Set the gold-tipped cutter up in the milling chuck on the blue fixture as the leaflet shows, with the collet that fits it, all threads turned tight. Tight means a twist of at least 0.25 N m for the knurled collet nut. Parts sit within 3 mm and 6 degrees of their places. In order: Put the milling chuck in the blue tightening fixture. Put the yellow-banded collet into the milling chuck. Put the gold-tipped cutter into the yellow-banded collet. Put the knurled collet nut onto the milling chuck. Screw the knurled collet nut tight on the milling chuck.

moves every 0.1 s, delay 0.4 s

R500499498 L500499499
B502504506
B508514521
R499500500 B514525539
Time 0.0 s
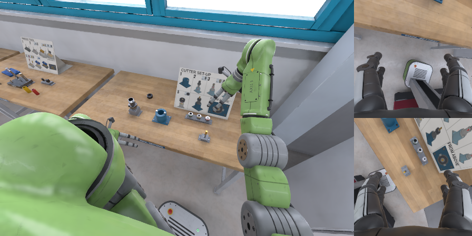C551 R555608365483597519571499570126t518426647i518574647m482574647r482426647e558585286 L430656333534591525593471479126t518574647i518426647m482426647r482574647e460621265

B518533550
L495504505 B519534552
B516529544
B510519528
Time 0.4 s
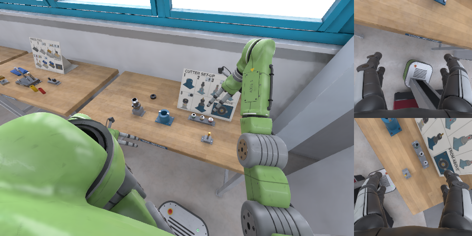C550 R554608366482596520571499570126t518426647i518574647m482574647r482426647e556585288 L429655334533591525594471479126t518574647i518426647m482426647r482574647e458621267

hold
hold
hold
hold
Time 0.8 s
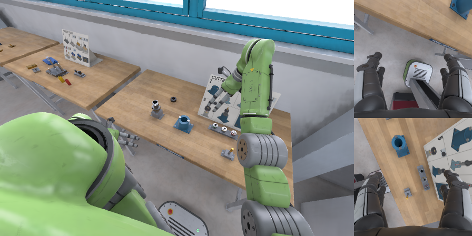C551 R555609364483597518571499570126t518426647i518574647m482574647r482426647e561584281 L430657332534591524593470480126t518574647i518426647m482426647r482574647e463621260

hold
hold
hold
hold
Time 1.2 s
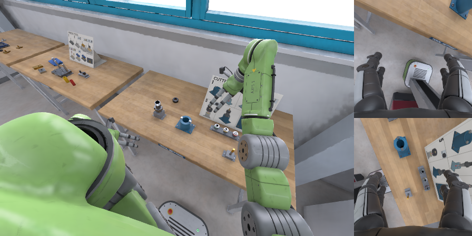C550 R555608365482596520571499570126t518426647i518574647m482574647r482426647e557585288 L430655334534591525594471479126t518574647i518426647m482426647r482574647e459621266

hold
hold
R502501497502494499500t500504500i500496500m500496500r500504500 L502498501503506502500t500495500i500505500m500505500r500495500
R501505499503486496500t500510500i500490500m500490500r500510500 L503499507506514505500t500490500i500510500m500510500r500490500
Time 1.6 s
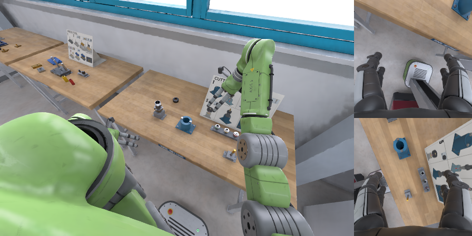C551 R555609365483597519571499570126t518426647i518574647m482574647r482426647e559585285 L430656333534591524593470479126t518574647i518426647m482426647r482574647e461621263

R503509498505475492500t500512500i500489500m500489500r500511500 L505498512510524508500t500488500i500512500m500512500r500488500
R506511495508465490500t500510500i500489500m500489500r500511500 L507496515514534512500t500490500i500511500m500511500r500489500
R509513493509459488500t500507500i500489500m500489500r500511500 L510495517516540514500t500493500i500511500m500511500r500489500
R510514492509457487500t500505500i500489500m500489500r500511500 L512494517517543515500t500495500i500511500m500511500r500489500
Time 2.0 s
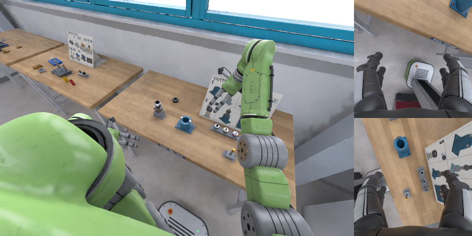C551 R555609365483596520567496575126t518429647i518571647m482571647r482429647e557585286 L430655335534591525592474472126t518571647i518429647m482429647r482571647e459621265

R510514492508456486500t500505500i500489500m500489500r500511500 L511494517517544516500t500495500i500511500m500511500r500489500
R510514493508456485500t500506500i500489500m500489500r500511500 L510495518517544517500t500494500i500511500m500511500r500489500
R509515494507456485500t500507500i500489500m500489500r500511500e500507487 L510495519517543517500t500493500i500511500m500511500r500489500e499502503
R508515494506456484500t500508500i500489500m500489500r500511500 L511495519516543517500t500492500i500511500m500511500r500489500
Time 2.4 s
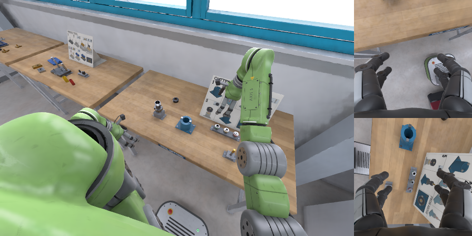C551 R557613364486596523525481595102t518441647i518558647m482558647r482442647e558589281 L433655340531591526573495431101t518559647i518442647m482442647r482558647e460621266

R509515493506456484500t500509500i500489500m500489500r500511500 L511495518515543517500t500491500i500505500m500505500r500495500
R509515493505456484500t500509500i500488500m500488500r500512500 L510495518514544518500t500491500i500505500m500505500r500495500e498503509
R509514493505456483500t500509500i500495500m500495500r500505500 L511495518514544518500t500491500i500504500m500504500r500496500e498503510
R510514493505457482500t500509500i500494500m500494500r500506500 L511495518514543519500t500501500i500502500m500502500r500498500
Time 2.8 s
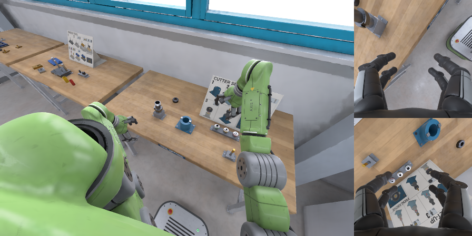C551 R562621361492596527448473581079t518449647i518543647m482543647r482457647e558594276 L438653350526592531502531405078t518551647i518457647m482457647r482543647e459621268

R510514493504457482500t500512500 L510494518514543519500t500493498i500515497m500515497r500485497
R509515493503457482500t500504499i500491498m500491498r500509498 L511494518513544519500t500497500i500501500m500501500r500499500
R508515493502457481500t500514496i500476493m500476493r500524493e499505487 L511494519512544520500t500493499i500507499m500507499r500493499e500499506
R508514493502457480500t500502500i500498500m500498500r500502500 L510495518512543521500t500499501i500494501m500494501r500506501
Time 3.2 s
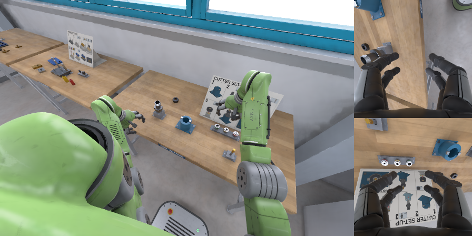C551 R566628359497595531404488527057t518460647i518533647m482533647r482467647e558598270 L443651359523591534435540435061t518540647i518463647m482463647r482537647e458621272

R509515493502457480500t500501501i500506502m500506502r500494502 L510495518511543521500
R509515493501457480500 L511495518511543521500
R509514493500457480500 L511494518511543522500
R510514493500458479500 L511495518510543522500
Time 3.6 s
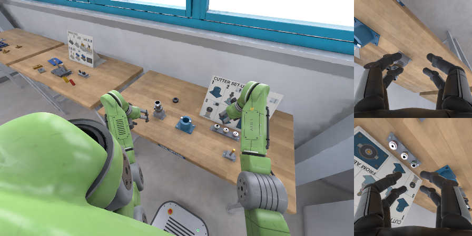C551 R569634357501594534405512470037t518470646i518523645m482523645r482477645e557602264 L447649367519591537404524490052t518536646i518469646m482469646r482531646e458621276

R510515494500458478500 L511495519509543522500
R509515494499458478500 L511494519509543523500
R509515493498458478500 L511494518509543523500
R509515493498459477500 L510494518509543524500
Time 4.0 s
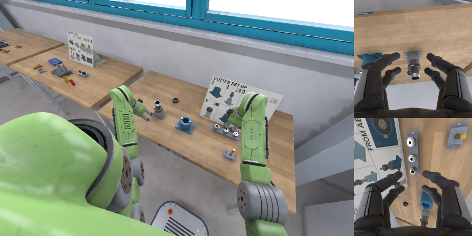C551 R574642355506592538459537417042t518471647i518528647m482528647r482472647e557606258 L452648377514590540422485561055t518536647i518465647m482465647r482535647e458619281

R509515493498459477500 L510495518508543524500
R509514493497460477500 L511495518507542524500
R508514494497462477500 L511495518507542525500
R508513494497465479500 L511495518506542525500
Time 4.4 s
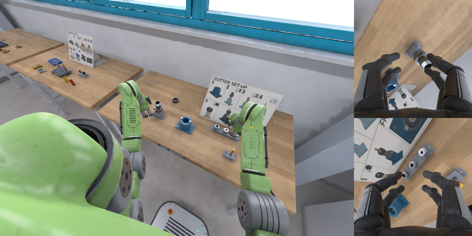C551 R578649352511590542530537412042t518471647i518528647m482528647r482472647e557609253 L456646386511589543485458590056t518536647i518465647m482465647r482535647e459617286

R506509495497474484500 L511495518505542525500
R504505497498485490500 L510494518505542526500
R501502498499493495500 L510495517505540525500
R500500498500497499500 L509495515504536523500
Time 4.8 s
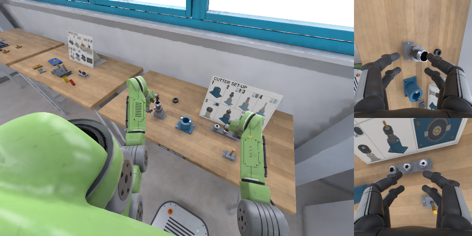C551 R581654351515588546579517441042t518471647i518528647m482528647r482472647e556613247 L460644394507588546548456576056t518536647i518465647m482465647r482535647e461614292

R500499498500499500500 L506496511503526517500
L504497506502516510500
L503498502501508505500
L501498499501503502500
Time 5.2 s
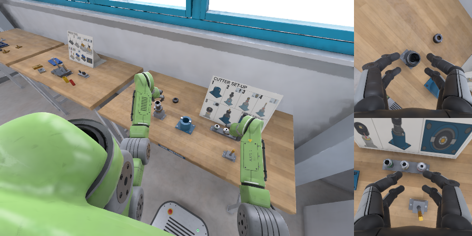C551 R583658350518586547594500465042t518471647i518528647m482528647r482472647e556614245 L465643403503587549595482526056t518536647i518465647m482465647r482535647e463611298

L500499498
hold
hold
hold
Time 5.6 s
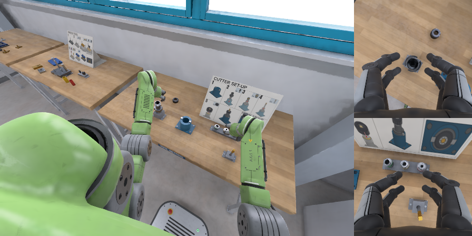C551 R583657349517587547594500465042t518471647i518528647m482528647r482472647e556614245 L467642407501586551600500497056t518536647i518465647m482465647r482535647e464609301

hold
L500498498
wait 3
L500500499497496498500t500494500i500505500m500505500r500495500
L500501500493493496500
L500503500490490495500t500494500i500505500m500505500r500495500
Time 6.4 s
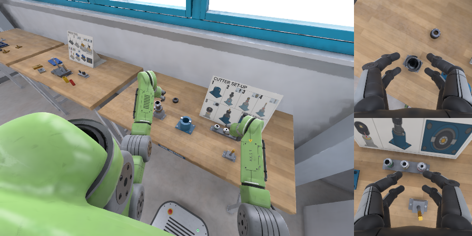C551 R583657349517587547594500465042t518471647i518528647m482528647r482472647e556614245 L467641406501586551600500497056t518536647i518465647m482465647r482535647e464610300

R500499499 L501504500488488495500t500497499i500504499m500504499r500496499
L501504501488488495500t500489497i500514497m500514497r500486497
L500503501488487496500t500497500i500503500m500503500r500497500
L500503500488487497500t500502501i500499501m500499501r500501501
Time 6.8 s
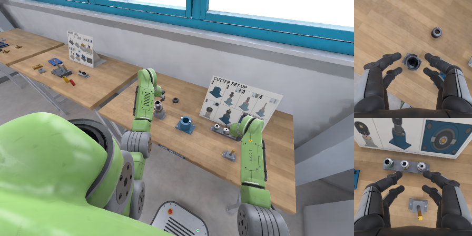C551 R583657350517587547594500465042t518471647i518528647m482528647r482472647e556614245 L466642407501588547600497503048t518532647i518468647m482468647r482532647e464608303

L501503500489487497500
L501503500489487497500
L500504500488487498500t500501500e501487524
Re501501502 L500507500488487499500e501492525
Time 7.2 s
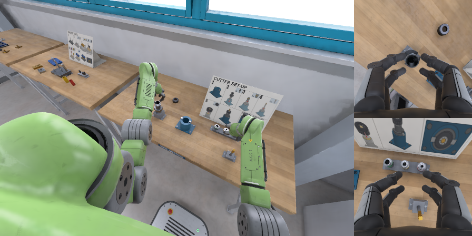C551 R583657349517587547594500465042t518471647i518528647m482528647r482472647e556614245 L466645407500596527596492525032t518524646i518476645m482476645r482524645e464601312

L501511500490488500500
L500516500493492500500
L500520498497495500500
L500517497499498500500
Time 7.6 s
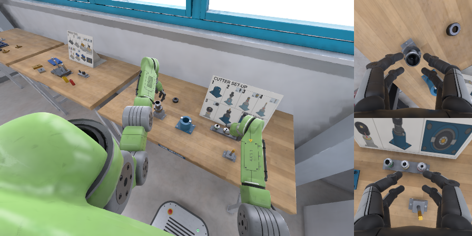C551 R583656349517586547594500465042t518471647i518528647m482528647r482472647e556613245 L466646407500600510589495545041t518529647i518472647m482472647r482528647e464594323

L501512498
L501506499
hold
hold
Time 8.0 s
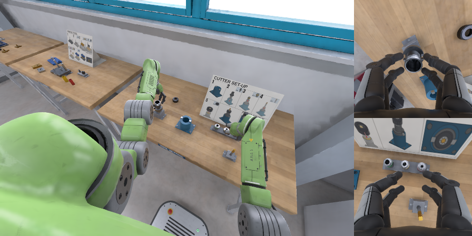C551 R583656349517587547594500465042t518471647i518528647m482528647r482472647e556613244 L466654407500600500583500555041t518529647i518472647m482472647r482528647e464593329

Lt500497500i500503500m500503500r500497500
Lt500494500i500505500m500505500r500495500
hold
Lt500494500i500505500m500505500r500495500
L500499498t500494500i500505500m500505500r500495500
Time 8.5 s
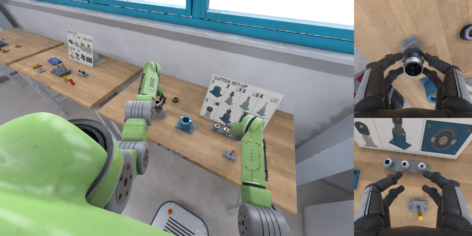C551 R583656349517587547594500465042t518471647i518528647m482528647r482472647e556613245 L467657407500600500584500555041t518529647i518472647m482472647r482528647e464595329

Lt500494500i500505500m500505500r500495500
Lt500494500i500505500m500505500r500495500
Lt500500499i500505500m500505500r500495500
Lt500498499i500501499m500501499r500499499
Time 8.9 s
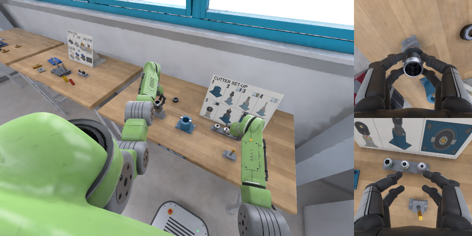C551 R583656349517587547594500465042t518471647i518528647m482528647r482472647e556613245 L467657407500600500584500555028t518521647i518478647m482478647r482522647e464595329

Lt500485494i500518492m500519492r500481492
Lt500474489i500531484m500532484r500468483
Lt500474487i500532483m500533482r500466482
hold
Lt499478489
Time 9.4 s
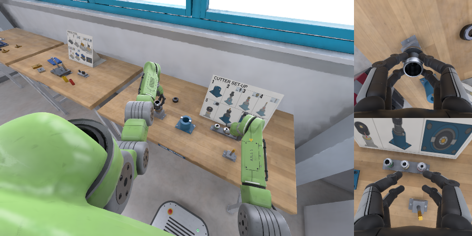C551 R583656349517587547594500465042t518471647i518528647m482528647r482472647e556613245 L466657407500600500584500555021t518519647i518482647m482482647r482519647e464595329

Lt498479489
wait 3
L500497498
L500496498
hold
Lt498478488i501533482m501533481r501466481
Lt498475486i501537478m501537477r501462477
Lt498472483i501540474m501541473r501459473
L500495498t498471482i501541472m501542471r501457471
L500490498i501541472m501542471r501457471
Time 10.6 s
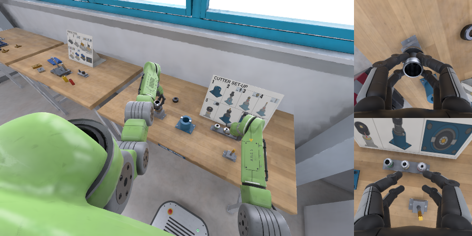C551 R583656349517587547594500465042t518471647i518528647m482528647r482472647e556613244 L466657407500600500584500555012t520513645i518485645m482485645r482516645e464595329

L501482498i501541472m501542471r501457471
L501470498
L501457497
L503453496501502500500
L509456493501505500500
L523467486500514500500t497472484i501542472m501542472r501457471
L537476479499524500500i501542472m501542472r501457471
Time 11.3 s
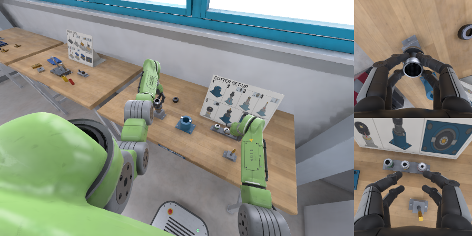C551 R583656349517587547594500465042t518471647i518528647m482528647r482472647e556613243 L467652406500600500584500555012t520513645i518485645m482485645r482516645e465592328

L549484472499532500500i501541472m501542471r501458471
L555486468500536500500i501541472m501542471r501458471
L557487467500537500500i501541472m501542471r501458471
L556487468500537500500i502541472m502542471r502458471
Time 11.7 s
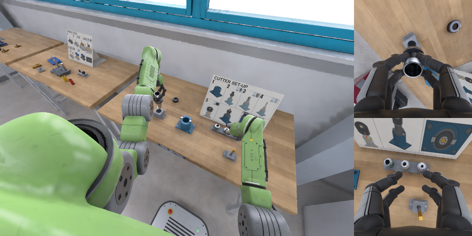C551 R583656349517587547594500465042t518471647i518528647m482528647r482472647e556613244 L471636404500600501589499546012t520513645i518485645m482485645r482516645e467584326

L552489470499535500500i502542472m502542471r502458471
L545493473499530500500i502542472m502542472r502458472
L532504480500522500500i502541472m502542472r502458472
L521514487500514500500i502541472m502542471r502458471
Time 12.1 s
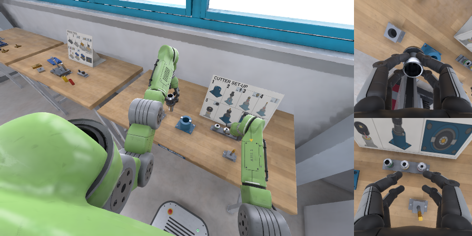C551 R583656349517587547594500465042t518471647i518528647m482528647r482472647e556613244 L493631392500600501600500496012t520513645i518485645m482485645r482516645e476582317

L509521493499507500500i502541472m502542471r502457471
L502523496i502541472m502542471r502457471
L499519498500500499500i502541472m502542471r502457471
L500511498i502541472m502542471r502458471
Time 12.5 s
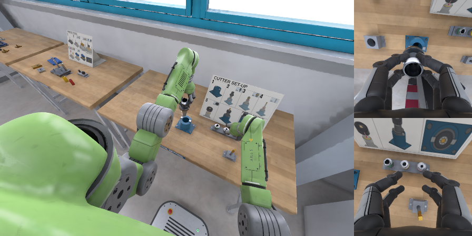C551 R583656349517587547594500465042t518471647i518528647m482528647r482472647e556613244 L512631382500600501589501454012t520513645i518485645m482485645r482516645e483583311

L500503498i502541472m502542471r502458471
Li502541472m502542471r502458471e501516503
Li502541472m502542471r502458471e501514503
Li502541472m502542471r502458471
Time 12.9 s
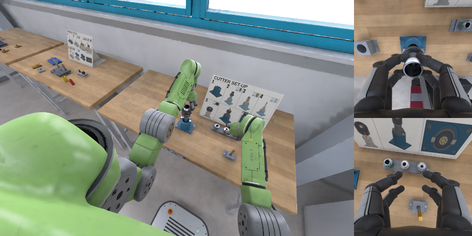C551 R583656349517587547594500465042t518471647i518528647m482528647r482472647e556613244 L515642380500600500585500448012t520513645i518485645m482485645r482516645e484589310

Li502541472m502542471r502457471
L500496498i502541472m502542471r502457471
Li502541472m502542471r502457471
L500499497i503541472m503542471r503457471
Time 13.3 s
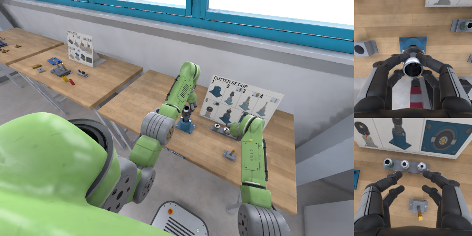C551 R583656349517587547594500465042t518471647i518528647m482528647r482472647e556613244 L515644381500600500586500448012t520513645i518485645m482485645r482516645e484593310

L500504497i503541472m503542471r503457471
L500512497i503541472m503542471r503457471
L500516498i503541472m503542471r503457471
L500513498i503541472m503542471r503457471
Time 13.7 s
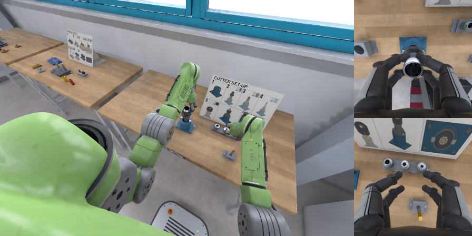C551 R583656349517587547594500465042t518471647i518528647m482528647r482472647e556613244 L515644381500600500586500448012t520513645i518485645m482485645r482516645e484594310

L500508498t496473484i503541472m503542471r503457471
L500505498i503541472m503542471r503457471
L500504498i503541472m503542471r503457471
L500503498i503541472m503542471r503457471
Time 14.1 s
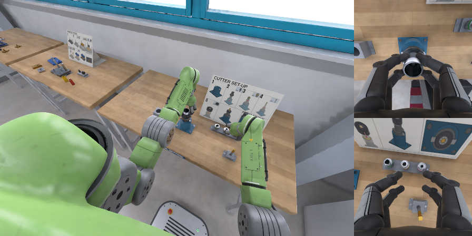C551 R583656349517587547594500465042t518471647i518528647m482528647r482472647e556613244 L515651380500600500586500448012t520513645i518485645m482485645r482516645e484597310

L500502498i503541472m503542471r503457471
Li503541472m503542471r503457471
Li503541472m503542471r503457471
Li503541472m503542471r503457471
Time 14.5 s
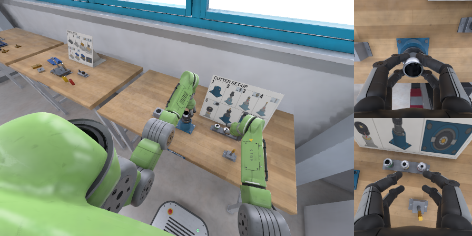C551 R583656349517587547594500465042t518471647i518528647m482528647r482472647e556613244 L515656380500600500586500448012t520513645i518485645m482485645r482516645e484600309

Li503541472m503542471r503457471
L500495498500500500500i503541472m503542471r503457471
Li503541472m503542471r503457471
Li503541472m503542470r503457470
Li503541472m503542471r503457471
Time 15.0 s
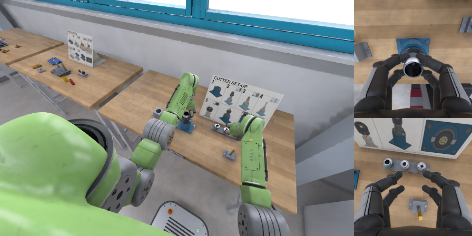C551 R583656349517587547594500465042t518471647i518528647m482528647r482472647e556613244 L515657381500600500586500448012t520513645i518485645m482485645r482516645e484601310

Rt500501500 L500499498t497476487i502537477m502537476r502462476
R499501501 Lt499490496i502517493m502517493r502482493
R498505506t500501500 Lt500501500i500500501m500500501r500500501
R497512514499500500500 Li500499500m500499500r500501500
R496519520498500500500 Lt500501499i500499499m500499499r500501499
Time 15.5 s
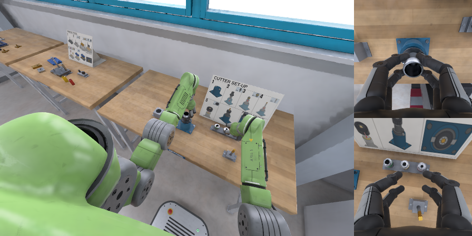C551 R583656349517587547594500465042t518471647i518528647m482528647r482472647e556613244 L515657381499600500586500448012t520513645i518485645m482485645r482516645e484601310

R495522522498500501500 Lt499501499i500499499m500499499r500501499
R495522521 Lt499505500i500496500m500497500r500504500
R496520515500500500500 L499496498t499513501i500488501m500489501r500511501
R498518507 L499491498t499518501i500483501m500484500r500516500
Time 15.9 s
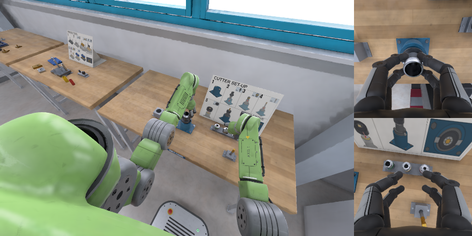C551 R582660354517587546594500465041t518472647i518528647m482528647r482472647e556613248 L515657381500600500586500448017t520515646i518483646m482482646r482518646e484601310

R499517502 L499481498t499513500i500488500m500488500r500511500
R499516500t500502500i500497500m500497500r500503500 L499471499501500500500t499505500i500495500m500495500r500505500
R500514499t500505500i500494500m500494500r500506500 L490468503504497500500
R500511499500500500500t500505500 L478471508507493499500r500499500
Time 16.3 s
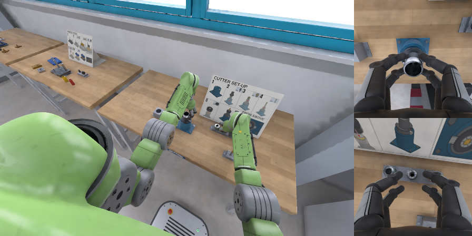C551 R580670362517588544594500465041t518472647i518528647m482528647r482472647e557613258 L515656381500600500586500448032t519524646i518476646m482476646r482525646e484601310

R500506499t500505500i500494500m500494500r500506500 L469481512509491499500
R500502499500499500500t500505500i500494500m500494500r500506500 L464490515510489499500
Rt500501500i500497500r500506500 L462495516511488498500
R500502499500499501500i500499499m500495500r500506500 L462496516512488498500
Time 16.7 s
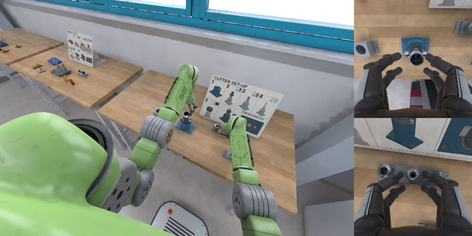C551 R580677363517588544594500465037t518474647i518526647m482526647r482474647e557615259 L513646382500600503586502450049t518533646i518468646m482468646r482533646e483596309

R500501499500498501500m500495500r500506499 L462496516512489498500
R501501499500498500500m500495500r500506499 L463495516512489497500
Rm500495501r500506500 L463495516512489496500
R500501499500499500500m500496500 L463494515512489496500
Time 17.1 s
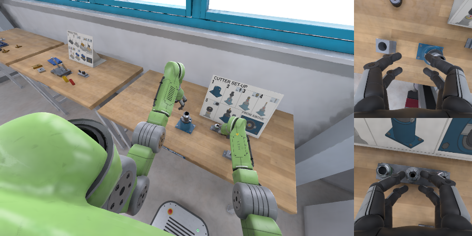C551 R580678363516588544594500466029t518477647i518522648m482519647r482482647e557616260 L496640390501598520594506467049t518532646i518468646m482468646r482532646e476600306

R500501499500498500500i500499500m500496500r500505500 L465493514511490496500
Rm500495500r500506500 L470491513510491496500
R501500499500499500500i500499500 L478493509508494497500
R501500499500498500500m500496501r500504500 L486495505505496498500
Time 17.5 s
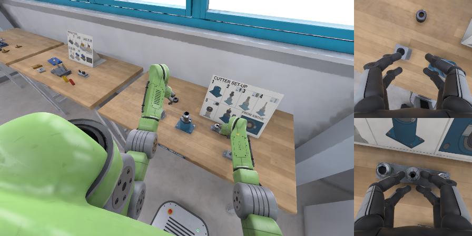C551 R580678363515588544595500468030t518477647i518523647m482513646r482488647e557616260 L479638398502593538599505485049t518532646i518468646m482468646r482532646e469606303

Rm500496501 L494497501
Rt500506498i500492497m500495497r500508496
R500500499t500512496i500484495m500487493r500516492
Rt500513496i500482494m500485492r500518491
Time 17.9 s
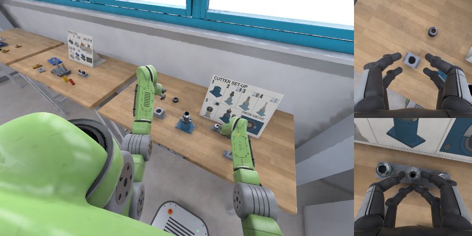C551 R580678363514589544595499470030t518477647i518523647m482508646r482494647e558616259 L467635404502587550600500497049t518532646i518468646m482468646r482532646e464610301

Rt500508498i500489497m500491496r500511495 L500498499
Rt500507498 L500498498501500500500
hold
R501499498
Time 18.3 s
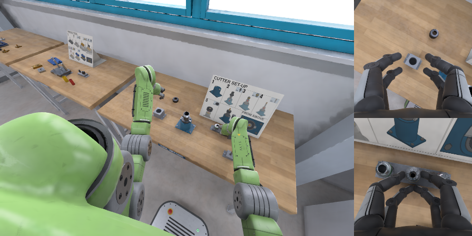C551 R580678363514589544596499471028t518479646i518522646m482507646r482495646e558616259 L466634404501586550600500498049t518532646i518468646m482468646r482532646e464610301

hold
hold
R500493498
R500485498
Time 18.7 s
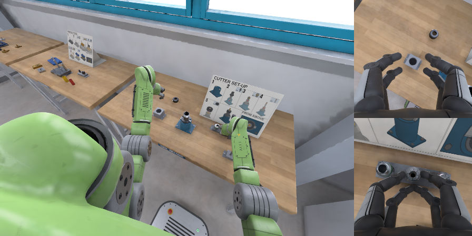C551 R580678363514588544596499471027t518479647i518522646m482507646r482496646e558616259 L466634404501586551600500498049t518532646i518468646m482468646r482532646e464610301

R498473499t500508497i500488496m500490495r500511494
R493465500500499500500t500507498i500489497m500491496r500510495
R479464503500495500500t500509497i500487496m500489495r500512494
R466468506500492501500t500511497i500484495m500486494r500515493
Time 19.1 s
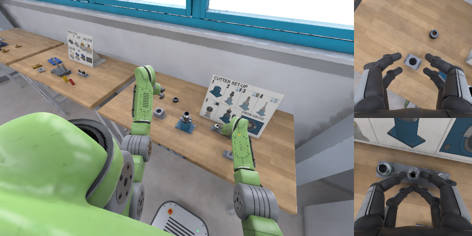C551 R580677363514589544596499471027t518479647i518522646m482507646r482496646e558616259 L466634404501586551600500498049t518532646i518468646m482468646r482532646e464610300

R458473508499491500500t500512496i500482494m500484492r500517491
R456475509499490500500t500514495i500480493m500482491r500519490
R456476508499490501500t500515494i500477491m500480489r500521488e488485510 Le500501501
R456476508500490501500t500516494m500479489e488485511
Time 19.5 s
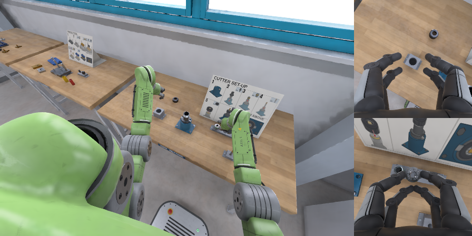C551 R573663364511588545597500476027t518479647i518522646m482507646r482496646e556612259 L466634404501586551600500498049t518532646i518468646m482468646r482532646e463610301

R456476507500489500500i500477491e487485511 Le500500501
R456476507500489500500
R456476508501490501500
R457477507501490501500 L500499499
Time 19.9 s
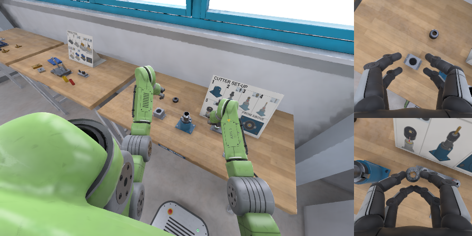C551 R554653368505589545600500490026t518479647i518521646m482507646r482496646e551607262 L466635404501586551600500498049t518532646i518468646m482468646r482532646e464611300

R459477507501490500500
R462479507501491500500
R469487505501493501500
R478497502501495501500
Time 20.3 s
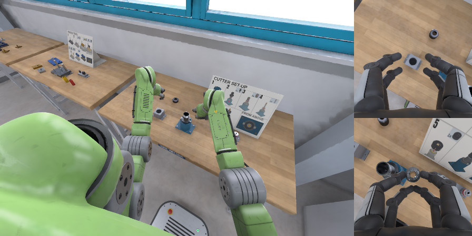C551 R534644372497589546600500506026t518479647i518521646m482506646r482496646e545601267 L466635404501586551600500498049t518532646i518468646m482468646r482532646e464612301

R488506500
R494510499501498500500
R498513499
R500513499
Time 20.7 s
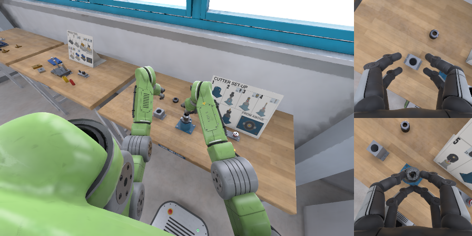C551 R519637375492589545598500518026t518479647i518521646m482506646r482496646e539596272 L466635404501586551600500498049t518532646i518468646m482468646r482532646e464611300

R501514498
R501514498
R500513498
R500513498
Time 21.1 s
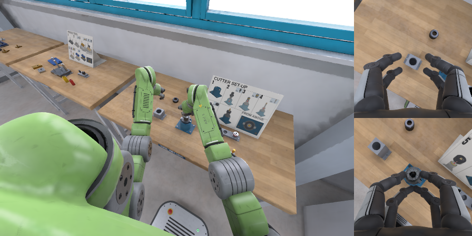C551 R516642376491589546598499521026t518479647i518521646m482506646r482496646e537597272 L466635404501586551600500498049t518532646i518468646m482468646r482532646e464611301

R501512498
R501509498
R500505498
R500502498500500501500
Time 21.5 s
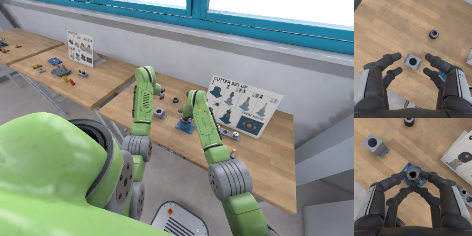C551 R516649376491588546598499521026t518479647i518521646m482506646r482496646e538600272 L466635404501586551600500498049t518532646i518468646m482468646r482532646e464611301

hold
R499499498
Rt500512496i500482494m500484492r500517491
Rt500504499i500494499m500494498r500506498
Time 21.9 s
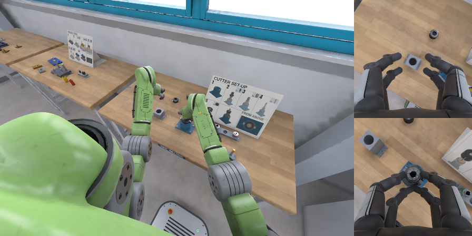C551 R516653376491588546598499521026t518480647i518522646m482506646r482496646e537602271 L466635404501586551600500498049t518532646i518468646m482468646r482532646e464611301

Rt500499500i500501500m500501500r500499500
R500498499t500499500m500501500r500499500
R500497499t500498500i500501500m500502500r500498500
Rt500497500i500501500m500502500
R501497498t500494500i500504500m500507500r500493500
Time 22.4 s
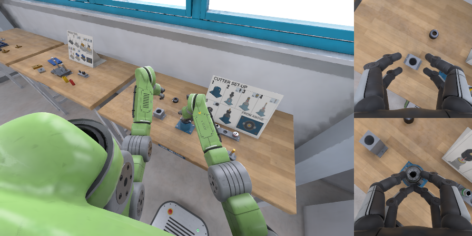C551 R516653376490588546598500521027t518479647i518522647m482507646r482496646e538603271 L466635404501586551600500498049t518532646i518468646m482468646r482532646e464611301

Rt500489500i500511499m500518500r500482500
R501497498t500491500i500512499m500519500r500478500
R500495498t500496500i500506500
R500492499t500502500i500499500
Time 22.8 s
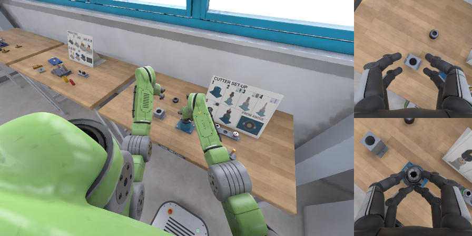C551 R516652376490588546598500521032t518477647i518525647m482509646r482493647e538602271 L466635404501586551600500498049t518532646i518468646m482468646r482532646e464611301

R500486499i500496500m500503500
R501482498i500495500
R501485498
R501491498
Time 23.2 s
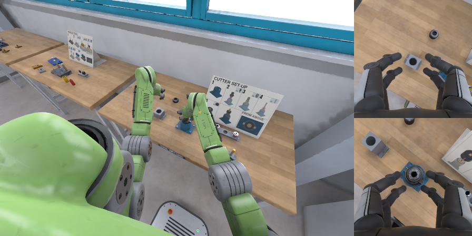C551 R516651376490588546598500521053t518467647i518536646m482527646r482474647e538602271 L466635404501586551600500498049t518532646i518468646m482468646r482532646e464611301

R500495499
R500497499
hold
hold
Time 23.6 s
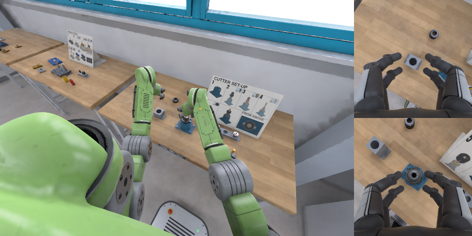C551 R516645376490588546598500521045t518470647i518531647m482530646r482470647e538600272 L466635404501586551600500498049t518532646i518468646m482468646r482532646e464611301

R505499494500501500500t500506500i500495500m500495500r500505500
R510499489500502500500
R518499483500504500500t500506500i500495500r500505500
R526499476500506500500t500504500i500495500m500495500r500504500
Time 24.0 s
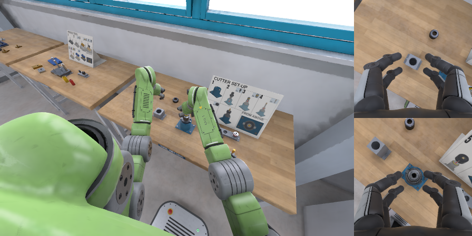C551 R516644376490588546598500521045t518470647i518530647m482530646r482470647e538599272 L466635404501586551600500498049t518532646i518468646m482468646r482532646e464611301

R533501470500507500500t500505499i500494499m500495499r500506499
R537502466499508499500t500501500i500498500m500499500r500502500
R538503465499508499500i500499500m500499500
R538504466500508500500e512515471
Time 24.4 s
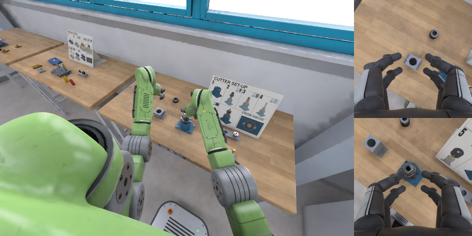C551 R522644371492588546599500516033t518476647i518525647m482525646r482475647e540601268 L466635404501586551600500498049t518532646i518468646m482468646r482532646e464611300

R538505466500508500500e511520472 Le500497500
R538506466499509499500
R538507465499509499500
R538508465500508500500
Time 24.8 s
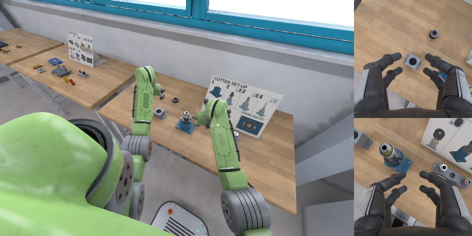C551 R537644357498588547600500505028t518478647i518522646m482522646r482478647e545607255 L466635404501586551600500498049t518532646i518468646m482468646r482532646e464611301

R538508465500508500500
R538507466500509499500
R538507466500509499500
R537510467500508499500
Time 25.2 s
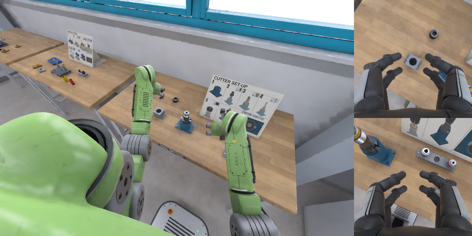C551 R554646342504588547600500492028t518478647i518522646m482522646r482478647e550613241 L466634404501586551600500498049t518532646i518468646m482468646r482532646e464610301

R529518473500506499500
R519524482500504500500
R510521490500503500500
R504515496
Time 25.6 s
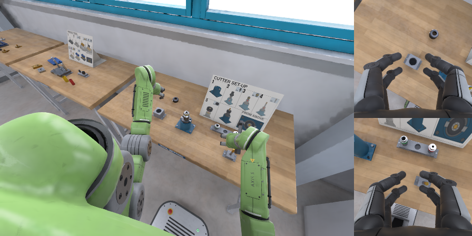C551 R571649328510587548598500480028t518478647i518522646m482522646r482478647e552617227 L466634404501586551600500498049t518532646i518468646m482468646r482532646e464610301

R501508498
R500502499
Re500513502
hold
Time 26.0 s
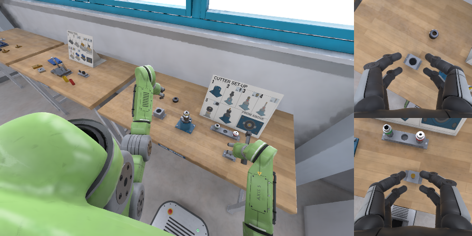C551 R578658322512587547597500474028t518478647i518522646m482522646r482478647e551620220 L466634404501586551600500498049t518532646i518468646m482468646r482532646e464610301

R500500499
Re500508501
hold
hold
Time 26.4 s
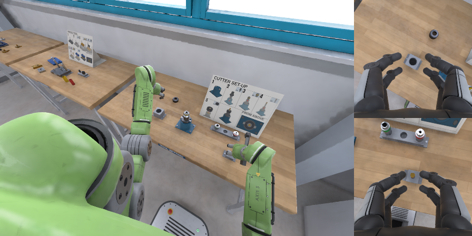C551 R578660322513587547597500474028t518478647i518522646m482522646r482478647e551622219 L466634404501586551600500498049t518532646i518468646m482468646r482532646e464610301

hold
hold
R500504499
R500509500
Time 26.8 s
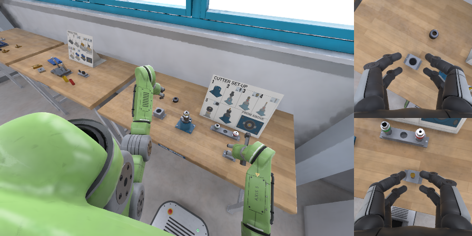C551 R578660322513587547597500474028t518478647i518522646m482522646r482478647e551623219 L466634404501586551600500498049t518532646i518468646m482468646r482532646e464610301

R500514500
R500516499501499500500t500503500i500498500m500498500r500503500
R500514499t500506500i500496500m500496500r500505500
R500511498i500496500r500505500
R500506498t500506500i500496500m500496500r500505500
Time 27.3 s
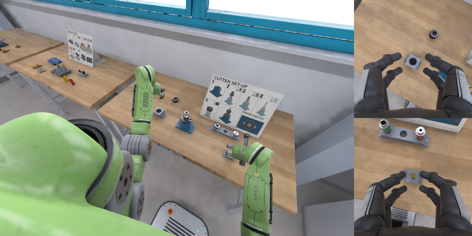C551 R578663322513587547597500474028t518478647i518522646m482522646r482478647e551624220 L466634404501586551600500498049t518532646i518468646m482468646r482532646e464610301

R500501498500499500500t500505500i500496500m500496500r500505500
R501499499t500505500i500496500m500496500r500505500
R501499499500499500500t500505500i500496500m500496500r500505500
R500500499500498500500t500505500i500495500m500496500r500506500
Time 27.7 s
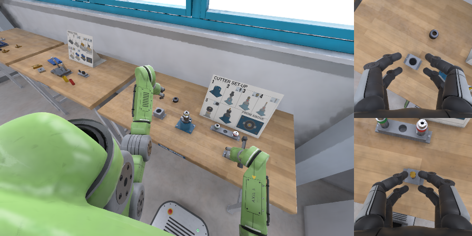C551 R578669322512587548597500475019t518484647i518518646m482518646r482482647e551626218 L466634404501586551600500498049t518532646i518468646m482468646r482532646e464610301

Rt500501500i500500501m500496500r500506500
R501499499500499500500i500501500m500496501r500506500
R501500499500499500500i500500499m500496500r500505499
R500500499500499500500m500495500
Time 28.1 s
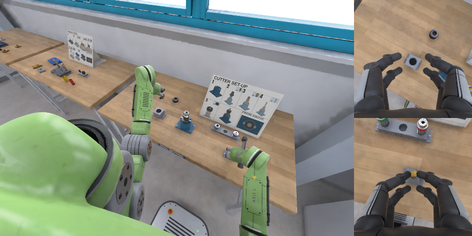C551 R578669322511587548597500477010t518489647i518515647m482514646r482488647e551626218 L466634404501586551600500498049t518532646i518468646m482468646r482532646e464610301

R500499499500498500500m500494500r500502500
Rt500502499m500499499
Rt500508497i500490497m500491496r500510496
Rt500514494i500482492m500484491r500518490
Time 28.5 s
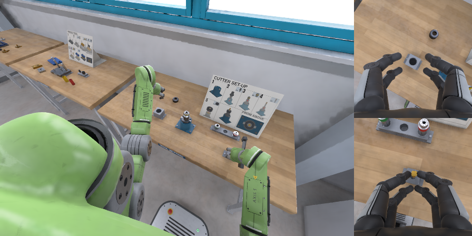C551 R578669322511587548598500479010t518489647i518516647m482510647r482494647e551626219 L466634404501586551600500498049t518532646i518468646m482468646r482532646e464610301

Rt500516492i500476489m500478488r500523487
hold
R500493498t500515492
R500485498
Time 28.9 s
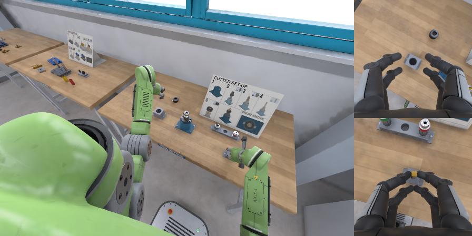C551 R578669322510587548598500480007t518491646i518514646m482507646r482496646e551626219 L466634404501586551600500498049t518532646i518468646m482468646r482532646e464610301

R500474499i500477489
R498465501
R488464509500498500500
R478468519500496500500
R470474526499494500500
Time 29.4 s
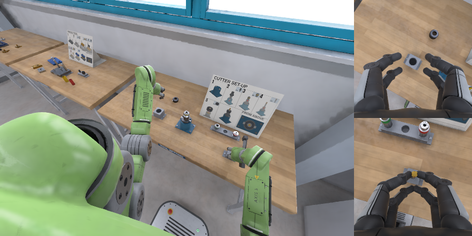C551 R578666322510587548598500480006t518492646i518514646m482507646r482497646e551625219 L466634404501586551600500498049t518532646i518468646m482468646r482532646e464610301

R465480531499493500500
R463481532500493500500
R462481532500493501500
R462481531500493501500
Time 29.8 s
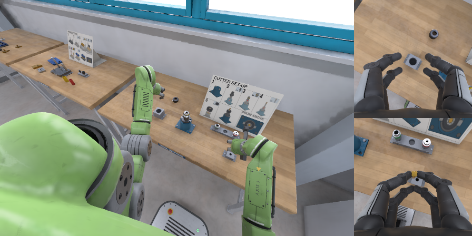C551 R575653325509587548598500482006t518492646i518514646m482507646r482497646e552621225 L466634404501586551600500498049t518532646i518468646m482468646r482532646e464610301

R463482531501492501500
R463482532501492500500
R463481532501493500500
R463481532501493501500
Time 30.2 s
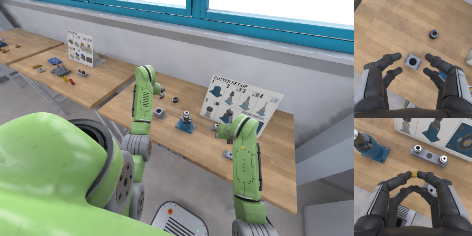C551 R557643341504588548600499493006t518492646i518514646m482507646r482497646e551616239 L466634404501586551600500498049t518532646i518468646m482468646r482532646e464610301

R463482532501492501500
R464481532502492500500
R465482531502493500500
R468490527502494501500
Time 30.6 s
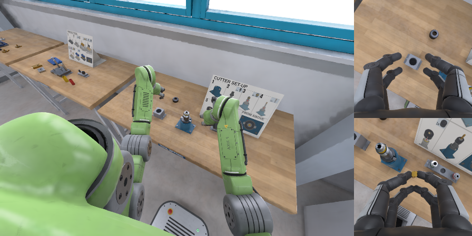C551 R542636354499588547600499503006t518492646i518514646m482507646r482497646e546609254 L466634404501586551600500498049t518532646i518468646m482468646r482532646e464610301

R474499522502495501500
R485506512502497501500
R496510503
R501508499501499500500
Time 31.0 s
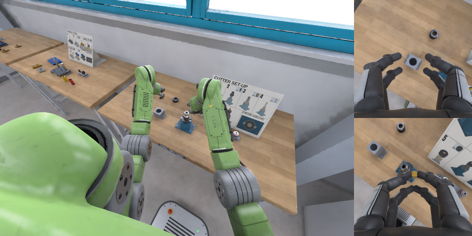C551 R524628370494588547599499515006t518492646i518514646m482507646r482497646e540600269 L466634404501586551600500498049t518532646i518468646m482468646r482532646e464610300

R502503498
hold
hold
hold
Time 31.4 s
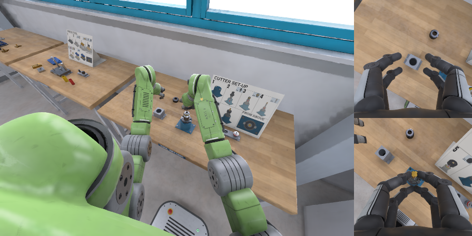C551 R516629376491587548598500520006t518492646i518514646m482507646r482497646e537598273 L466634404501586551600500498049t518532646i518468646m482468646r482532646e464610300

hold
hold
R501499498
hold
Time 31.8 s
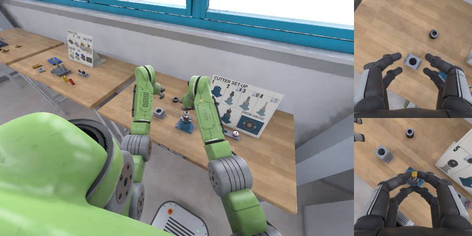C551 R516630376490587548598499521006t518492646i518514646m482507646r482497646e537598274 L466634404501586551600500498049t518532646i518468646m482468646r482532646e464610300

hold
R501500499
hold
R500501498
hold
R500501498
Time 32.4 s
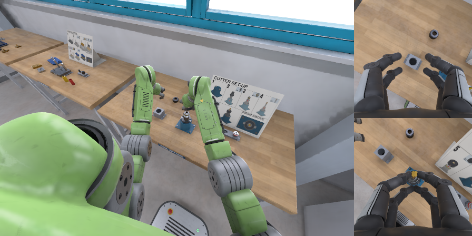C551 R516631376490587548598499521006t518492646i518514646m482507646r482497646e537598274 L466634404501586551600500498049t518532646i518468646m482468646r482532646e464610300

R501501498
R501501498
R501501498
R500501498
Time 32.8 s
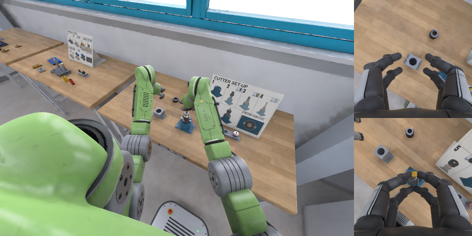C551 R516631376490587548598499521006t518492646i518514646m482507646r482497646e537599273 L466634404501586551600500498049t518532646i518468646m482468646r482532646e464610300

R500501498
R500501499
R501503499
R501503498
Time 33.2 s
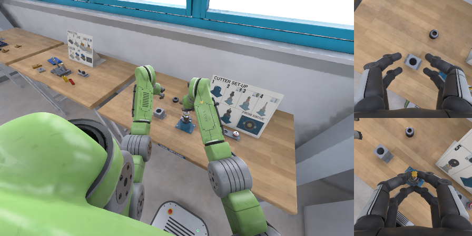C551 R516633376490587548598499521006t518492646i518514646m482507646r482497646e537599273 L466634404501586551600500498049t518532646i518468646m482468646r482532646e464610300

R501504498
R500504498
R500504498
R500504498
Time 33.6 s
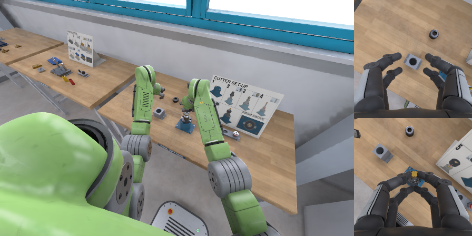C551 R516634376491587548598499521006t518492646i518514646m482507646r482497646e537600273 L466634404501586551600500498049t518532646i518468646m482468646r482532646e464610300

R500505498
R500505498
R500504498
R500504498
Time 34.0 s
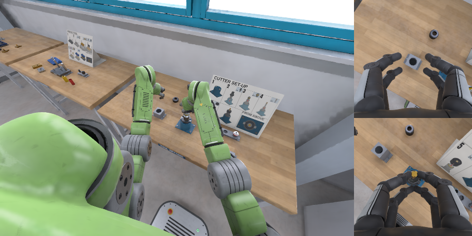C551 R516636376491587548598499521006t518492646i518514646m482507646r482497646e537601273 L466634404501586551600500498049t518532646i518468646m482468646r482532646e464610300

R500504498
R501504499
R501504499
R500504498
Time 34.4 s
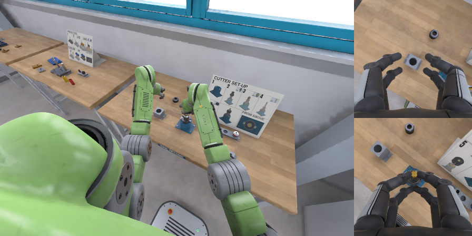C551 R516639376491587548598499521006t518492646i518514646m482507646r482497646e537602272 L466634404501586551600500498049t518532646i518468646m482468646r482532646e464610300

R500504498
R500504498
R500504498
R500505498
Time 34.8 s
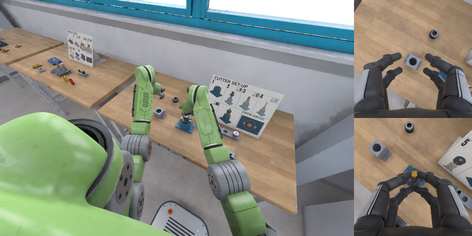C551 R516641376490587548598499521006t518492646i518514646m482507646r482497646e537603272 L466634404501586551600500498049t518532646i518468646m482468646r482532646e464610300

R501504499
R501504499t500514493i500476488
R500504498
R500505498
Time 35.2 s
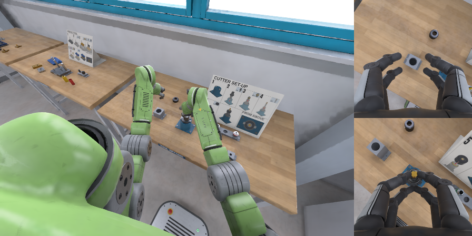C551 R516643376491587548598499521006t518492646i518514646m482507646r482497646e537604272 L466634404501586551600500498049t518532646i518468646m482468646r482532646e464610300

hold
hold
Rt500511495i500482492m500483492r500516491 Lt500503500i500496500m500496500r500504500
R501500499t500504499i500494498m500494498r500506498
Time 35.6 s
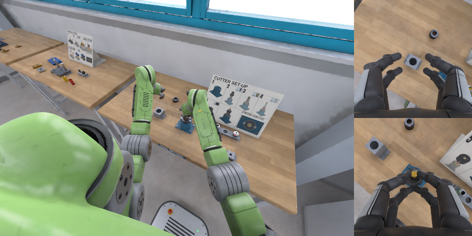C551 R516645376491587548598499521006t518492646i518514646m482507646r482497646e538605272 L466634404501586551600500498049t518532646i518468646m482468646r482532646e464610300

Rt500499500i500501500m500501500r500499500
R500499498t500499500i500501500m500501500r500499500
Rt500498500i500502500m500502500r500498500
R501498499t500498500i500502500m500502500
R501497499t500494500i500505500m500506500r500493500
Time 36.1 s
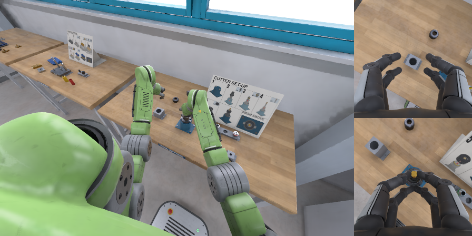C551 R516646377490587548598499521007t518491647i518514646m482507646r482496646e538605272 L466634404501586551600500498053t518534646i518466646m482466646r482534646e464610301

R500496499t500489500i500511500m500512500r500485500 L501499498
R500492498t500485500i500516500m500516500r500480500 L506498497500501500500
R501486497t500483500i500518500m500519500r500478500 L512497495500503500500
R507476494500502501500t500485500i500515500m500517500r500482500 L522495492499505501500
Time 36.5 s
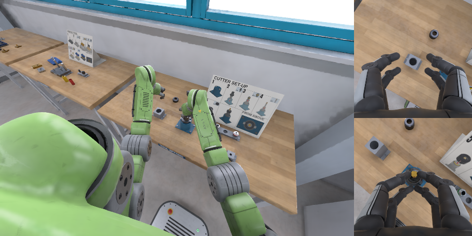C551 R516646376490587548598499521012t518489647i518516646m482510647r482494647e538605272 L466634404501586551600500498055t518535646i518464646m482464646r482536646e464610300

R515470490499504501500i500508500m500511500 L532493489499506501500
R528479481498506500500i500502500 L541492487499508500500
R540492473498509500500i500498500 L546493486499510500500
R545499470498511500500 L548495485499511500500
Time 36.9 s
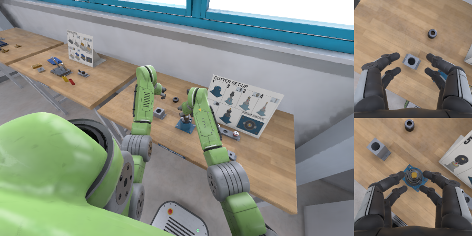C551 R516643376490587548598499521037t518476647i518528646m482522647r482479647e538604272 L468634403502586551600500497055t518535646i518464646m482464646r482536646e465610300

R545500470498511500500i500498500 L549497485500510500500
R545500470497511500500 L548500485500510499500
R545500470497511499500e514503479 L547503486500510499500
R545501470498511499500e513502478 L547504486500511499500e507500499
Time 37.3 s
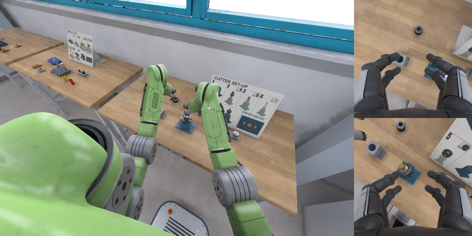C551 R527634369494588548599501511058t518464647i518538646m482535647r482465647e542604266 L486631398507587549599501484055t518535646i518464646m482464646r482536646e470609298

R546501470498511500500 L547504485500511499500
R546501470498511500500 L547508485500510500500
R545500470499511499500e511510484 L546511486501510499500e508503500
R545500470499511499500e510510483 L543518487501509499500e512507496
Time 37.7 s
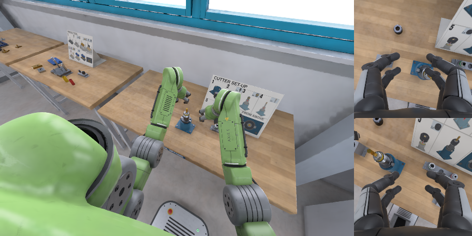C551 R547634356501589546600501495057t518464647i518537646m482536647r482464647e548609256 L507632393515587547595501469055t518535646i518464646m482464646r482536646e475609297

R545500470499511499500 L540524487501508499500
R546500470499511499500 L534525489501508499500
R545500470499511499500 L526524491501506499500
R544500470500512499500 L517517494501504499500
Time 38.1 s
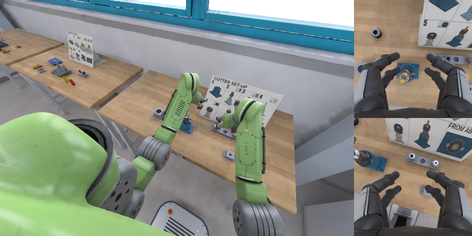C551 R564635346507589544598501481057t518464647i518536646m482536647r482464647e553612247 L526636388521587544590501456055t518535646i518464646m482464646r482536646e481610296

R544501470500512499500 L510510496
R545501470500511499500 L504505497500501499500
R545500470500511499500
R544500470501511499500
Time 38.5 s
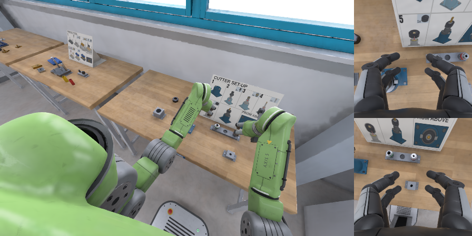C551 R587634331516590542593500464057t518464647i518536646m482536647r482464647e557613239 L543646383527587542583501445055t518535646i518464646m482464646r482536646e485613295

R544500471501511498500
R540500473501510498500
R534500477501509499500
R524500483500506499500
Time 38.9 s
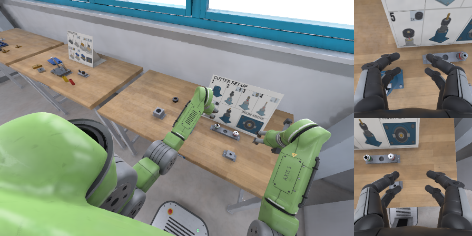C551 R607634318523589539586501448057t518464647i518536646m482536647r482464647e559614234 L546649382529586542582500443055t518535646i518464646m482464646r482536646e485614294

R514499490500504499500
R506499495
hold
hold
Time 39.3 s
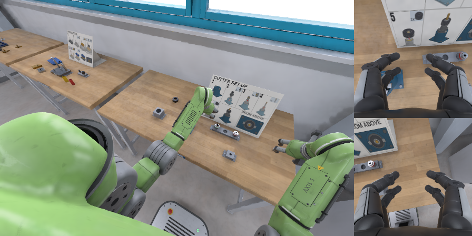C551 R625634307530588537577501436057t518464647i518536646m482536647r482464647e562616231 L546649382529586542582500443055t518535646i518464646m482464646r482536646e485615294

hold
hold
L500500500
R498500500 L500501500
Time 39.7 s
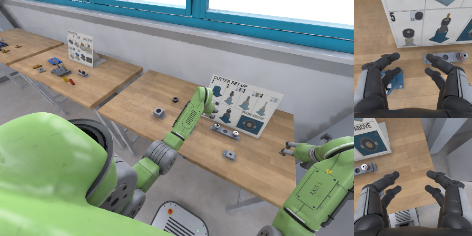C551 R629634304532588536575500434057t518464647i518536646m482536647r482464647e563616231 L546649382529586542582500443055t518535646i518464646m482464646r482536646e485615294

hold
hold
hold
B500502500
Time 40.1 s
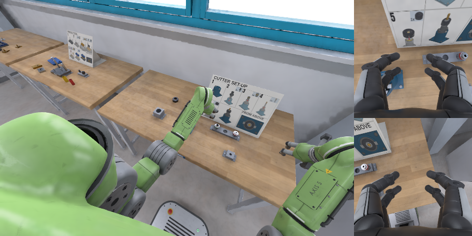C551 R629634304532588536575500434057t518464647i518536646m482536647r482464647e563616231 L546649382529586542582500443055t518535646i518464646m482464646r482536646e485615294

B501507498
B503515496
R497498501 B505524494
L495501502 B506532493
B507539491
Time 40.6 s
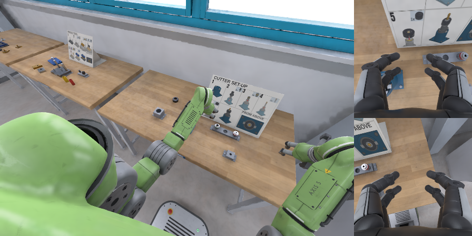C551 R628635305532588536575500434057t518464647i518536646m482536647r482464647e563616231 L546649382529586542582500443055t518535646i518464646m482464646r482536646e485615295

B508545490
B509550488
B510555487
Re502507502 B511559486
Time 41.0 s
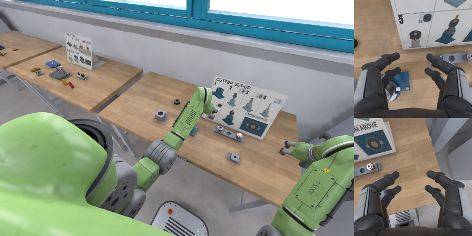C551 R628635305531588536575501434057t518464647i518536646m482536647r482464647e562616232 L545649383529586542582500443055t518535646i518464646m482464646r482536646e484615296

B511562485
B512564484
B512565485
B512565485
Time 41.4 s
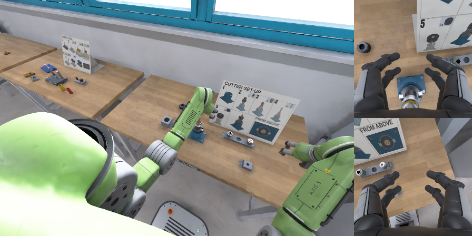C551 R628635305532588536575500434057t518464647i518536646m482536647r482464647e565616230 L546649382529586542582500443055t518535646i518464646m482464646r482536646e487615293

B512563485
B512561485
B511558486
B510554487
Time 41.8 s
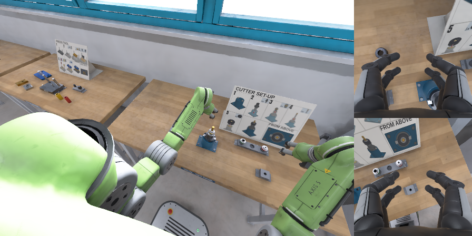C551 R628634305532588536575500434057t518464647i518536646m482536647r482464647e564617231 L546650382529586542582500443055t518535646i518464646m482464646r482536646e485615295

B509549488
B508543490
B507537492
B505530493
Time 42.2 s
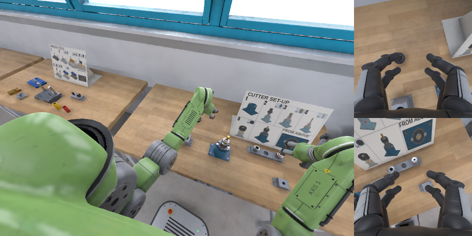C551 R629634304532588536575500434057t518464647i518536646m482536647r482464647e566616229 L547650382529586542582500443055t518535646i518464646m482464646r482536646e488615292

B504522494
B502513497
B501506499
hold
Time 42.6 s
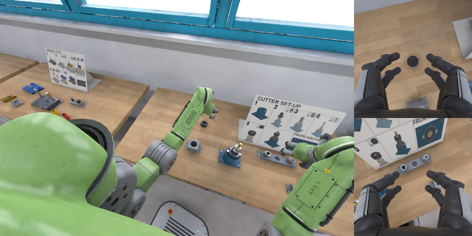C551 R629634304532588536575500434057t518464647i518536646m482536647r482464647e566616229 L547650382529586541582500443055t518535646i518464646m482464646r482536646e487615293

hold
hold
hold
hold
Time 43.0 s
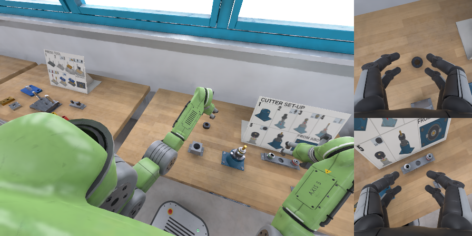C551 R629634304532588536575500434057t518464647i518536646m482536647r482464647e564616230 L547650381529586541582500443055t518535646i518464646m482464646r482536646e486615294

hold
hold
hold
L501503499497496500500
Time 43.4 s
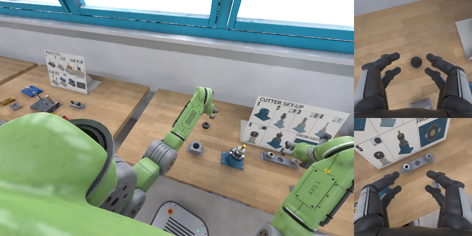C551 R628635305532588536575500434057t518464647i518536646m482536647r482464647e563617231 L546650382529586542582500443055t518535646i518464646m482464646r482536646e485615295

L501508499493491499500
L503516500487484499500
L505524501481476500500
L507531501478468502500
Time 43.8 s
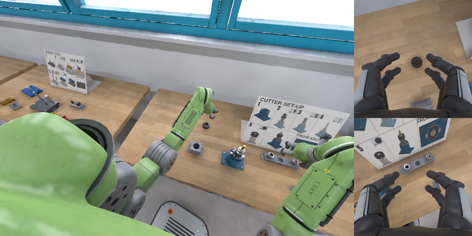C551 R628634305532588536575500434057t518464647i518536646m482536647r482464647e563617231 L546650382529586541583500444055t518535646i518464646m482464646r482536646e485615294

L508534501477463503500
L507532500480464505500
L505526500484469506500
L503516499489479505500
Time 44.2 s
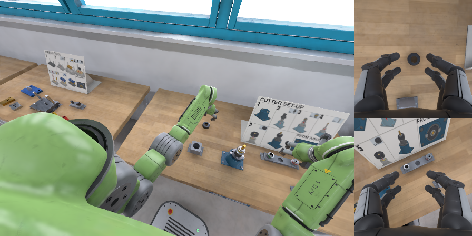C551 R628634305532588536575500434057t518464647i518536646m482536647r482464647e564616231 L548659382518594527595489472055t518535646i518464646m482464646r482536646e491612301

L501508499494488503500
L500503498498494501500e505499506
L499500499
hold
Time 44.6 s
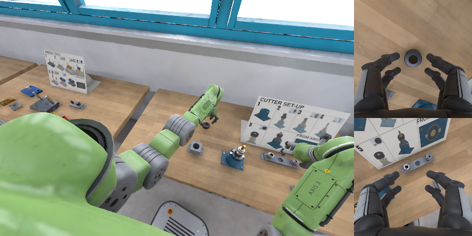C551 R628635304532588536575500434057t518464647i518536646m482536647r482464647e563616231 L550673381502600504597497524055t518535646i518464646m482464646r482536646e502602315

hold
L499500499500500500500
hold
hold
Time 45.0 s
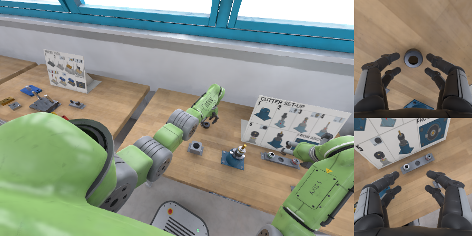C551 R628633304532588536575500434057t518464647i518536646m482536647r482464647e563616231 L551674381500600500595500532055t518535646i518464646m482464646r482536646e505599320

hold
hold
hold
L498499498
hold
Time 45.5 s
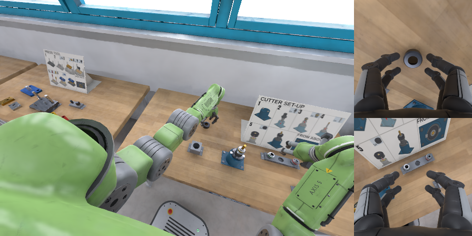C551 R628633304532588536575500434057t518464647i518536646m482536647r482464647e563616231 L551674381500600500595500532055t518535646i518464646m482464646r482536646e505599320

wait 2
L499500499
L499502499
L499503499
L499504498
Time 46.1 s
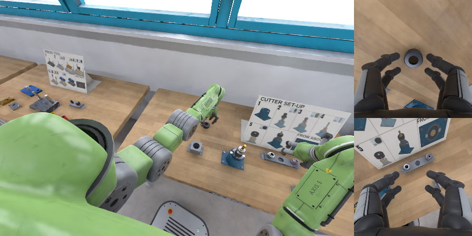C551 R628633304532588536575500434057t518464647i518536646m482536647r482464647e563616231 L551674381500600500595500532055t518535646i518464646m482464646r482536646e505599319

L499505498
L499505499
L499504499t500496500i500505500m500505500r500495500
L499504498
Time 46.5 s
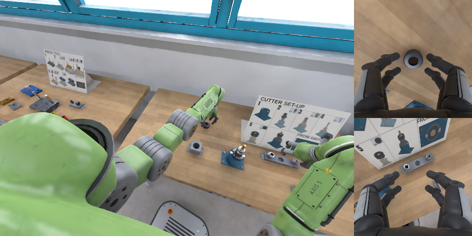C551 R628633304532588536575500434057t518464647i518536646m482536647r482464647e563616231 L551675381500600500595500532055t518535646i518464646m482464646r482536646e505599320

L499504499t500496500
L499504499t500496500i500504500m500505500r500495500
L498504499t500496500i500504500m500505500r500495500
L499503499t500496500i500504500m500505500
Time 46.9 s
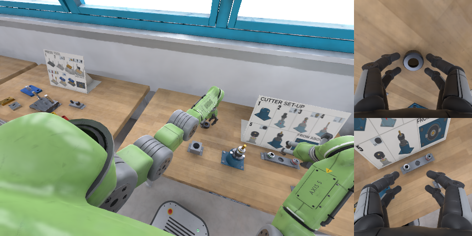C551 R628633304532588536575500434057t518464647i518536646m482536647r482464647e563616231 L551678381500600500595500532052t518533646i518466646m482466646r482534646e505600320

L499503499t500496500i500504500m500505500r500496500
L499501498500499500500t500496500i500504500m500505500r500496500
Lt500496500i500504500m500505500r500496500
L498499499500499500500t500501500i500500501m500501500r500499500
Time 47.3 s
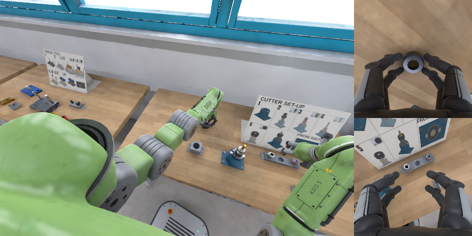C551 R628633304532588536575500434057t518464647i518536646m482536647r482464647e563616231 L551680381500600500595500532042t518529646i518471646m482472646r482528646e506601320

Lt500495498i500509497m500510497r500491497
L498500499500499500500t500488496i500518494m500519493r500481494
Lm500518494r500482494
L499499499i500515496r500483495
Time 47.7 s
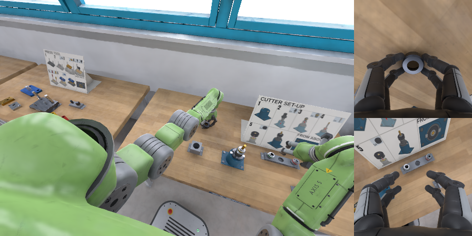C551 R628633304532588536575500434057t518464647i518536646m482536647r482464647e563616231 L551681381500600500594500533036t518526646i518474646m482474647r482526647e506601320

hold
L499496498501497500500t500489497i500516495m500517495r500483495
L499490498501491500500i500517495m500518495r500482495
L502483493500483500500m500518494r500482494
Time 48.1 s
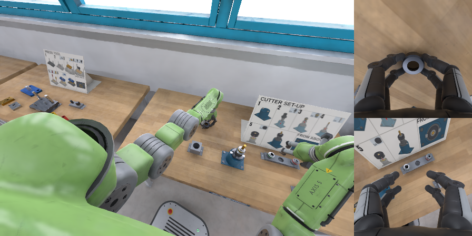C551 R628633304532588536575500434057t518464647i518536646m482536647r482464647e563616231 L551681381500600500594500534033t518524646i518476646m482476646r482524646e506601321

L506475485500473500500t500488497i500518494m500519494r500481494
L510470476500464500500t500486495i500520493m500521492r500479492
L514468468500458500500t500484495i500522492m500524491r500476491
L516468463499455500500
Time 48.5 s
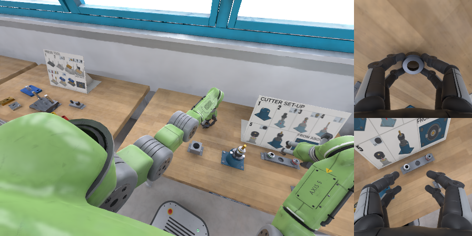C551 R628633304532588536575500434057t518464647i518536646m482536647r482464647e563616231 L551678381500600501590500543032t519524646i518476646m482476646r482524646e505601319

L517468463499455500500t499485495
L517468464499455500500
L517468464499454500500
L517468463499454500500
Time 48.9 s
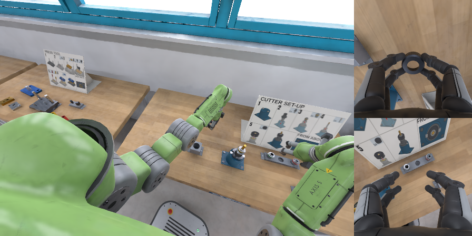C551 R628633304532588536575500434057t518464647i518536646m482536647r482464647e563616231 L556666370500600501553499585032t519524646i518476646m482477646r482524646e505604312

L517468463499455501500
L517468463499455501500
Re501501501 L518467464499454500500e510481486
L517467464499454500500
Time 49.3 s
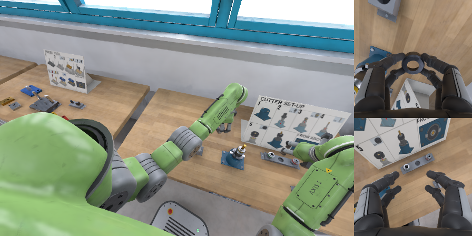C551 R628634304532588536575500434057t518464647i518536646m482536647r482464647e563616231 L564652354501600501487499599032t519524646i518476646m482477646r482524646e507605303

L516467463499455500500
L516470464499455500500
L516470466500455500500
L512482472500455500500
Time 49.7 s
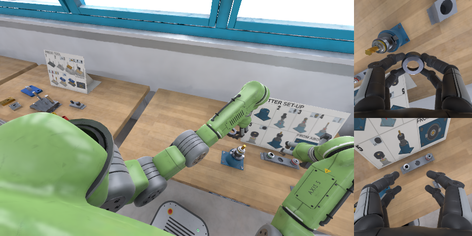C551 R628635304532588536575500434057t518464647i518536646m482536647r482464647e563618231 L572639338500600501426500568032t519524646i518476646m482477646r482524646e511602297

L507502482499455500500
L503517491499455499500
L500523497500455499500
L498526499500457500500
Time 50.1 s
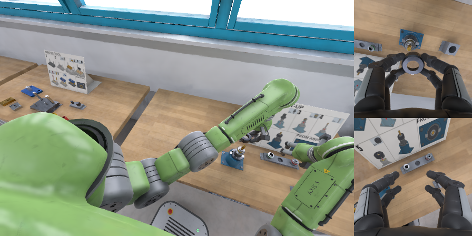C551 R628635305532588536575500434057t518464647i518536646m482536647r482464647e563618231 L580627323500600501400500506032t519524646i518476646m482477646r482524646e515594290

L498526499500460500500
L498522499500468499500
L498516499500479499500
L498509499500489500500
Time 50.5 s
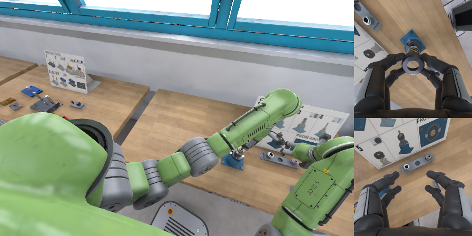C551 R628635305532588536575500434057t518464647i518536646m482536647r482464647e563618232 L581635320500600500419500441032t519524646i518476646m482477646r482524646e516599288

L498503499500495500500
hold
L499499500
L499499500e494483497
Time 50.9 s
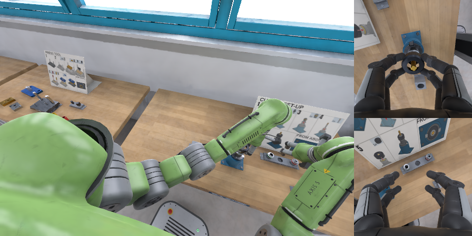C551 R628635305532588536575500434057t518464647i518536646m482536647r482464647e563618231 L581644320500600500450500413031t519524646i518476646m482477646r482524646e516609288

hold
Le493482497
hold
hold
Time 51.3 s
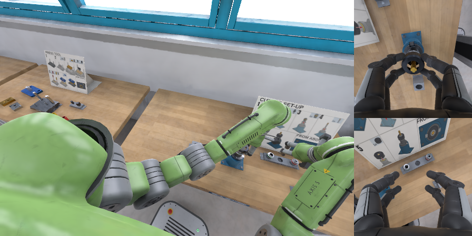C551 R628635305532588536575500434057t518464647i518536646m482536647r482464647e563618231 L581645320500600500453500412031t519524646i518476646m482477646r482524646e517610288

L498498500i501523492m501523492r501477492
Li501523492m501523492r501477492
L498499500i501523492m501523492r501477492
Li501522491m501523491r501477491
Li501522491m501523491r501477491
Li501522492m501523492r501477492
L498501499i501522492m501523492r501477492
L497504499i501522492m501523492r501477492
L497507500i501522492m501523492r501477492e498505499
L497507500i501522492m501523492r501477492e498504499
L498506499i501522492m501523492r501477492e498503499
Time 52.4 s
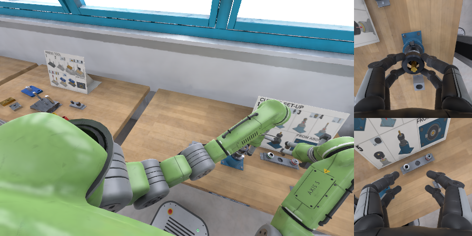C551 R628635305532588536575500434057t518464647i518536646m482536647r482464647e563618231 L581645320500600500453500412031t519524646i518476646m482477646r482524646e516610288

L499505499500504500500i501522492m501523492r501477492e499502500
Re501501501 L498503500500523500500i501522492m501523492r501477492e498497499
L498503500500543500500i501522492m501523492r501477492
L498503500500553500500i501522492m501523492r501477492
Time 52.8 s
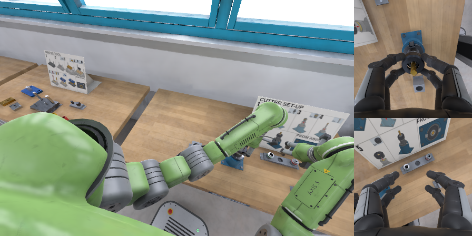C551 R628635305532588536575500434057t518464647i518536646m482536647r482464647e563618231 L581648320500600500453500412031t519524646i518477646m482477646r482524646e516612288

L498503500500555500500i501522492m501522492r501477492
L498503500500555500500i501522492m501523492r501477492
L498503500500556501500i501522492m501522492r501477492
L498503500500555501500i502522492m502523492r502477492
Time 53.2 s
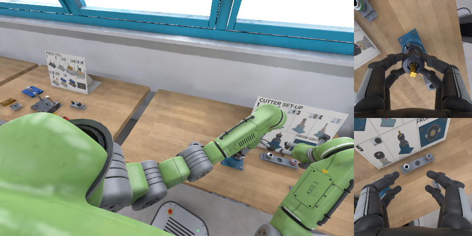C551 R628636305532588536575500434057t518464647i518536646m482536647r482464647e564619232 L581650320500600500426500432031t519524646i518477646m482477646r482524646e515611288

L498503501500555500500i502522492m502523492r502477492
L498503501500555500500i502522492m502523492r502477492
L498503501500555501500i502522492m502522492r502477492
L498503501500555501500i502522492m502523492r502477492
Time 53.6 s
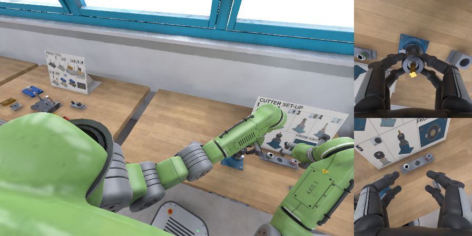C551 R628636305532588536575500434057t518464647i518536646m482536647r482464647e564619232 L581650320500600500402500520031t519524646i518477646m482477646r482524646e514608288

L498503501500556500500i502522492m502523492r502477492
L498503501500556500500i502522492m502523492r502477492
L498503501500555501500i502522492m502523492r502477492
L498503501501555501500i502522492m502523492r502477492
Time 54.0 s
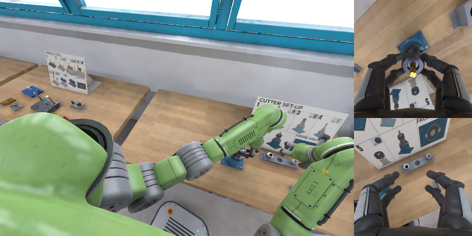C551 R628636305532588536575500434057t518464647i518536646m482536647r482464647e564619232 L581650320500600500448500586031t519524646i518476646m482477646r482524646e514605288

L498503501501555500500i502523492m502523492r502478492
L498503501500555500500i502523492m502523492r502478492
L498503501500555500500i502523492m502523492r502478492
L498503501500555500500i502522492m502523492r502477492e500500500
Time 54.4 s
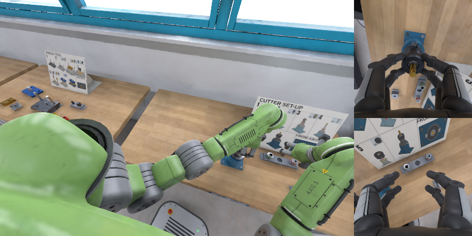C551 R628636305532588536575500434057t518464647i518536646m482536647r482464647e564619232 L581650320500600500519500598031t519523646i518476646m482477646r482524646e513601287

L498503501501555501500i502522492m502523492r502478492
L498503501501555500500i502522492m502523492r502477492e500500500
L498503501500555500500i502522492m502523492r502477492e500502501
Re499497499 L498503501500556500500i502522492m502523492r502477492e501504501
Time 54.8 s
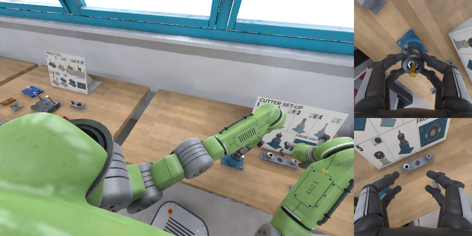C551 R628636305532588536575500434057t518464647i518536646m482536647r482464647e564619232 L581650320500600500585500552031t519523646i518476646m482477646r482524646e512597287

L498503501500556500500t499488496i502517494m502518494r502483494e501504500
L498503501500555500500t500496499i501506499m501506499r501494499
L498503501500555500500t500501500i500499500m500499500r500501500e500500500
L498503500500555500500t500501500
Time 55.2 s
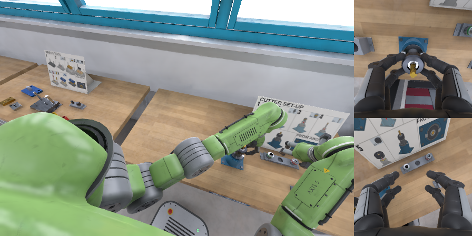C551 R628634305532588536575500434057t518464647i518536646m482536647r482464647e564618233 L581649320500600500596500473031t519524646i518476646m482477646r482524646e512596287

Re500499501 L499503500500551500500t500501500i500498500m500498500r500501500e500502500
L498503500500532500500t500502500i500498500m500498500r500501500
L498501500500512500500t500505500i500495500m500494500r500504500
Lt499506500m500494500r500505500
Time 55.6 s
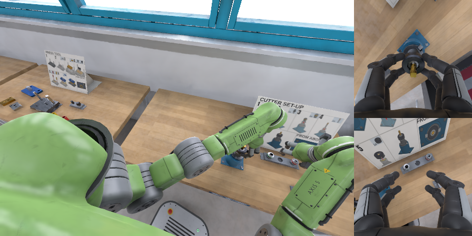C551 R628634305532588536575500434057t518464647i518536646m482536647r482464647e564617232 L581649320500600500535500406034t519525646i518475646m482476646r482526646e512596287

hold
L498499499501496500500t500501500i500498500m500498500r500502500
L498499499501475500500
L499500499500453500500
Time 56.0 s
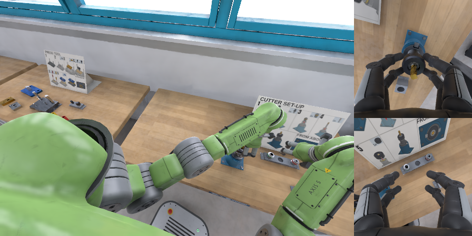C551 R628634305532588536575500434057t518464647i518536646m482536647r482464647e563617232 L581649320500600500496500400042t519529646i518472646m482472646r482529646e512596286

L499499500500443500500
L498499500500441500500
L498499499500441499500
L498500499500441499500
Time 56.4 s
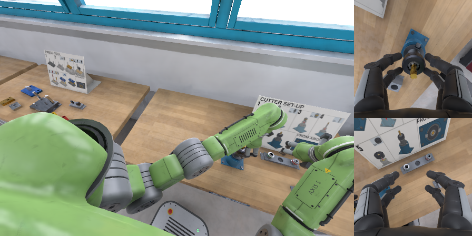C551 R628634305532588536575500434057t518464647i518536646m482536647r482464647e564617232 L581649320500600500522500402046t519531646i518469646m482469646r482532646e512596286

L499500500500442500500
L499499500500442500500
L499499500500441500500
L499499499500441500500
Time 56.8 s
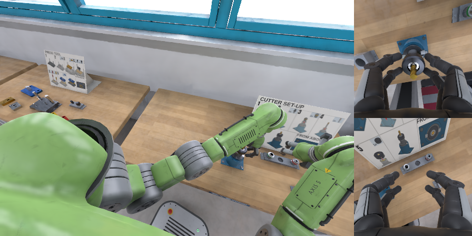C551 R628634305532588536575500434057t518464647i518536646m482536647r482464647e563617232 L581649320500600500590500456046t519531646i518469646m482469646r482532646e512601286

L499499499500442500500
L498500499500442500500
L498500500500442500500e501504501
L499499500500442500500
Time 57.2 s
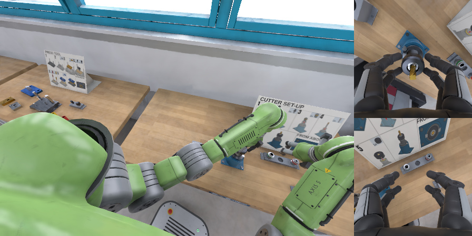C551 R628634305532588536575500434057t518464647i518536646m482536647r482464647e563617232 L581649320500600500590500543046t519531646i518469646m482469646r482532646e513606287

L498499499500441500500e502500501
L498499499500441500500e500500500
L499499499500442500500e501499501
L499500500500442500500e501500501
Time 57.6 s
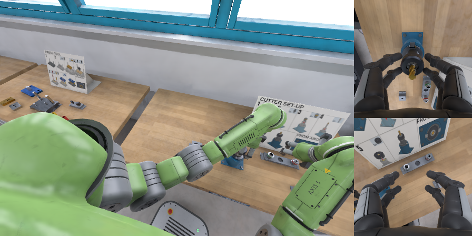C551 R628634305532588536575500434057t518464647i518536646m482536647r482464647e563617232 L581650320500600500523500597046t519531646i518469646m482469646r482532646e514610287

L499499500500441500500e500499501
L498499500500441500500e500499501
L498499500500441499500e501500500
L498499500500441499500t500498500i500502500m500502500r500498500e500501500
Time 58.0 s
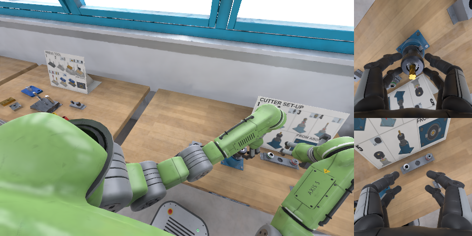C551 R628635305532588536575500434057t518464647i518536646m482536647r482464647e563617231 L581650320500600500439500579046t519531646i518469646m482469646r482532646e515611288

L498499499500442500500t500496500i500504500m500504500r500495500e501500500
L499499499500442500500m500505500e501500500
L499500499500441500500t500496500i500504500m500505500r500495500
L499499500500445500500t500496500i500504500m500504500r500495500
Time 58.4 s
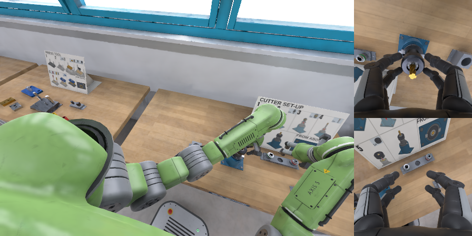C551 R628635305532588536575500434057t518464647i518536646m482536647r482464647e563617231 L581650320500600500400500501046t519531646i518469646m482469646r482532646e514610288

L498499500500466500500m500504500
Lt500501500i500504500m500504500r500501500
Lt500499500i500501500m500501500r500499500
Lt500493498i500510497m500510497r500489497
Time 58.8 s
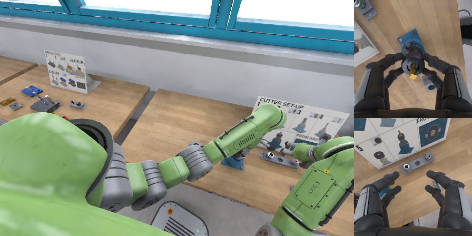C551 R628635305532588536575500434057t518464647i518536646m482536647r482464647e563617231 L581650320500600500436500423038t519527646i518473646m482474646r482527646e515611288

L499499499501504500500t500485496i500519494m500518494r500479493
L499499499501523500500t500482494i500524491m500524491r500474490
L499499500500544499500t499486495i500520493m500519493r500479492
L499499500499553500500t499485495i500523492m500521492r500478492
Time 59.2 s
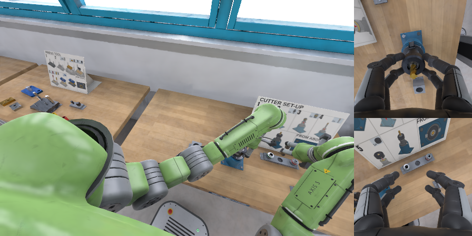C551 R628635305532588536575500434057t518464647i518536646m482536647r482464647e563617231 L581650320500600500453500412037t519527646i518475646m482475647r482526647e515612288

L498499500500554500500t499484494i500524491m500522491r500477491
L498499500500554500500
L498499499500554500500
L498499499500554500500
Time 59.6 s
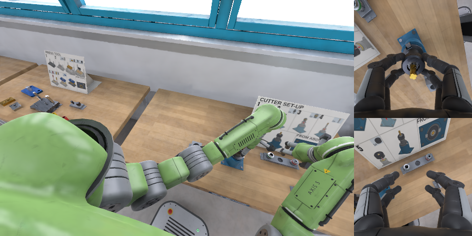C551 R628635305532588536575500434057t518464647i518536646m482536647r482464647e563617231 L581650320500600500419500441033t519525646i518476646m482478646r482523646e515612288

L498499500500555500500
L498499500500555500500
L498499500500554500500
L497499500500554500500
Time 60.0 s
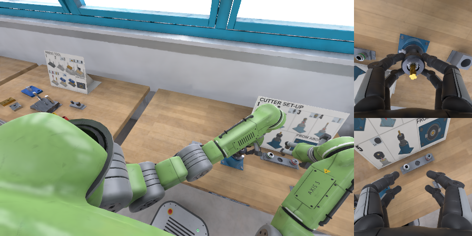C551 R628635305532588536575500434057t518464647i518536646m482536647r482464647e563617231 L581650320500600500402500520033t519524646i518476646m482478646r482523646e513608287

L497499500501554500500
L498499500501554500500
L498499500500555500500
L498499501500555500500
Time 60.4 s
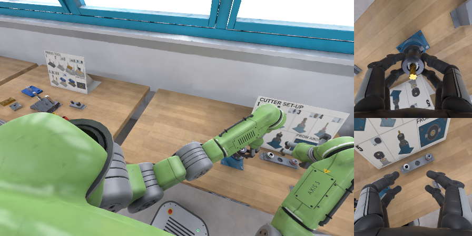C551 R628635305532588536575500434057t518464647i518536646m482536647r482464647e563617232 L581650320500600500449500586033t519524646i518476646m482477646r482523646e513605287

L498499501500554500500
L498499501501554500500
L498499501501554500500
L498499501500554500500e500496501
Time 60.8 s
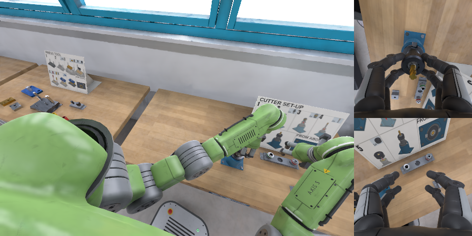C551 R628635305532588536575500434057t518464647i518536646m482536647r482464647e563617232 L581650320500600500530500596033t519524646i518476646m482477646r482523646e512601287

L498499502500555500500e500499501
L498499502500555500500e500500501
L498499501500554500500e501501501
L499499501500554499500
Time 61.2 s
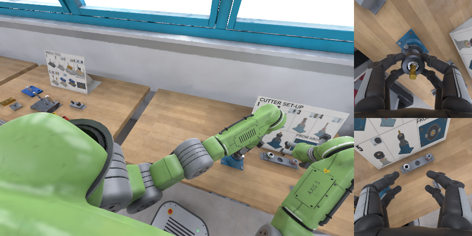C551 R628635305532588536575500434057t518464647i518536646m482536647r482464647e563617232 L581650320500600500590500543033t519524646i518476646m482477646r482523646e512597286

Re501499501 L499499501500554499500t499488497i500519494m500517494r500483495e500501501
L499499501500555500500t500496499i500507499m500506499r500494499e501501501
L499499501500555500500t500501500i500499500m500499500r500501500e501500501
L499499501500554500500i500499500
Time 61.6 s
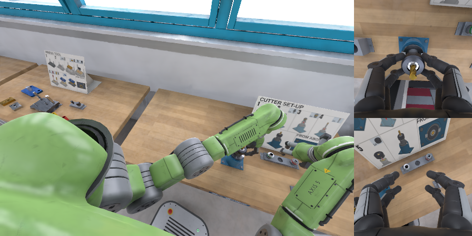C551 R628634305532588536575500434057t518464647i518536646m482536647r482464647e563617232 L581650320500600500592500462033t519524646i518476646m482477646r482523646e512597287

Re500499500 L499499500500550500500t500501500i500498500m500498500r500501500e501500501
L499499500500531500500t500502500i500498500m500498500r500501500
L499499500500511500500t500504500i500496500m500496500r500503500
Lt500504500m500496500
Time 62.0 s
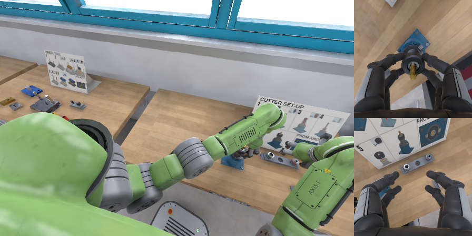C551 R628634305532588536575500434057t518464647i518536646m482536647r482464647e564617232 L581650320500600500534500406036t519526646i518474646m482476646r482525646e512596286

Lt500501500i500498500m500497500r500502499
L498500499500496499500i500499500m500497500
L498500499500475499500t499500500i500499500r500502500
L498499500500453500500t499501500m500498500
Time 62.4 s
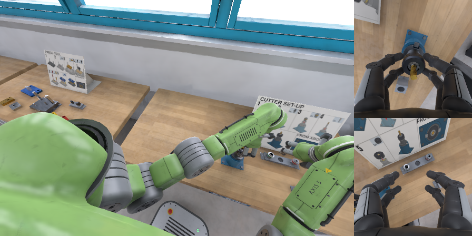C551 R628634305532588536575500434057t518464647i518536646m482536647r482464647e563616231 L581649320500600500496500400042t519529646i518471646m482473646r482528646e512596286

L499499500500443500500i500499500
L499499499500441500500t500501500
L499500499500441500500i500499500
L498499499500442500500
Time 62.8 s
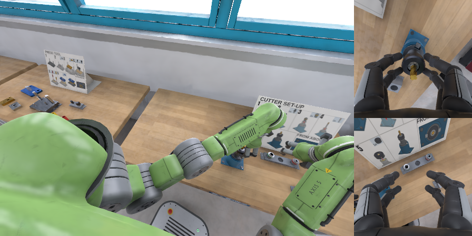C551 R628634305532588536575500434057t518464647i518536646m482536647r482464647e563616231 L581650320500600500522500402044t519530646i518470646m482470646r482530646e512597286

L498499499500442500500
L499499500500441500500
L499499500501441500500
L499499500501442500500
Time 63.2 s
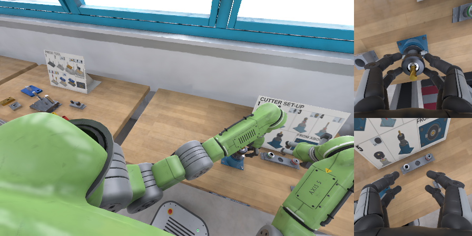C551 R628634305532588536575500434057t518464647i518536646m482536647r482464647e563616231 L581650320500600500590500456046t518531646i518469646m482469646r482531646e513602287

L498500499500442500500
L498500499500442500500
L499499500500441500500e501503502
Re502503502 L499499500500441500500e501497501
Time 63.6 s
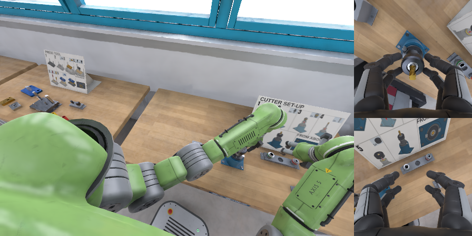C551 R628634305532588536575500434057t518464647i518536646m482536647r482464647e563616231 L581649320500600501590500543046t519531646i518469646m482469646r482531646e513606287

L498499500500442500500
L498500499500442499500e500502501
L499499499500441499500
L498499499500441500500e502501501
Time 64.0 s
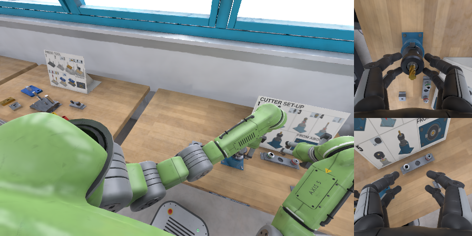C551 R628634305532588536575500434057t518464647i518536646m482536647r482464647e563616231 L581650320500600500523500597046t519531646i518469646m482469646r482531646e514610287

L498500500500441500500e502499501
L499499500500442500500e501499501
L499499500500442500500e501500501
L499499499500441499500t500498500i500502500m500502500r500498500e501500500
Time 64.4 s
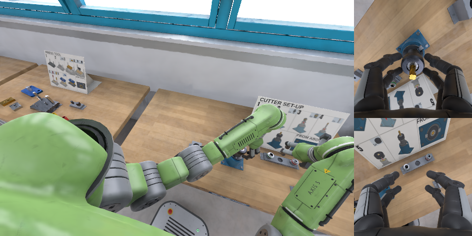C551 R628635305532588536575500434057t518464647i518536646m482536647r482464647e563617231 L581650320500600500438500579046t519531646i518469646m482469646r482531646e514611287

L498499499500441499500t500496500i500504500m500504500r500496500e500500500
L498499499500441500500m500504500e501500500
L498499500500442500500t500496500i500504500m500504500r500496500e501500501
L499499500500446500500t500496500i500504500m500504500r500496500
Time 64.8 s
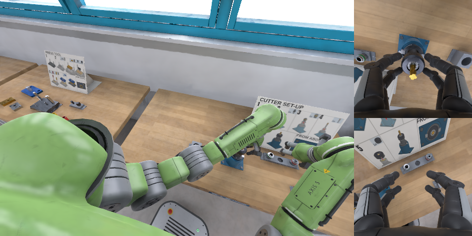C551 R628635305532588536575500434057t518464647i518536646m482536647r482464647e563617231 L581651320499600500401499512046t519531646i518469646m482469646r482531646e515611288

L499499500500466500500t500499500i500504500m500504500r500496500
L499499500501488499500t500501500i500504500m500504500r500501500
Lt500499500i500500501m500500501r500500501
Lt500492498i500508498m500508498r500490497
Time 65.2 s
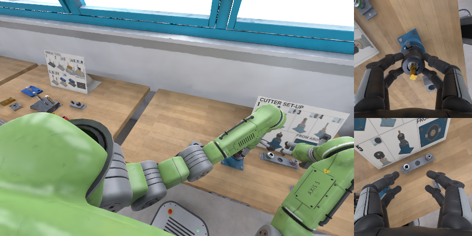C551 R628635305532588536575500434057t518464647i518536646m482536647r482464647e563617231 L581651320500600500436500423038t518527646i518473646m482473646r482526646e515611288

L498500499500504500500t500485496i500517494m500517494r500480494
L498500499500523500500t500481494i500524491m500524491r500473490
L499499500500544500500i500524491m500523491r500475491
L499499500500553500500
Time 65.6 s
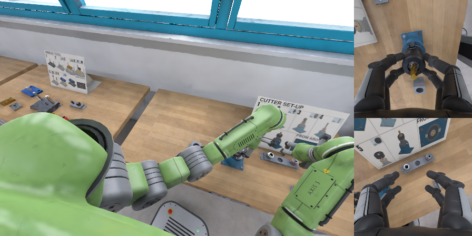C551 R628635305532588536575500434057t518464647i518536646m482536647r482464647e563617231 L581650320500600500453501412037t519527647i518475647m482475647r482527647e515612288

L498499500500554500500
L498499500500554500500
L498499500500555500500
L498499500500555500500
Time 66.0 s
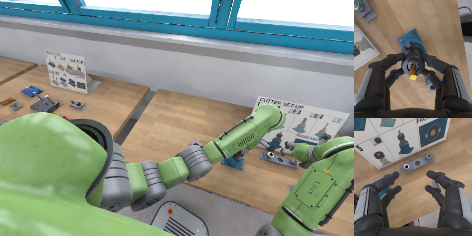C551 R628635305532588536575500434057t518464647i518536646m482536647r482464647e563617231 L581651320500600500419500441032t519524646i518477646m482477646r482524646e514611288

L498499500500555500500
L498499500501554500500
L498499500501554500500
L498499500500555500500
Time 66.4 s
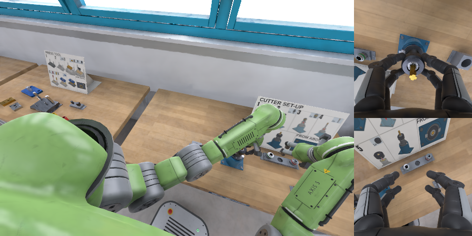C551 R628635305532588536575500434057t518464647i518536646m482536647r482464647e563617231 L581651320500600500402500520032t519524646i518476646m482477646r482523646e513608287

L498499500500554500500
L498499500500554500500
L498499500500555500500
L498499501500555500500
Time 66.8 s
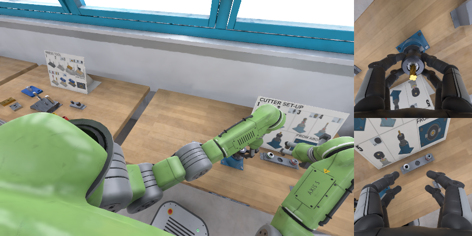C551 R628635305532588536575500434057t518464647i518536646m482536647r482464647e563617232 L581651320500600500449500586031t519524646i518476646m482477646r482523646e512605287

L498499501501554500500
L498499501501554500500
L498499501500554500500
Re501499501 L498499501500555500500e501500501
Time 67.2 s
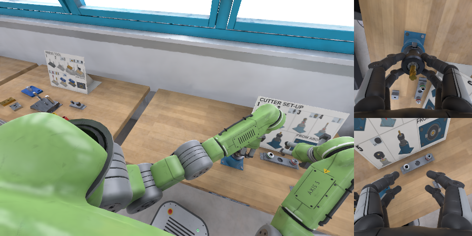C551 R628635305532588536575500434057t518464647i518536646m482536647r482464647e563617232 L581651320500600500530500595031t519524646i518476646m482477646r482523646e512601287

L498499501500555500500
Re500499500 L498499501500554500500e501501501
L499499501500554500500e501502501
L499499501500554500500
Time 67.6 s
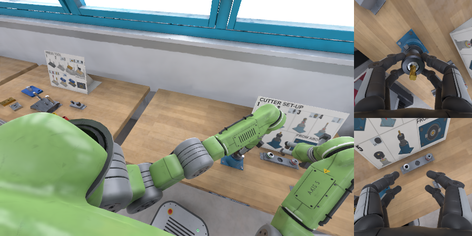C551 R628635305532588536575500434057t518464647i518536646m482536647r482464647e563617232 L581651320500600500590500543031t519524646i518476646m482477646r482523646e512597287

L499499501500554500500t499489496i500518494m500518494r500482494
L499499501500555499500t500496499i500506498m500506498r500494498
L499499501500555499500t500501500i500499500m500499500r500501500
L499499500500554500500t500501500i500499500m500499500r500501500
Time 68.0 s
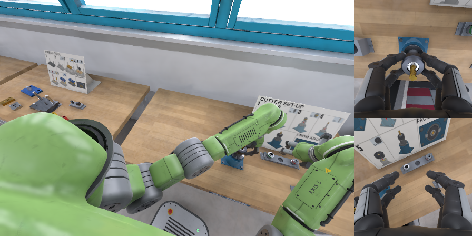C551 R628634305532588536575500434057t518464647i518536646m482536647r482464647e563616232 L581650320500600500596500471031t519524646i518476646m482477646r482523646e512597286

L499499500500550500500t500501500i500498500m500498500r500501500
L499499500500532500500t500502500i500498500m500498500r500501500
Lt500505500i500494500m500494500r500504500
Lt499506500i500495500m500493500r500505500
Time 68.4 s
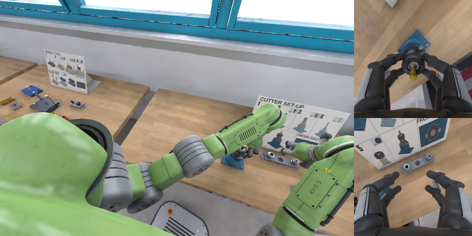C551 R628634305532588536575500434057t518464647i518536646m482536647r482464647e563616232 L581650320500600500534500406035t519526646i518475646m482476646r482526646e511593286

Lt499504500m500495500
L498500499500496500500t499501500r500502500
L499500499500475500500
L499499499500453500500
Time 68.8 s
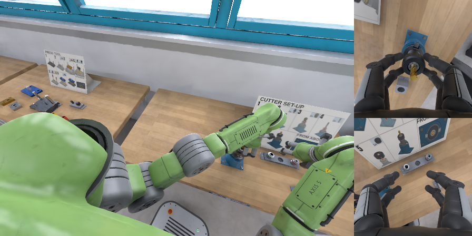C551 R628634305532588536575500434057t518464647i518536646m482536647r482464647e563616231 L581650320500600500496500400040t519528646i518473646m482473646r482528646e511590286

L499499500500443500500
L498500500500441500500
L498499500501442500500
L498499499501442500500
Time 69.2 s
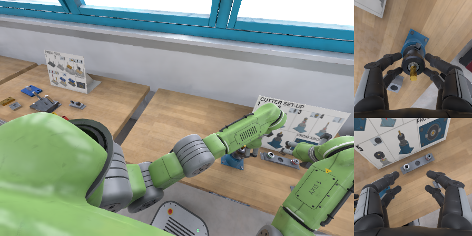C551 R628634305532588536575500434057t518464647i518536646m482536647r482464647e563616231 L581650320500600500522500402047t518532646i518469646m482469646r482532646e511591286

L498499499500441499500
L499500499500441499500
L499500500500441500500
L499499500500442500500
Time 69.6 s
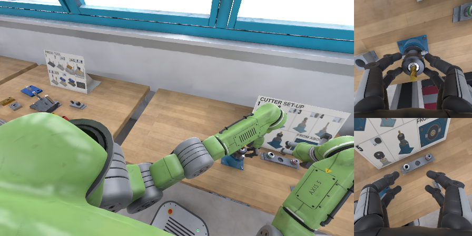C551 R628634305532588536575500434057t518464647i518536646m482536647r482464647e563616231 L581650320500600500590500456047t518532646i518469646m482468646r482532646e512596286

L499499500500442500500
L498499499500441500500
L498499499500441500500
L499499500500442500500
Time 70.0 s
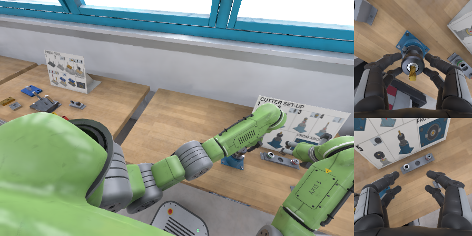C551 R628634305532588536575500434057t518464647i518536646m482536647r482464647e563616231 L581650320500600500590500543047t518532646i518469646m482468646r482532646e512602287

L499499500500442500500
L498500499500441500500
L499500499500441500500e502505501
L499499500500442500500
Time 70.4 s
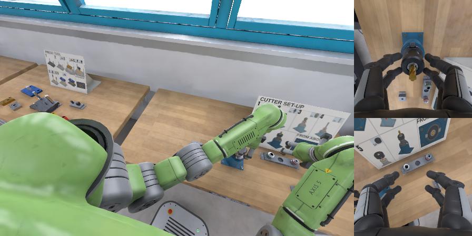C551 R628634305532588536575500434057t518464647i518536646m482536647r482464647e563616231 L581650320500600500523500597047t518532646i518469646m482468646r482532646e513606287

L498499500500442500500e502501501
L498499500500442500500e501499500
L498499499500441499500e501499500
L499499499500441499500t500498500i500502500m500502500r500498500e501501500
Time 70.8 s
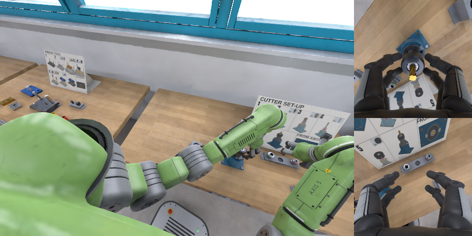C551 R628634305532588536575500434057t518464647i518536646m482536647r482464647e563616231 L581650320500600500438500579047t518532646i518469646m482468646r482532646e514610287

L499499500500442500500t500495500i500504500m500504500r500495500e501500501
L498499500500442500500i500504500m500504500e501499501
L498499499500441500500t500495500i500505500m500504500r500495500
L498500499500445500500t500501500i500504500m500504500r500495500e502505501
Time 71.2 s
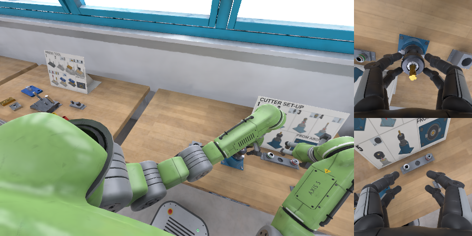C551 R628635305532588536575500434057t518464647i518536646m482536647r482464647e563616231 L581651320500600500400500501047t518532646i518469646m482468646r482532646e514611288

L499499500501467499500t500501500i500504500m500504500r500495500
L499499500501489499500i500499500m500504500r500501500
L499499499500498500500m500504500r500501500
Li500501500m500501500r500498500
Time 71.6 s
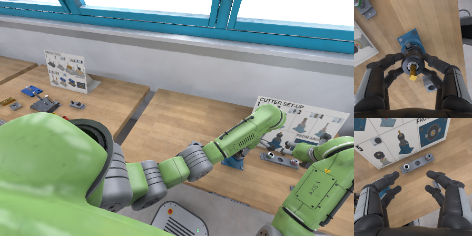C551 R628635305532588536575500434057t518464647i518536646m482536647r482464647e563616231 L581650320499600500436499423038t518527647i518474646m482473646r482526646e515612288

Lt500493498i500511497m500509497r500488497
L498500499500504500500t500489497i500516495m500514495r500483495
L498499500500523500500t500491498i500513497m500512497r500485496
L498499500500544500500t500491498i500515496m500514496r500484495
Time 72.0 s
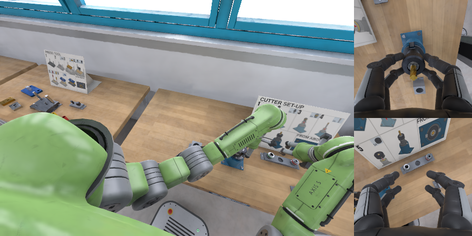C551 R628634305532588536575500434057t518464647i518536646m482536647r482464647e563616231 L581650320500600500453500412039t518528647i518473646m482476647r482527647e515612288

L498499500500553500500t500490497i500517495m500517495r500481494
L498499500500554500500t500488496i500520493m500519493r500479492
L498499500500555500500t500487496i500522492m500521492r500477492
L498499500500555500500t500485495i500525491m500524491r500475490
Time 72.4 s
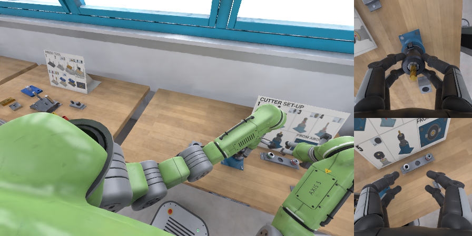C551 R628634305532588536575500434057t518464647i518536646m482536647r482464647e563616231 L581650320500600500433500426034t518526646i518476646m482477646r482525646e515612288

L498499500500554500500
L498499500500554500500
L498499500500554500500m500523491
L498499500500555500500
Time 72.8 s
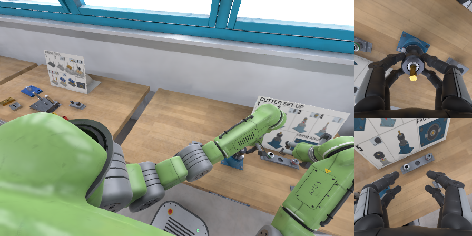C551 R628634305532588536575500434057t518464647i518536646m482536647r482464647e563616231 L581650320500600500400500500033t519525646i518477646m482477646r482524646e514609287

L498499500500555500500
L498499500500554500500
L498499501501554500500
L498499501501555500500
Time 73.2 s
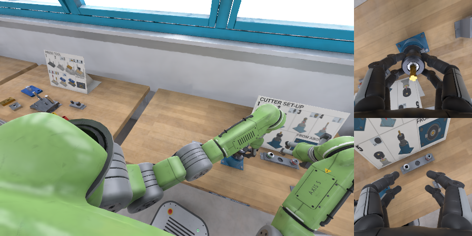C551 R628634305532588536575500434057t518464647i518536646m482536647r482464647e563616231 L581650320500600500432500574032t519524646i518477646m482478646r482524646e513605287

L498499501500555500500
L498499501500554500500
L498499501500554500500
L498499501501554500500e500496500
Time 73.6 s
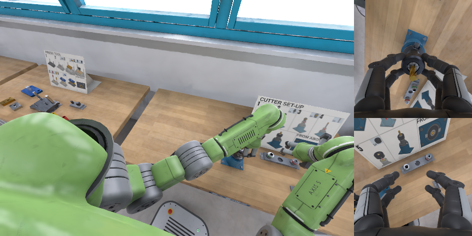C551 R628634305532588536575500434057t518464647i518536646m482536647r482464647e563616231 L581651320500600500509500600032t519524646i518477646m482477646r482524646e512602287

L498499501501555499500e500500500
L499499501500555500500e501501501
L499499501500554500500
Re501499501 L499499501500554500500e500501501
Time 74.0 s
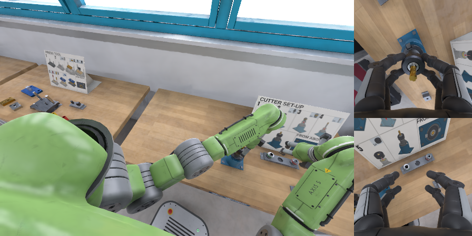C551 R628634305532588536575500434057t518464647i518536646m482536647r482464647e563616232 L581651320500600500580501560032t519524646i518477646m482477646r482524646e512597287

L499499501500555500500
Re500499500 L499499501500555500500t499489497i501519494m501518494r501481494e500501501
L499499501500554500500t500496499i500507498m500506498r500493498e500502500
L499499500500554500500t500501500i500499500m500499500r500501500
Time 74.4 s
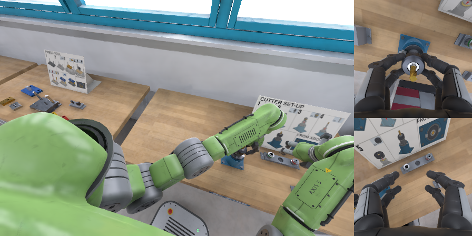C551 R628634305532588536575500434057t518464647i518536646m482536647r482464647e563616232 L581650320500600500598500482032t519524646i518477646m482478646r482524646e512596286

Re500499500 L499499500500555500500t500501500e500497501
Re500498500 L499499500500551500500t500501500i500498500m500498500r500501500e501502501
L499499500500531500500t500502500i500498500m500498500r500501500
L499499500500511500500t500504500i500494500m500494500r500504500
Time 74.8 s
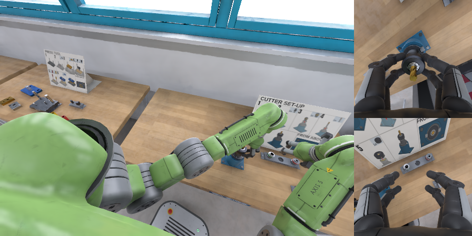C551 R628633305532588536575500434057t518464647i518536646m482536647r482464647e563615231 L581649320500600500561501421033t519525646i518477646m482477646r482525646e512596286

Lt500506500m500493500r500505500
Lt500503500m500495500r500505500
L498499499500495500500r500502500
L498499499500475499500
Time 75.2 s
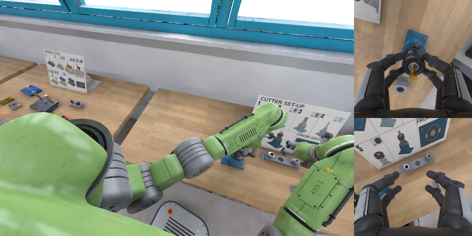C551 R628633305532588536575500434057t518464647i518536646m482536647r482464647e563614231 L581649320500600501496501400039t519528646i518474646m482474646r482528647e512596286

L499500499500453499500
L498500499500443500500
L499499499500442500500
L499499499500441500500
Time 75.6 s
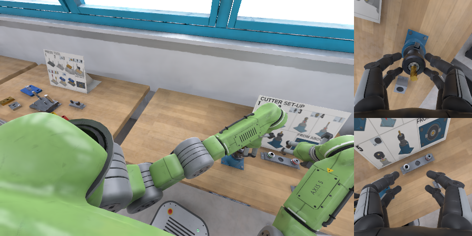C551 R628633305532588536575500434057t518464647i518536646m482536647r482464647e563614231 L581649320500600501498501400047t519532646i518469646m482469646r482532647e512596286

L498499500500441500500
L498499500500442499500
L499499500500442499500
L499500499500441500500
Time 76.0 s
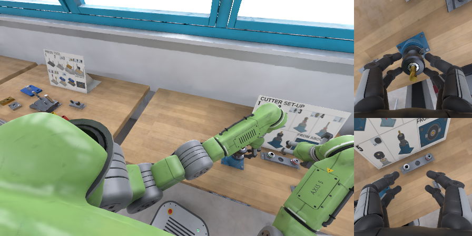C551 R628633305532588536575500434057t518464647i518536646m482536647r482464647e563614231 L581649320500600500578500437047t519532646i518469646m482469646r482532647e512600286

L499499499500441500500
L498500499500442500500
L498499500500442500500
L499499500500441500500e503503502
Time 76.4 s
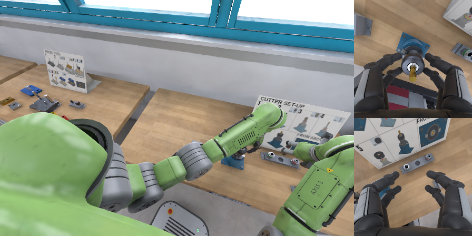C551 R628633305532588536575500434057t518464647i518536646m482536647r482464647e563614231 L581649320500600500598500521047t519532646i518469646m482469646r482532647e513605287

L499499499500441500500e502499501
L498500499500442500500e501499501
L498500500500442500500
Re502504502 L498499500500442500500e500499501
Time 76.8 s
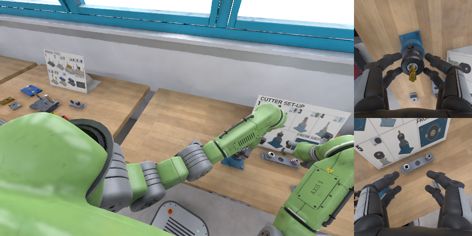C551 R628633305532588536575500434057t518464647i518536646m482536647r482464647e563614231 L581649320500600500544500590047t519532646i518469646m482469646r482532647e514610287

L499499499500441500500
L499499499500441500500e502500501
L499499500500442499500e501499501
L498499500500442499500e500500500
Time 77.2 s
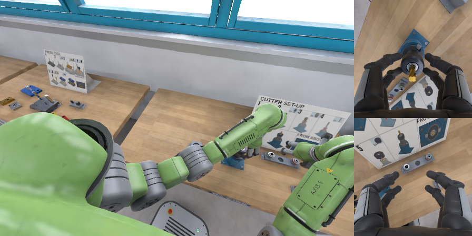C551 R628633305532588536575500434057t518464647i518536646m482536647r482464647e563614231 L581650320500600500468500595047t519532646i518469646m482469646r482532647e515611288

L498500499500441500500t499498500i500502500m500502500r500497500e501501500
L498499499500441500500t499496500i500505500m500504500r500495500e501499500
L499499499500442499500r500495500e501500500
L499499500500441499500t500496500i500505500m500504500r500495500e500501501
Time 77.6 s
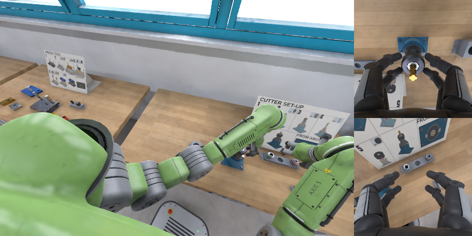C551 R628635305532588536575500434057t518464647i518536646m482536647r482464647e563616231 L581651320500600500403500524047t519532646i518469646m482469646r482532647e515611288

L498499500500445500500t500496500i500504500m500504500r500495500
L498498500500466500500i500504500m500504500r500495500
Lt500501500i500499500m500504500r500501500
Li500499500m500504500
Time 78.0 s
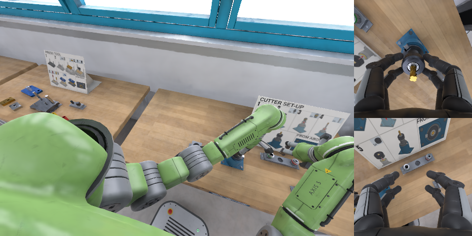C551 R628634305532588536575500434057t518464647i518536646m482536647r482464647e563616231 L581651320500600500421500439040t518528646i518473646m482472646r482528647e515611288

L499500500500500500500t500494498i500509497m500507498r500490497
Lt500486496i500519494m500515495r500480493
Lm500515495r500479493
L499499499501504500500t500486496i500519494m500517494r500478493
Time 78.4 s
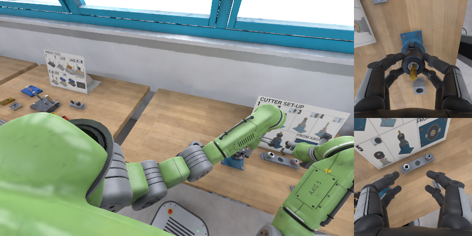C551 R628634305532588536575500434057t518464647i518536646m482536647r482464647e563616231 L581650320500600500452500412038t518528646i518474647m482475646r482526647e515612288

L499499499500523500500r500479493
L499499499500544500500t500486496i500521493m500518494r500479493
L499499500500554500500t500484495i500524492m500521493r500477492
L499499499500555500500i500525491m500522492r500475491
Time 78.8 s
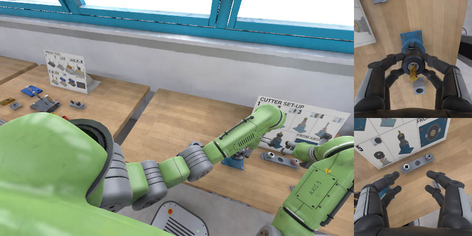C551 R628634305532588536575500434057t518464647i518536646m482536647r482464647e563616231 L581651320500600500452500412034t518526646i518476646m482477646r482524646e515612288

L498499499500554500500
L498499499500555500500
L498499499500555500500r500476491
L498499499500555500500
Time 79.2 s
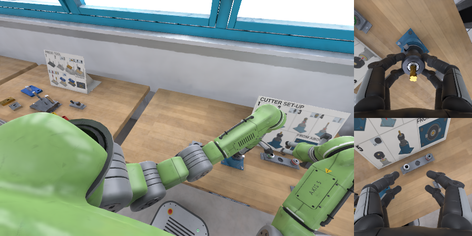C551 R628634305532588536575500434057t518464647i518536646m482536647r482464647e563616231 L581651320500600500413500451033t519525646i518476646m482477646r482524646e514610287

L498499500500554500500
L498499500500554500500
L498499500500555500500
L498499500500555500500
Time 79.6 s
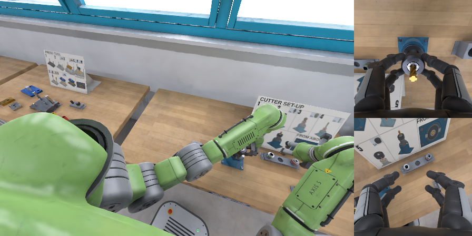C551 R628634305532588536575500434057t518464647i518536646m482536647r482464647e563616231 L581651320500600500405500532033t519525646i518476646m482477646r482523646e513607287

L498499500500555500500
L498499500501552500500
L497499501501535500500
L497499501500518500500
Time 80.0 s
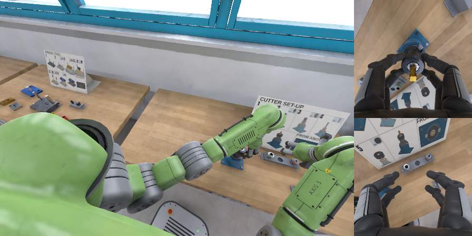C551 R628634305532588536575500434057t518464647i518536646m482536647r482464647e563616231 L581651320500600500470500595033t519525646i518476646m482477646r482523646e512603287

L498499501500510500500
L498499501500509500500
L498499501500509500500
Re501501501 L498499501500509500500e499493500
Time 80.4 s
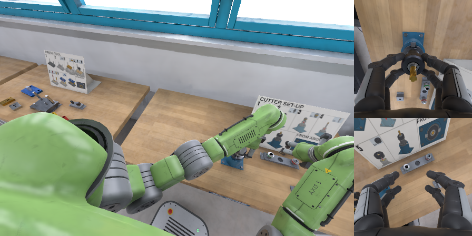C551 R628634305532588536575500434057t518464647i518536646m482536647r482464647e563616231 L581651320500600500532500595033t519524646i518476646m482477646r482523646e512600286

L498499501500508499500
L498499501500508499500
L498499501501509500500
L498499501501509500500
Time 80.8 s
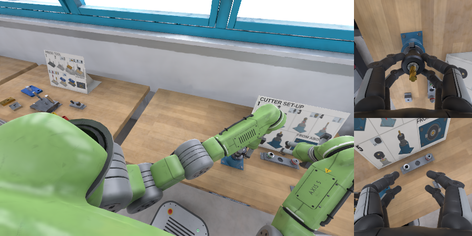C551 R628634305532588536575500434057t518464647i518536646m482536647r482464647e563616231 L581651320500600500546500589033t519524646i518476646m482477646r482523646e512599287

L498499501500509500500
L498499501500509500500
L498499501500509500500
L498499501500509500500
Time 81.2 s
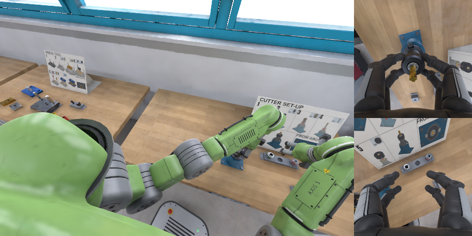C551 R628635305532588536575500434057t518464647i518536646m482536647r482464647e563617232 L581651320500600500556500583033t519524646i518476646m482477646r482523646e512598286

L498499502500509500500
L498499502501509500500i501526491m501522492r501476492e501503501
L498499500500498500500t499485495i501526490m501522492r501476491e501500500
Li501526490m501522492r501476491
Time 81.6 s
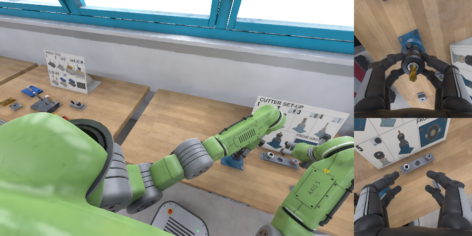C551 R628635305532588536575500434057t518464647i518536646m482536647r482464647e563617232 L581651320500600500568500574033t519524646i518476646m482478646r482523646e512597286

Li501526490m501521492r501477491
Li501525491m501522492r501477492
Li501525491m501522492r501477492
Lt499489497i501518495m501516495r501483495
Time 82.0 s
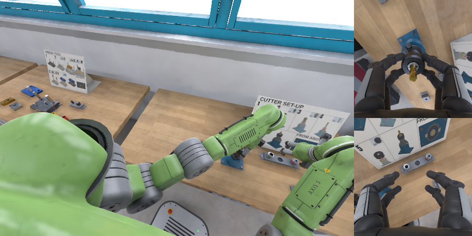C551 R628635305532588536575500434057t518464647i518536646m482536647r482464647e563617232 L581651320499600500570501571033t519524646i518476646m482478646r482523646e512597286

Lt500497499i500505499m500505499r500495499
L498498500t500501500i500499500m500499500r500501500
Re501499501 Lt500501500i500499500m500499500r500501500e502505501
L499498500t500501500i500499500m500498500r500501500
L498497500t500502500i500498500m500498500r500502500
L498496500t500507500i500494500m500493500r500508500
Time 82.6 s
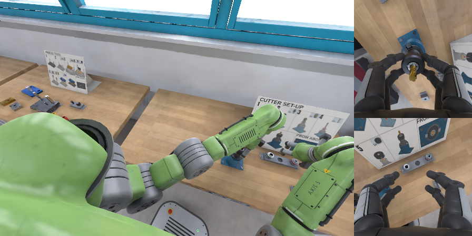C551 R628635305532588536575500434057t518464647i518536646m482536647r482464647e563617231 L581651320500600500570501571034t519525646i518475647m482477646r482523646e512597286

L498493500t500512500i500487499m500486499r500515499
L499487499t499512500i500487500m500485500r500515500
L499476499i500491500m500490500r500510500
L497467499500500499500t500501500i500498500m500498500r500501500
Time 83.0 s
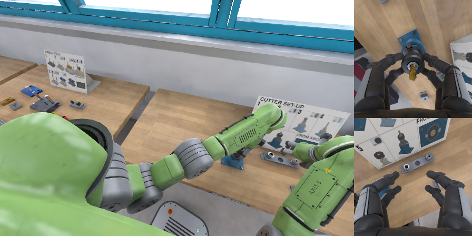C551 R628634305532588536575500434057t518464647i518536646m482536647r482464647e563616231 L581650320499600500570501571039t519528646i518472647m482474646r482526647e512597286

L490461499501499497500t500504500i500496500m500496500r500504500
L481463498502498496500t500508500i500492500m500492500r500507500
L469475497504496493500
L459488497505495490500m500495500
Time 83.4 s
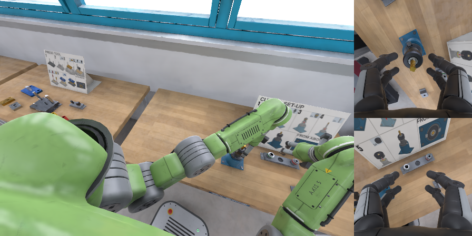C551 R628634305532588536575500434057t518464647i518536646m482536647r482464647e563616231 L581642320500600500570500571065t518540646i518460647m482460646r482541647e512594286

L454495497505495488500
L453497496505495488500
L456499497504495489500
L462499497503495490500
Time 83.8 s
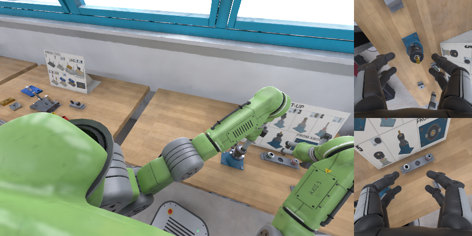C551 R628634305531588536575501434057t518464647i518536646m482536647r482464647e563616231 L571629319510599505566490574078t518547646i518453647m482453646r482547647e503591283

L470499497503496493500
L480500498502498496500
L489501499500499498500
hold
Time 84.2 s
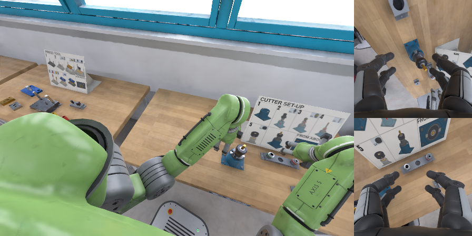C551 R629634305532588536575500434057t518464647i518536646m482536647r482464647e564616231 L554627318528595514557472577080t518548646i518452647m482452646r482547647e484608275

hold
hold
hold
hold
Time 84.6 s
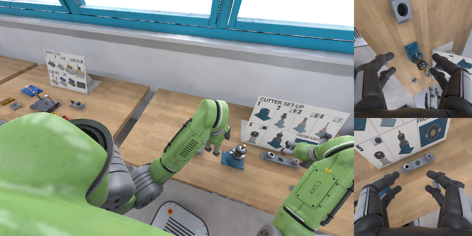C551 R629634305532588536575500434057t518464647i518536646m482536647r482464647e564616232 L546627318534592517552466578080t518548646i518452647m482452646r482547647e474614271

hold
L499500499
hold
hold
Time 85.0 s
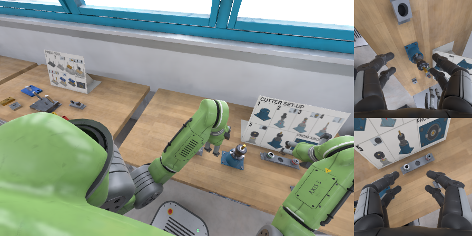C551 R628634305532588536575500434057t518464647i518536646m482536647r482464647e564616231 L546627318534593516553467578080t518548646i518452647m482452646r482547647e474613270

hold
hold
hold
hold
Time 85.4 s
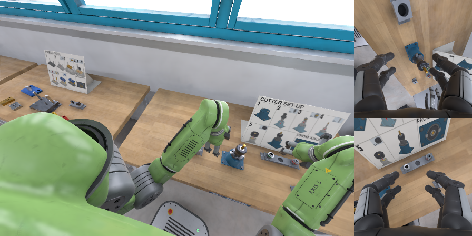C551 R628634305532588536575500434057t518464647i518536646m482536647r482464647e564616231 L546627318534593516553467578080t518548646i518452647m482452646r482547647e474613270

done
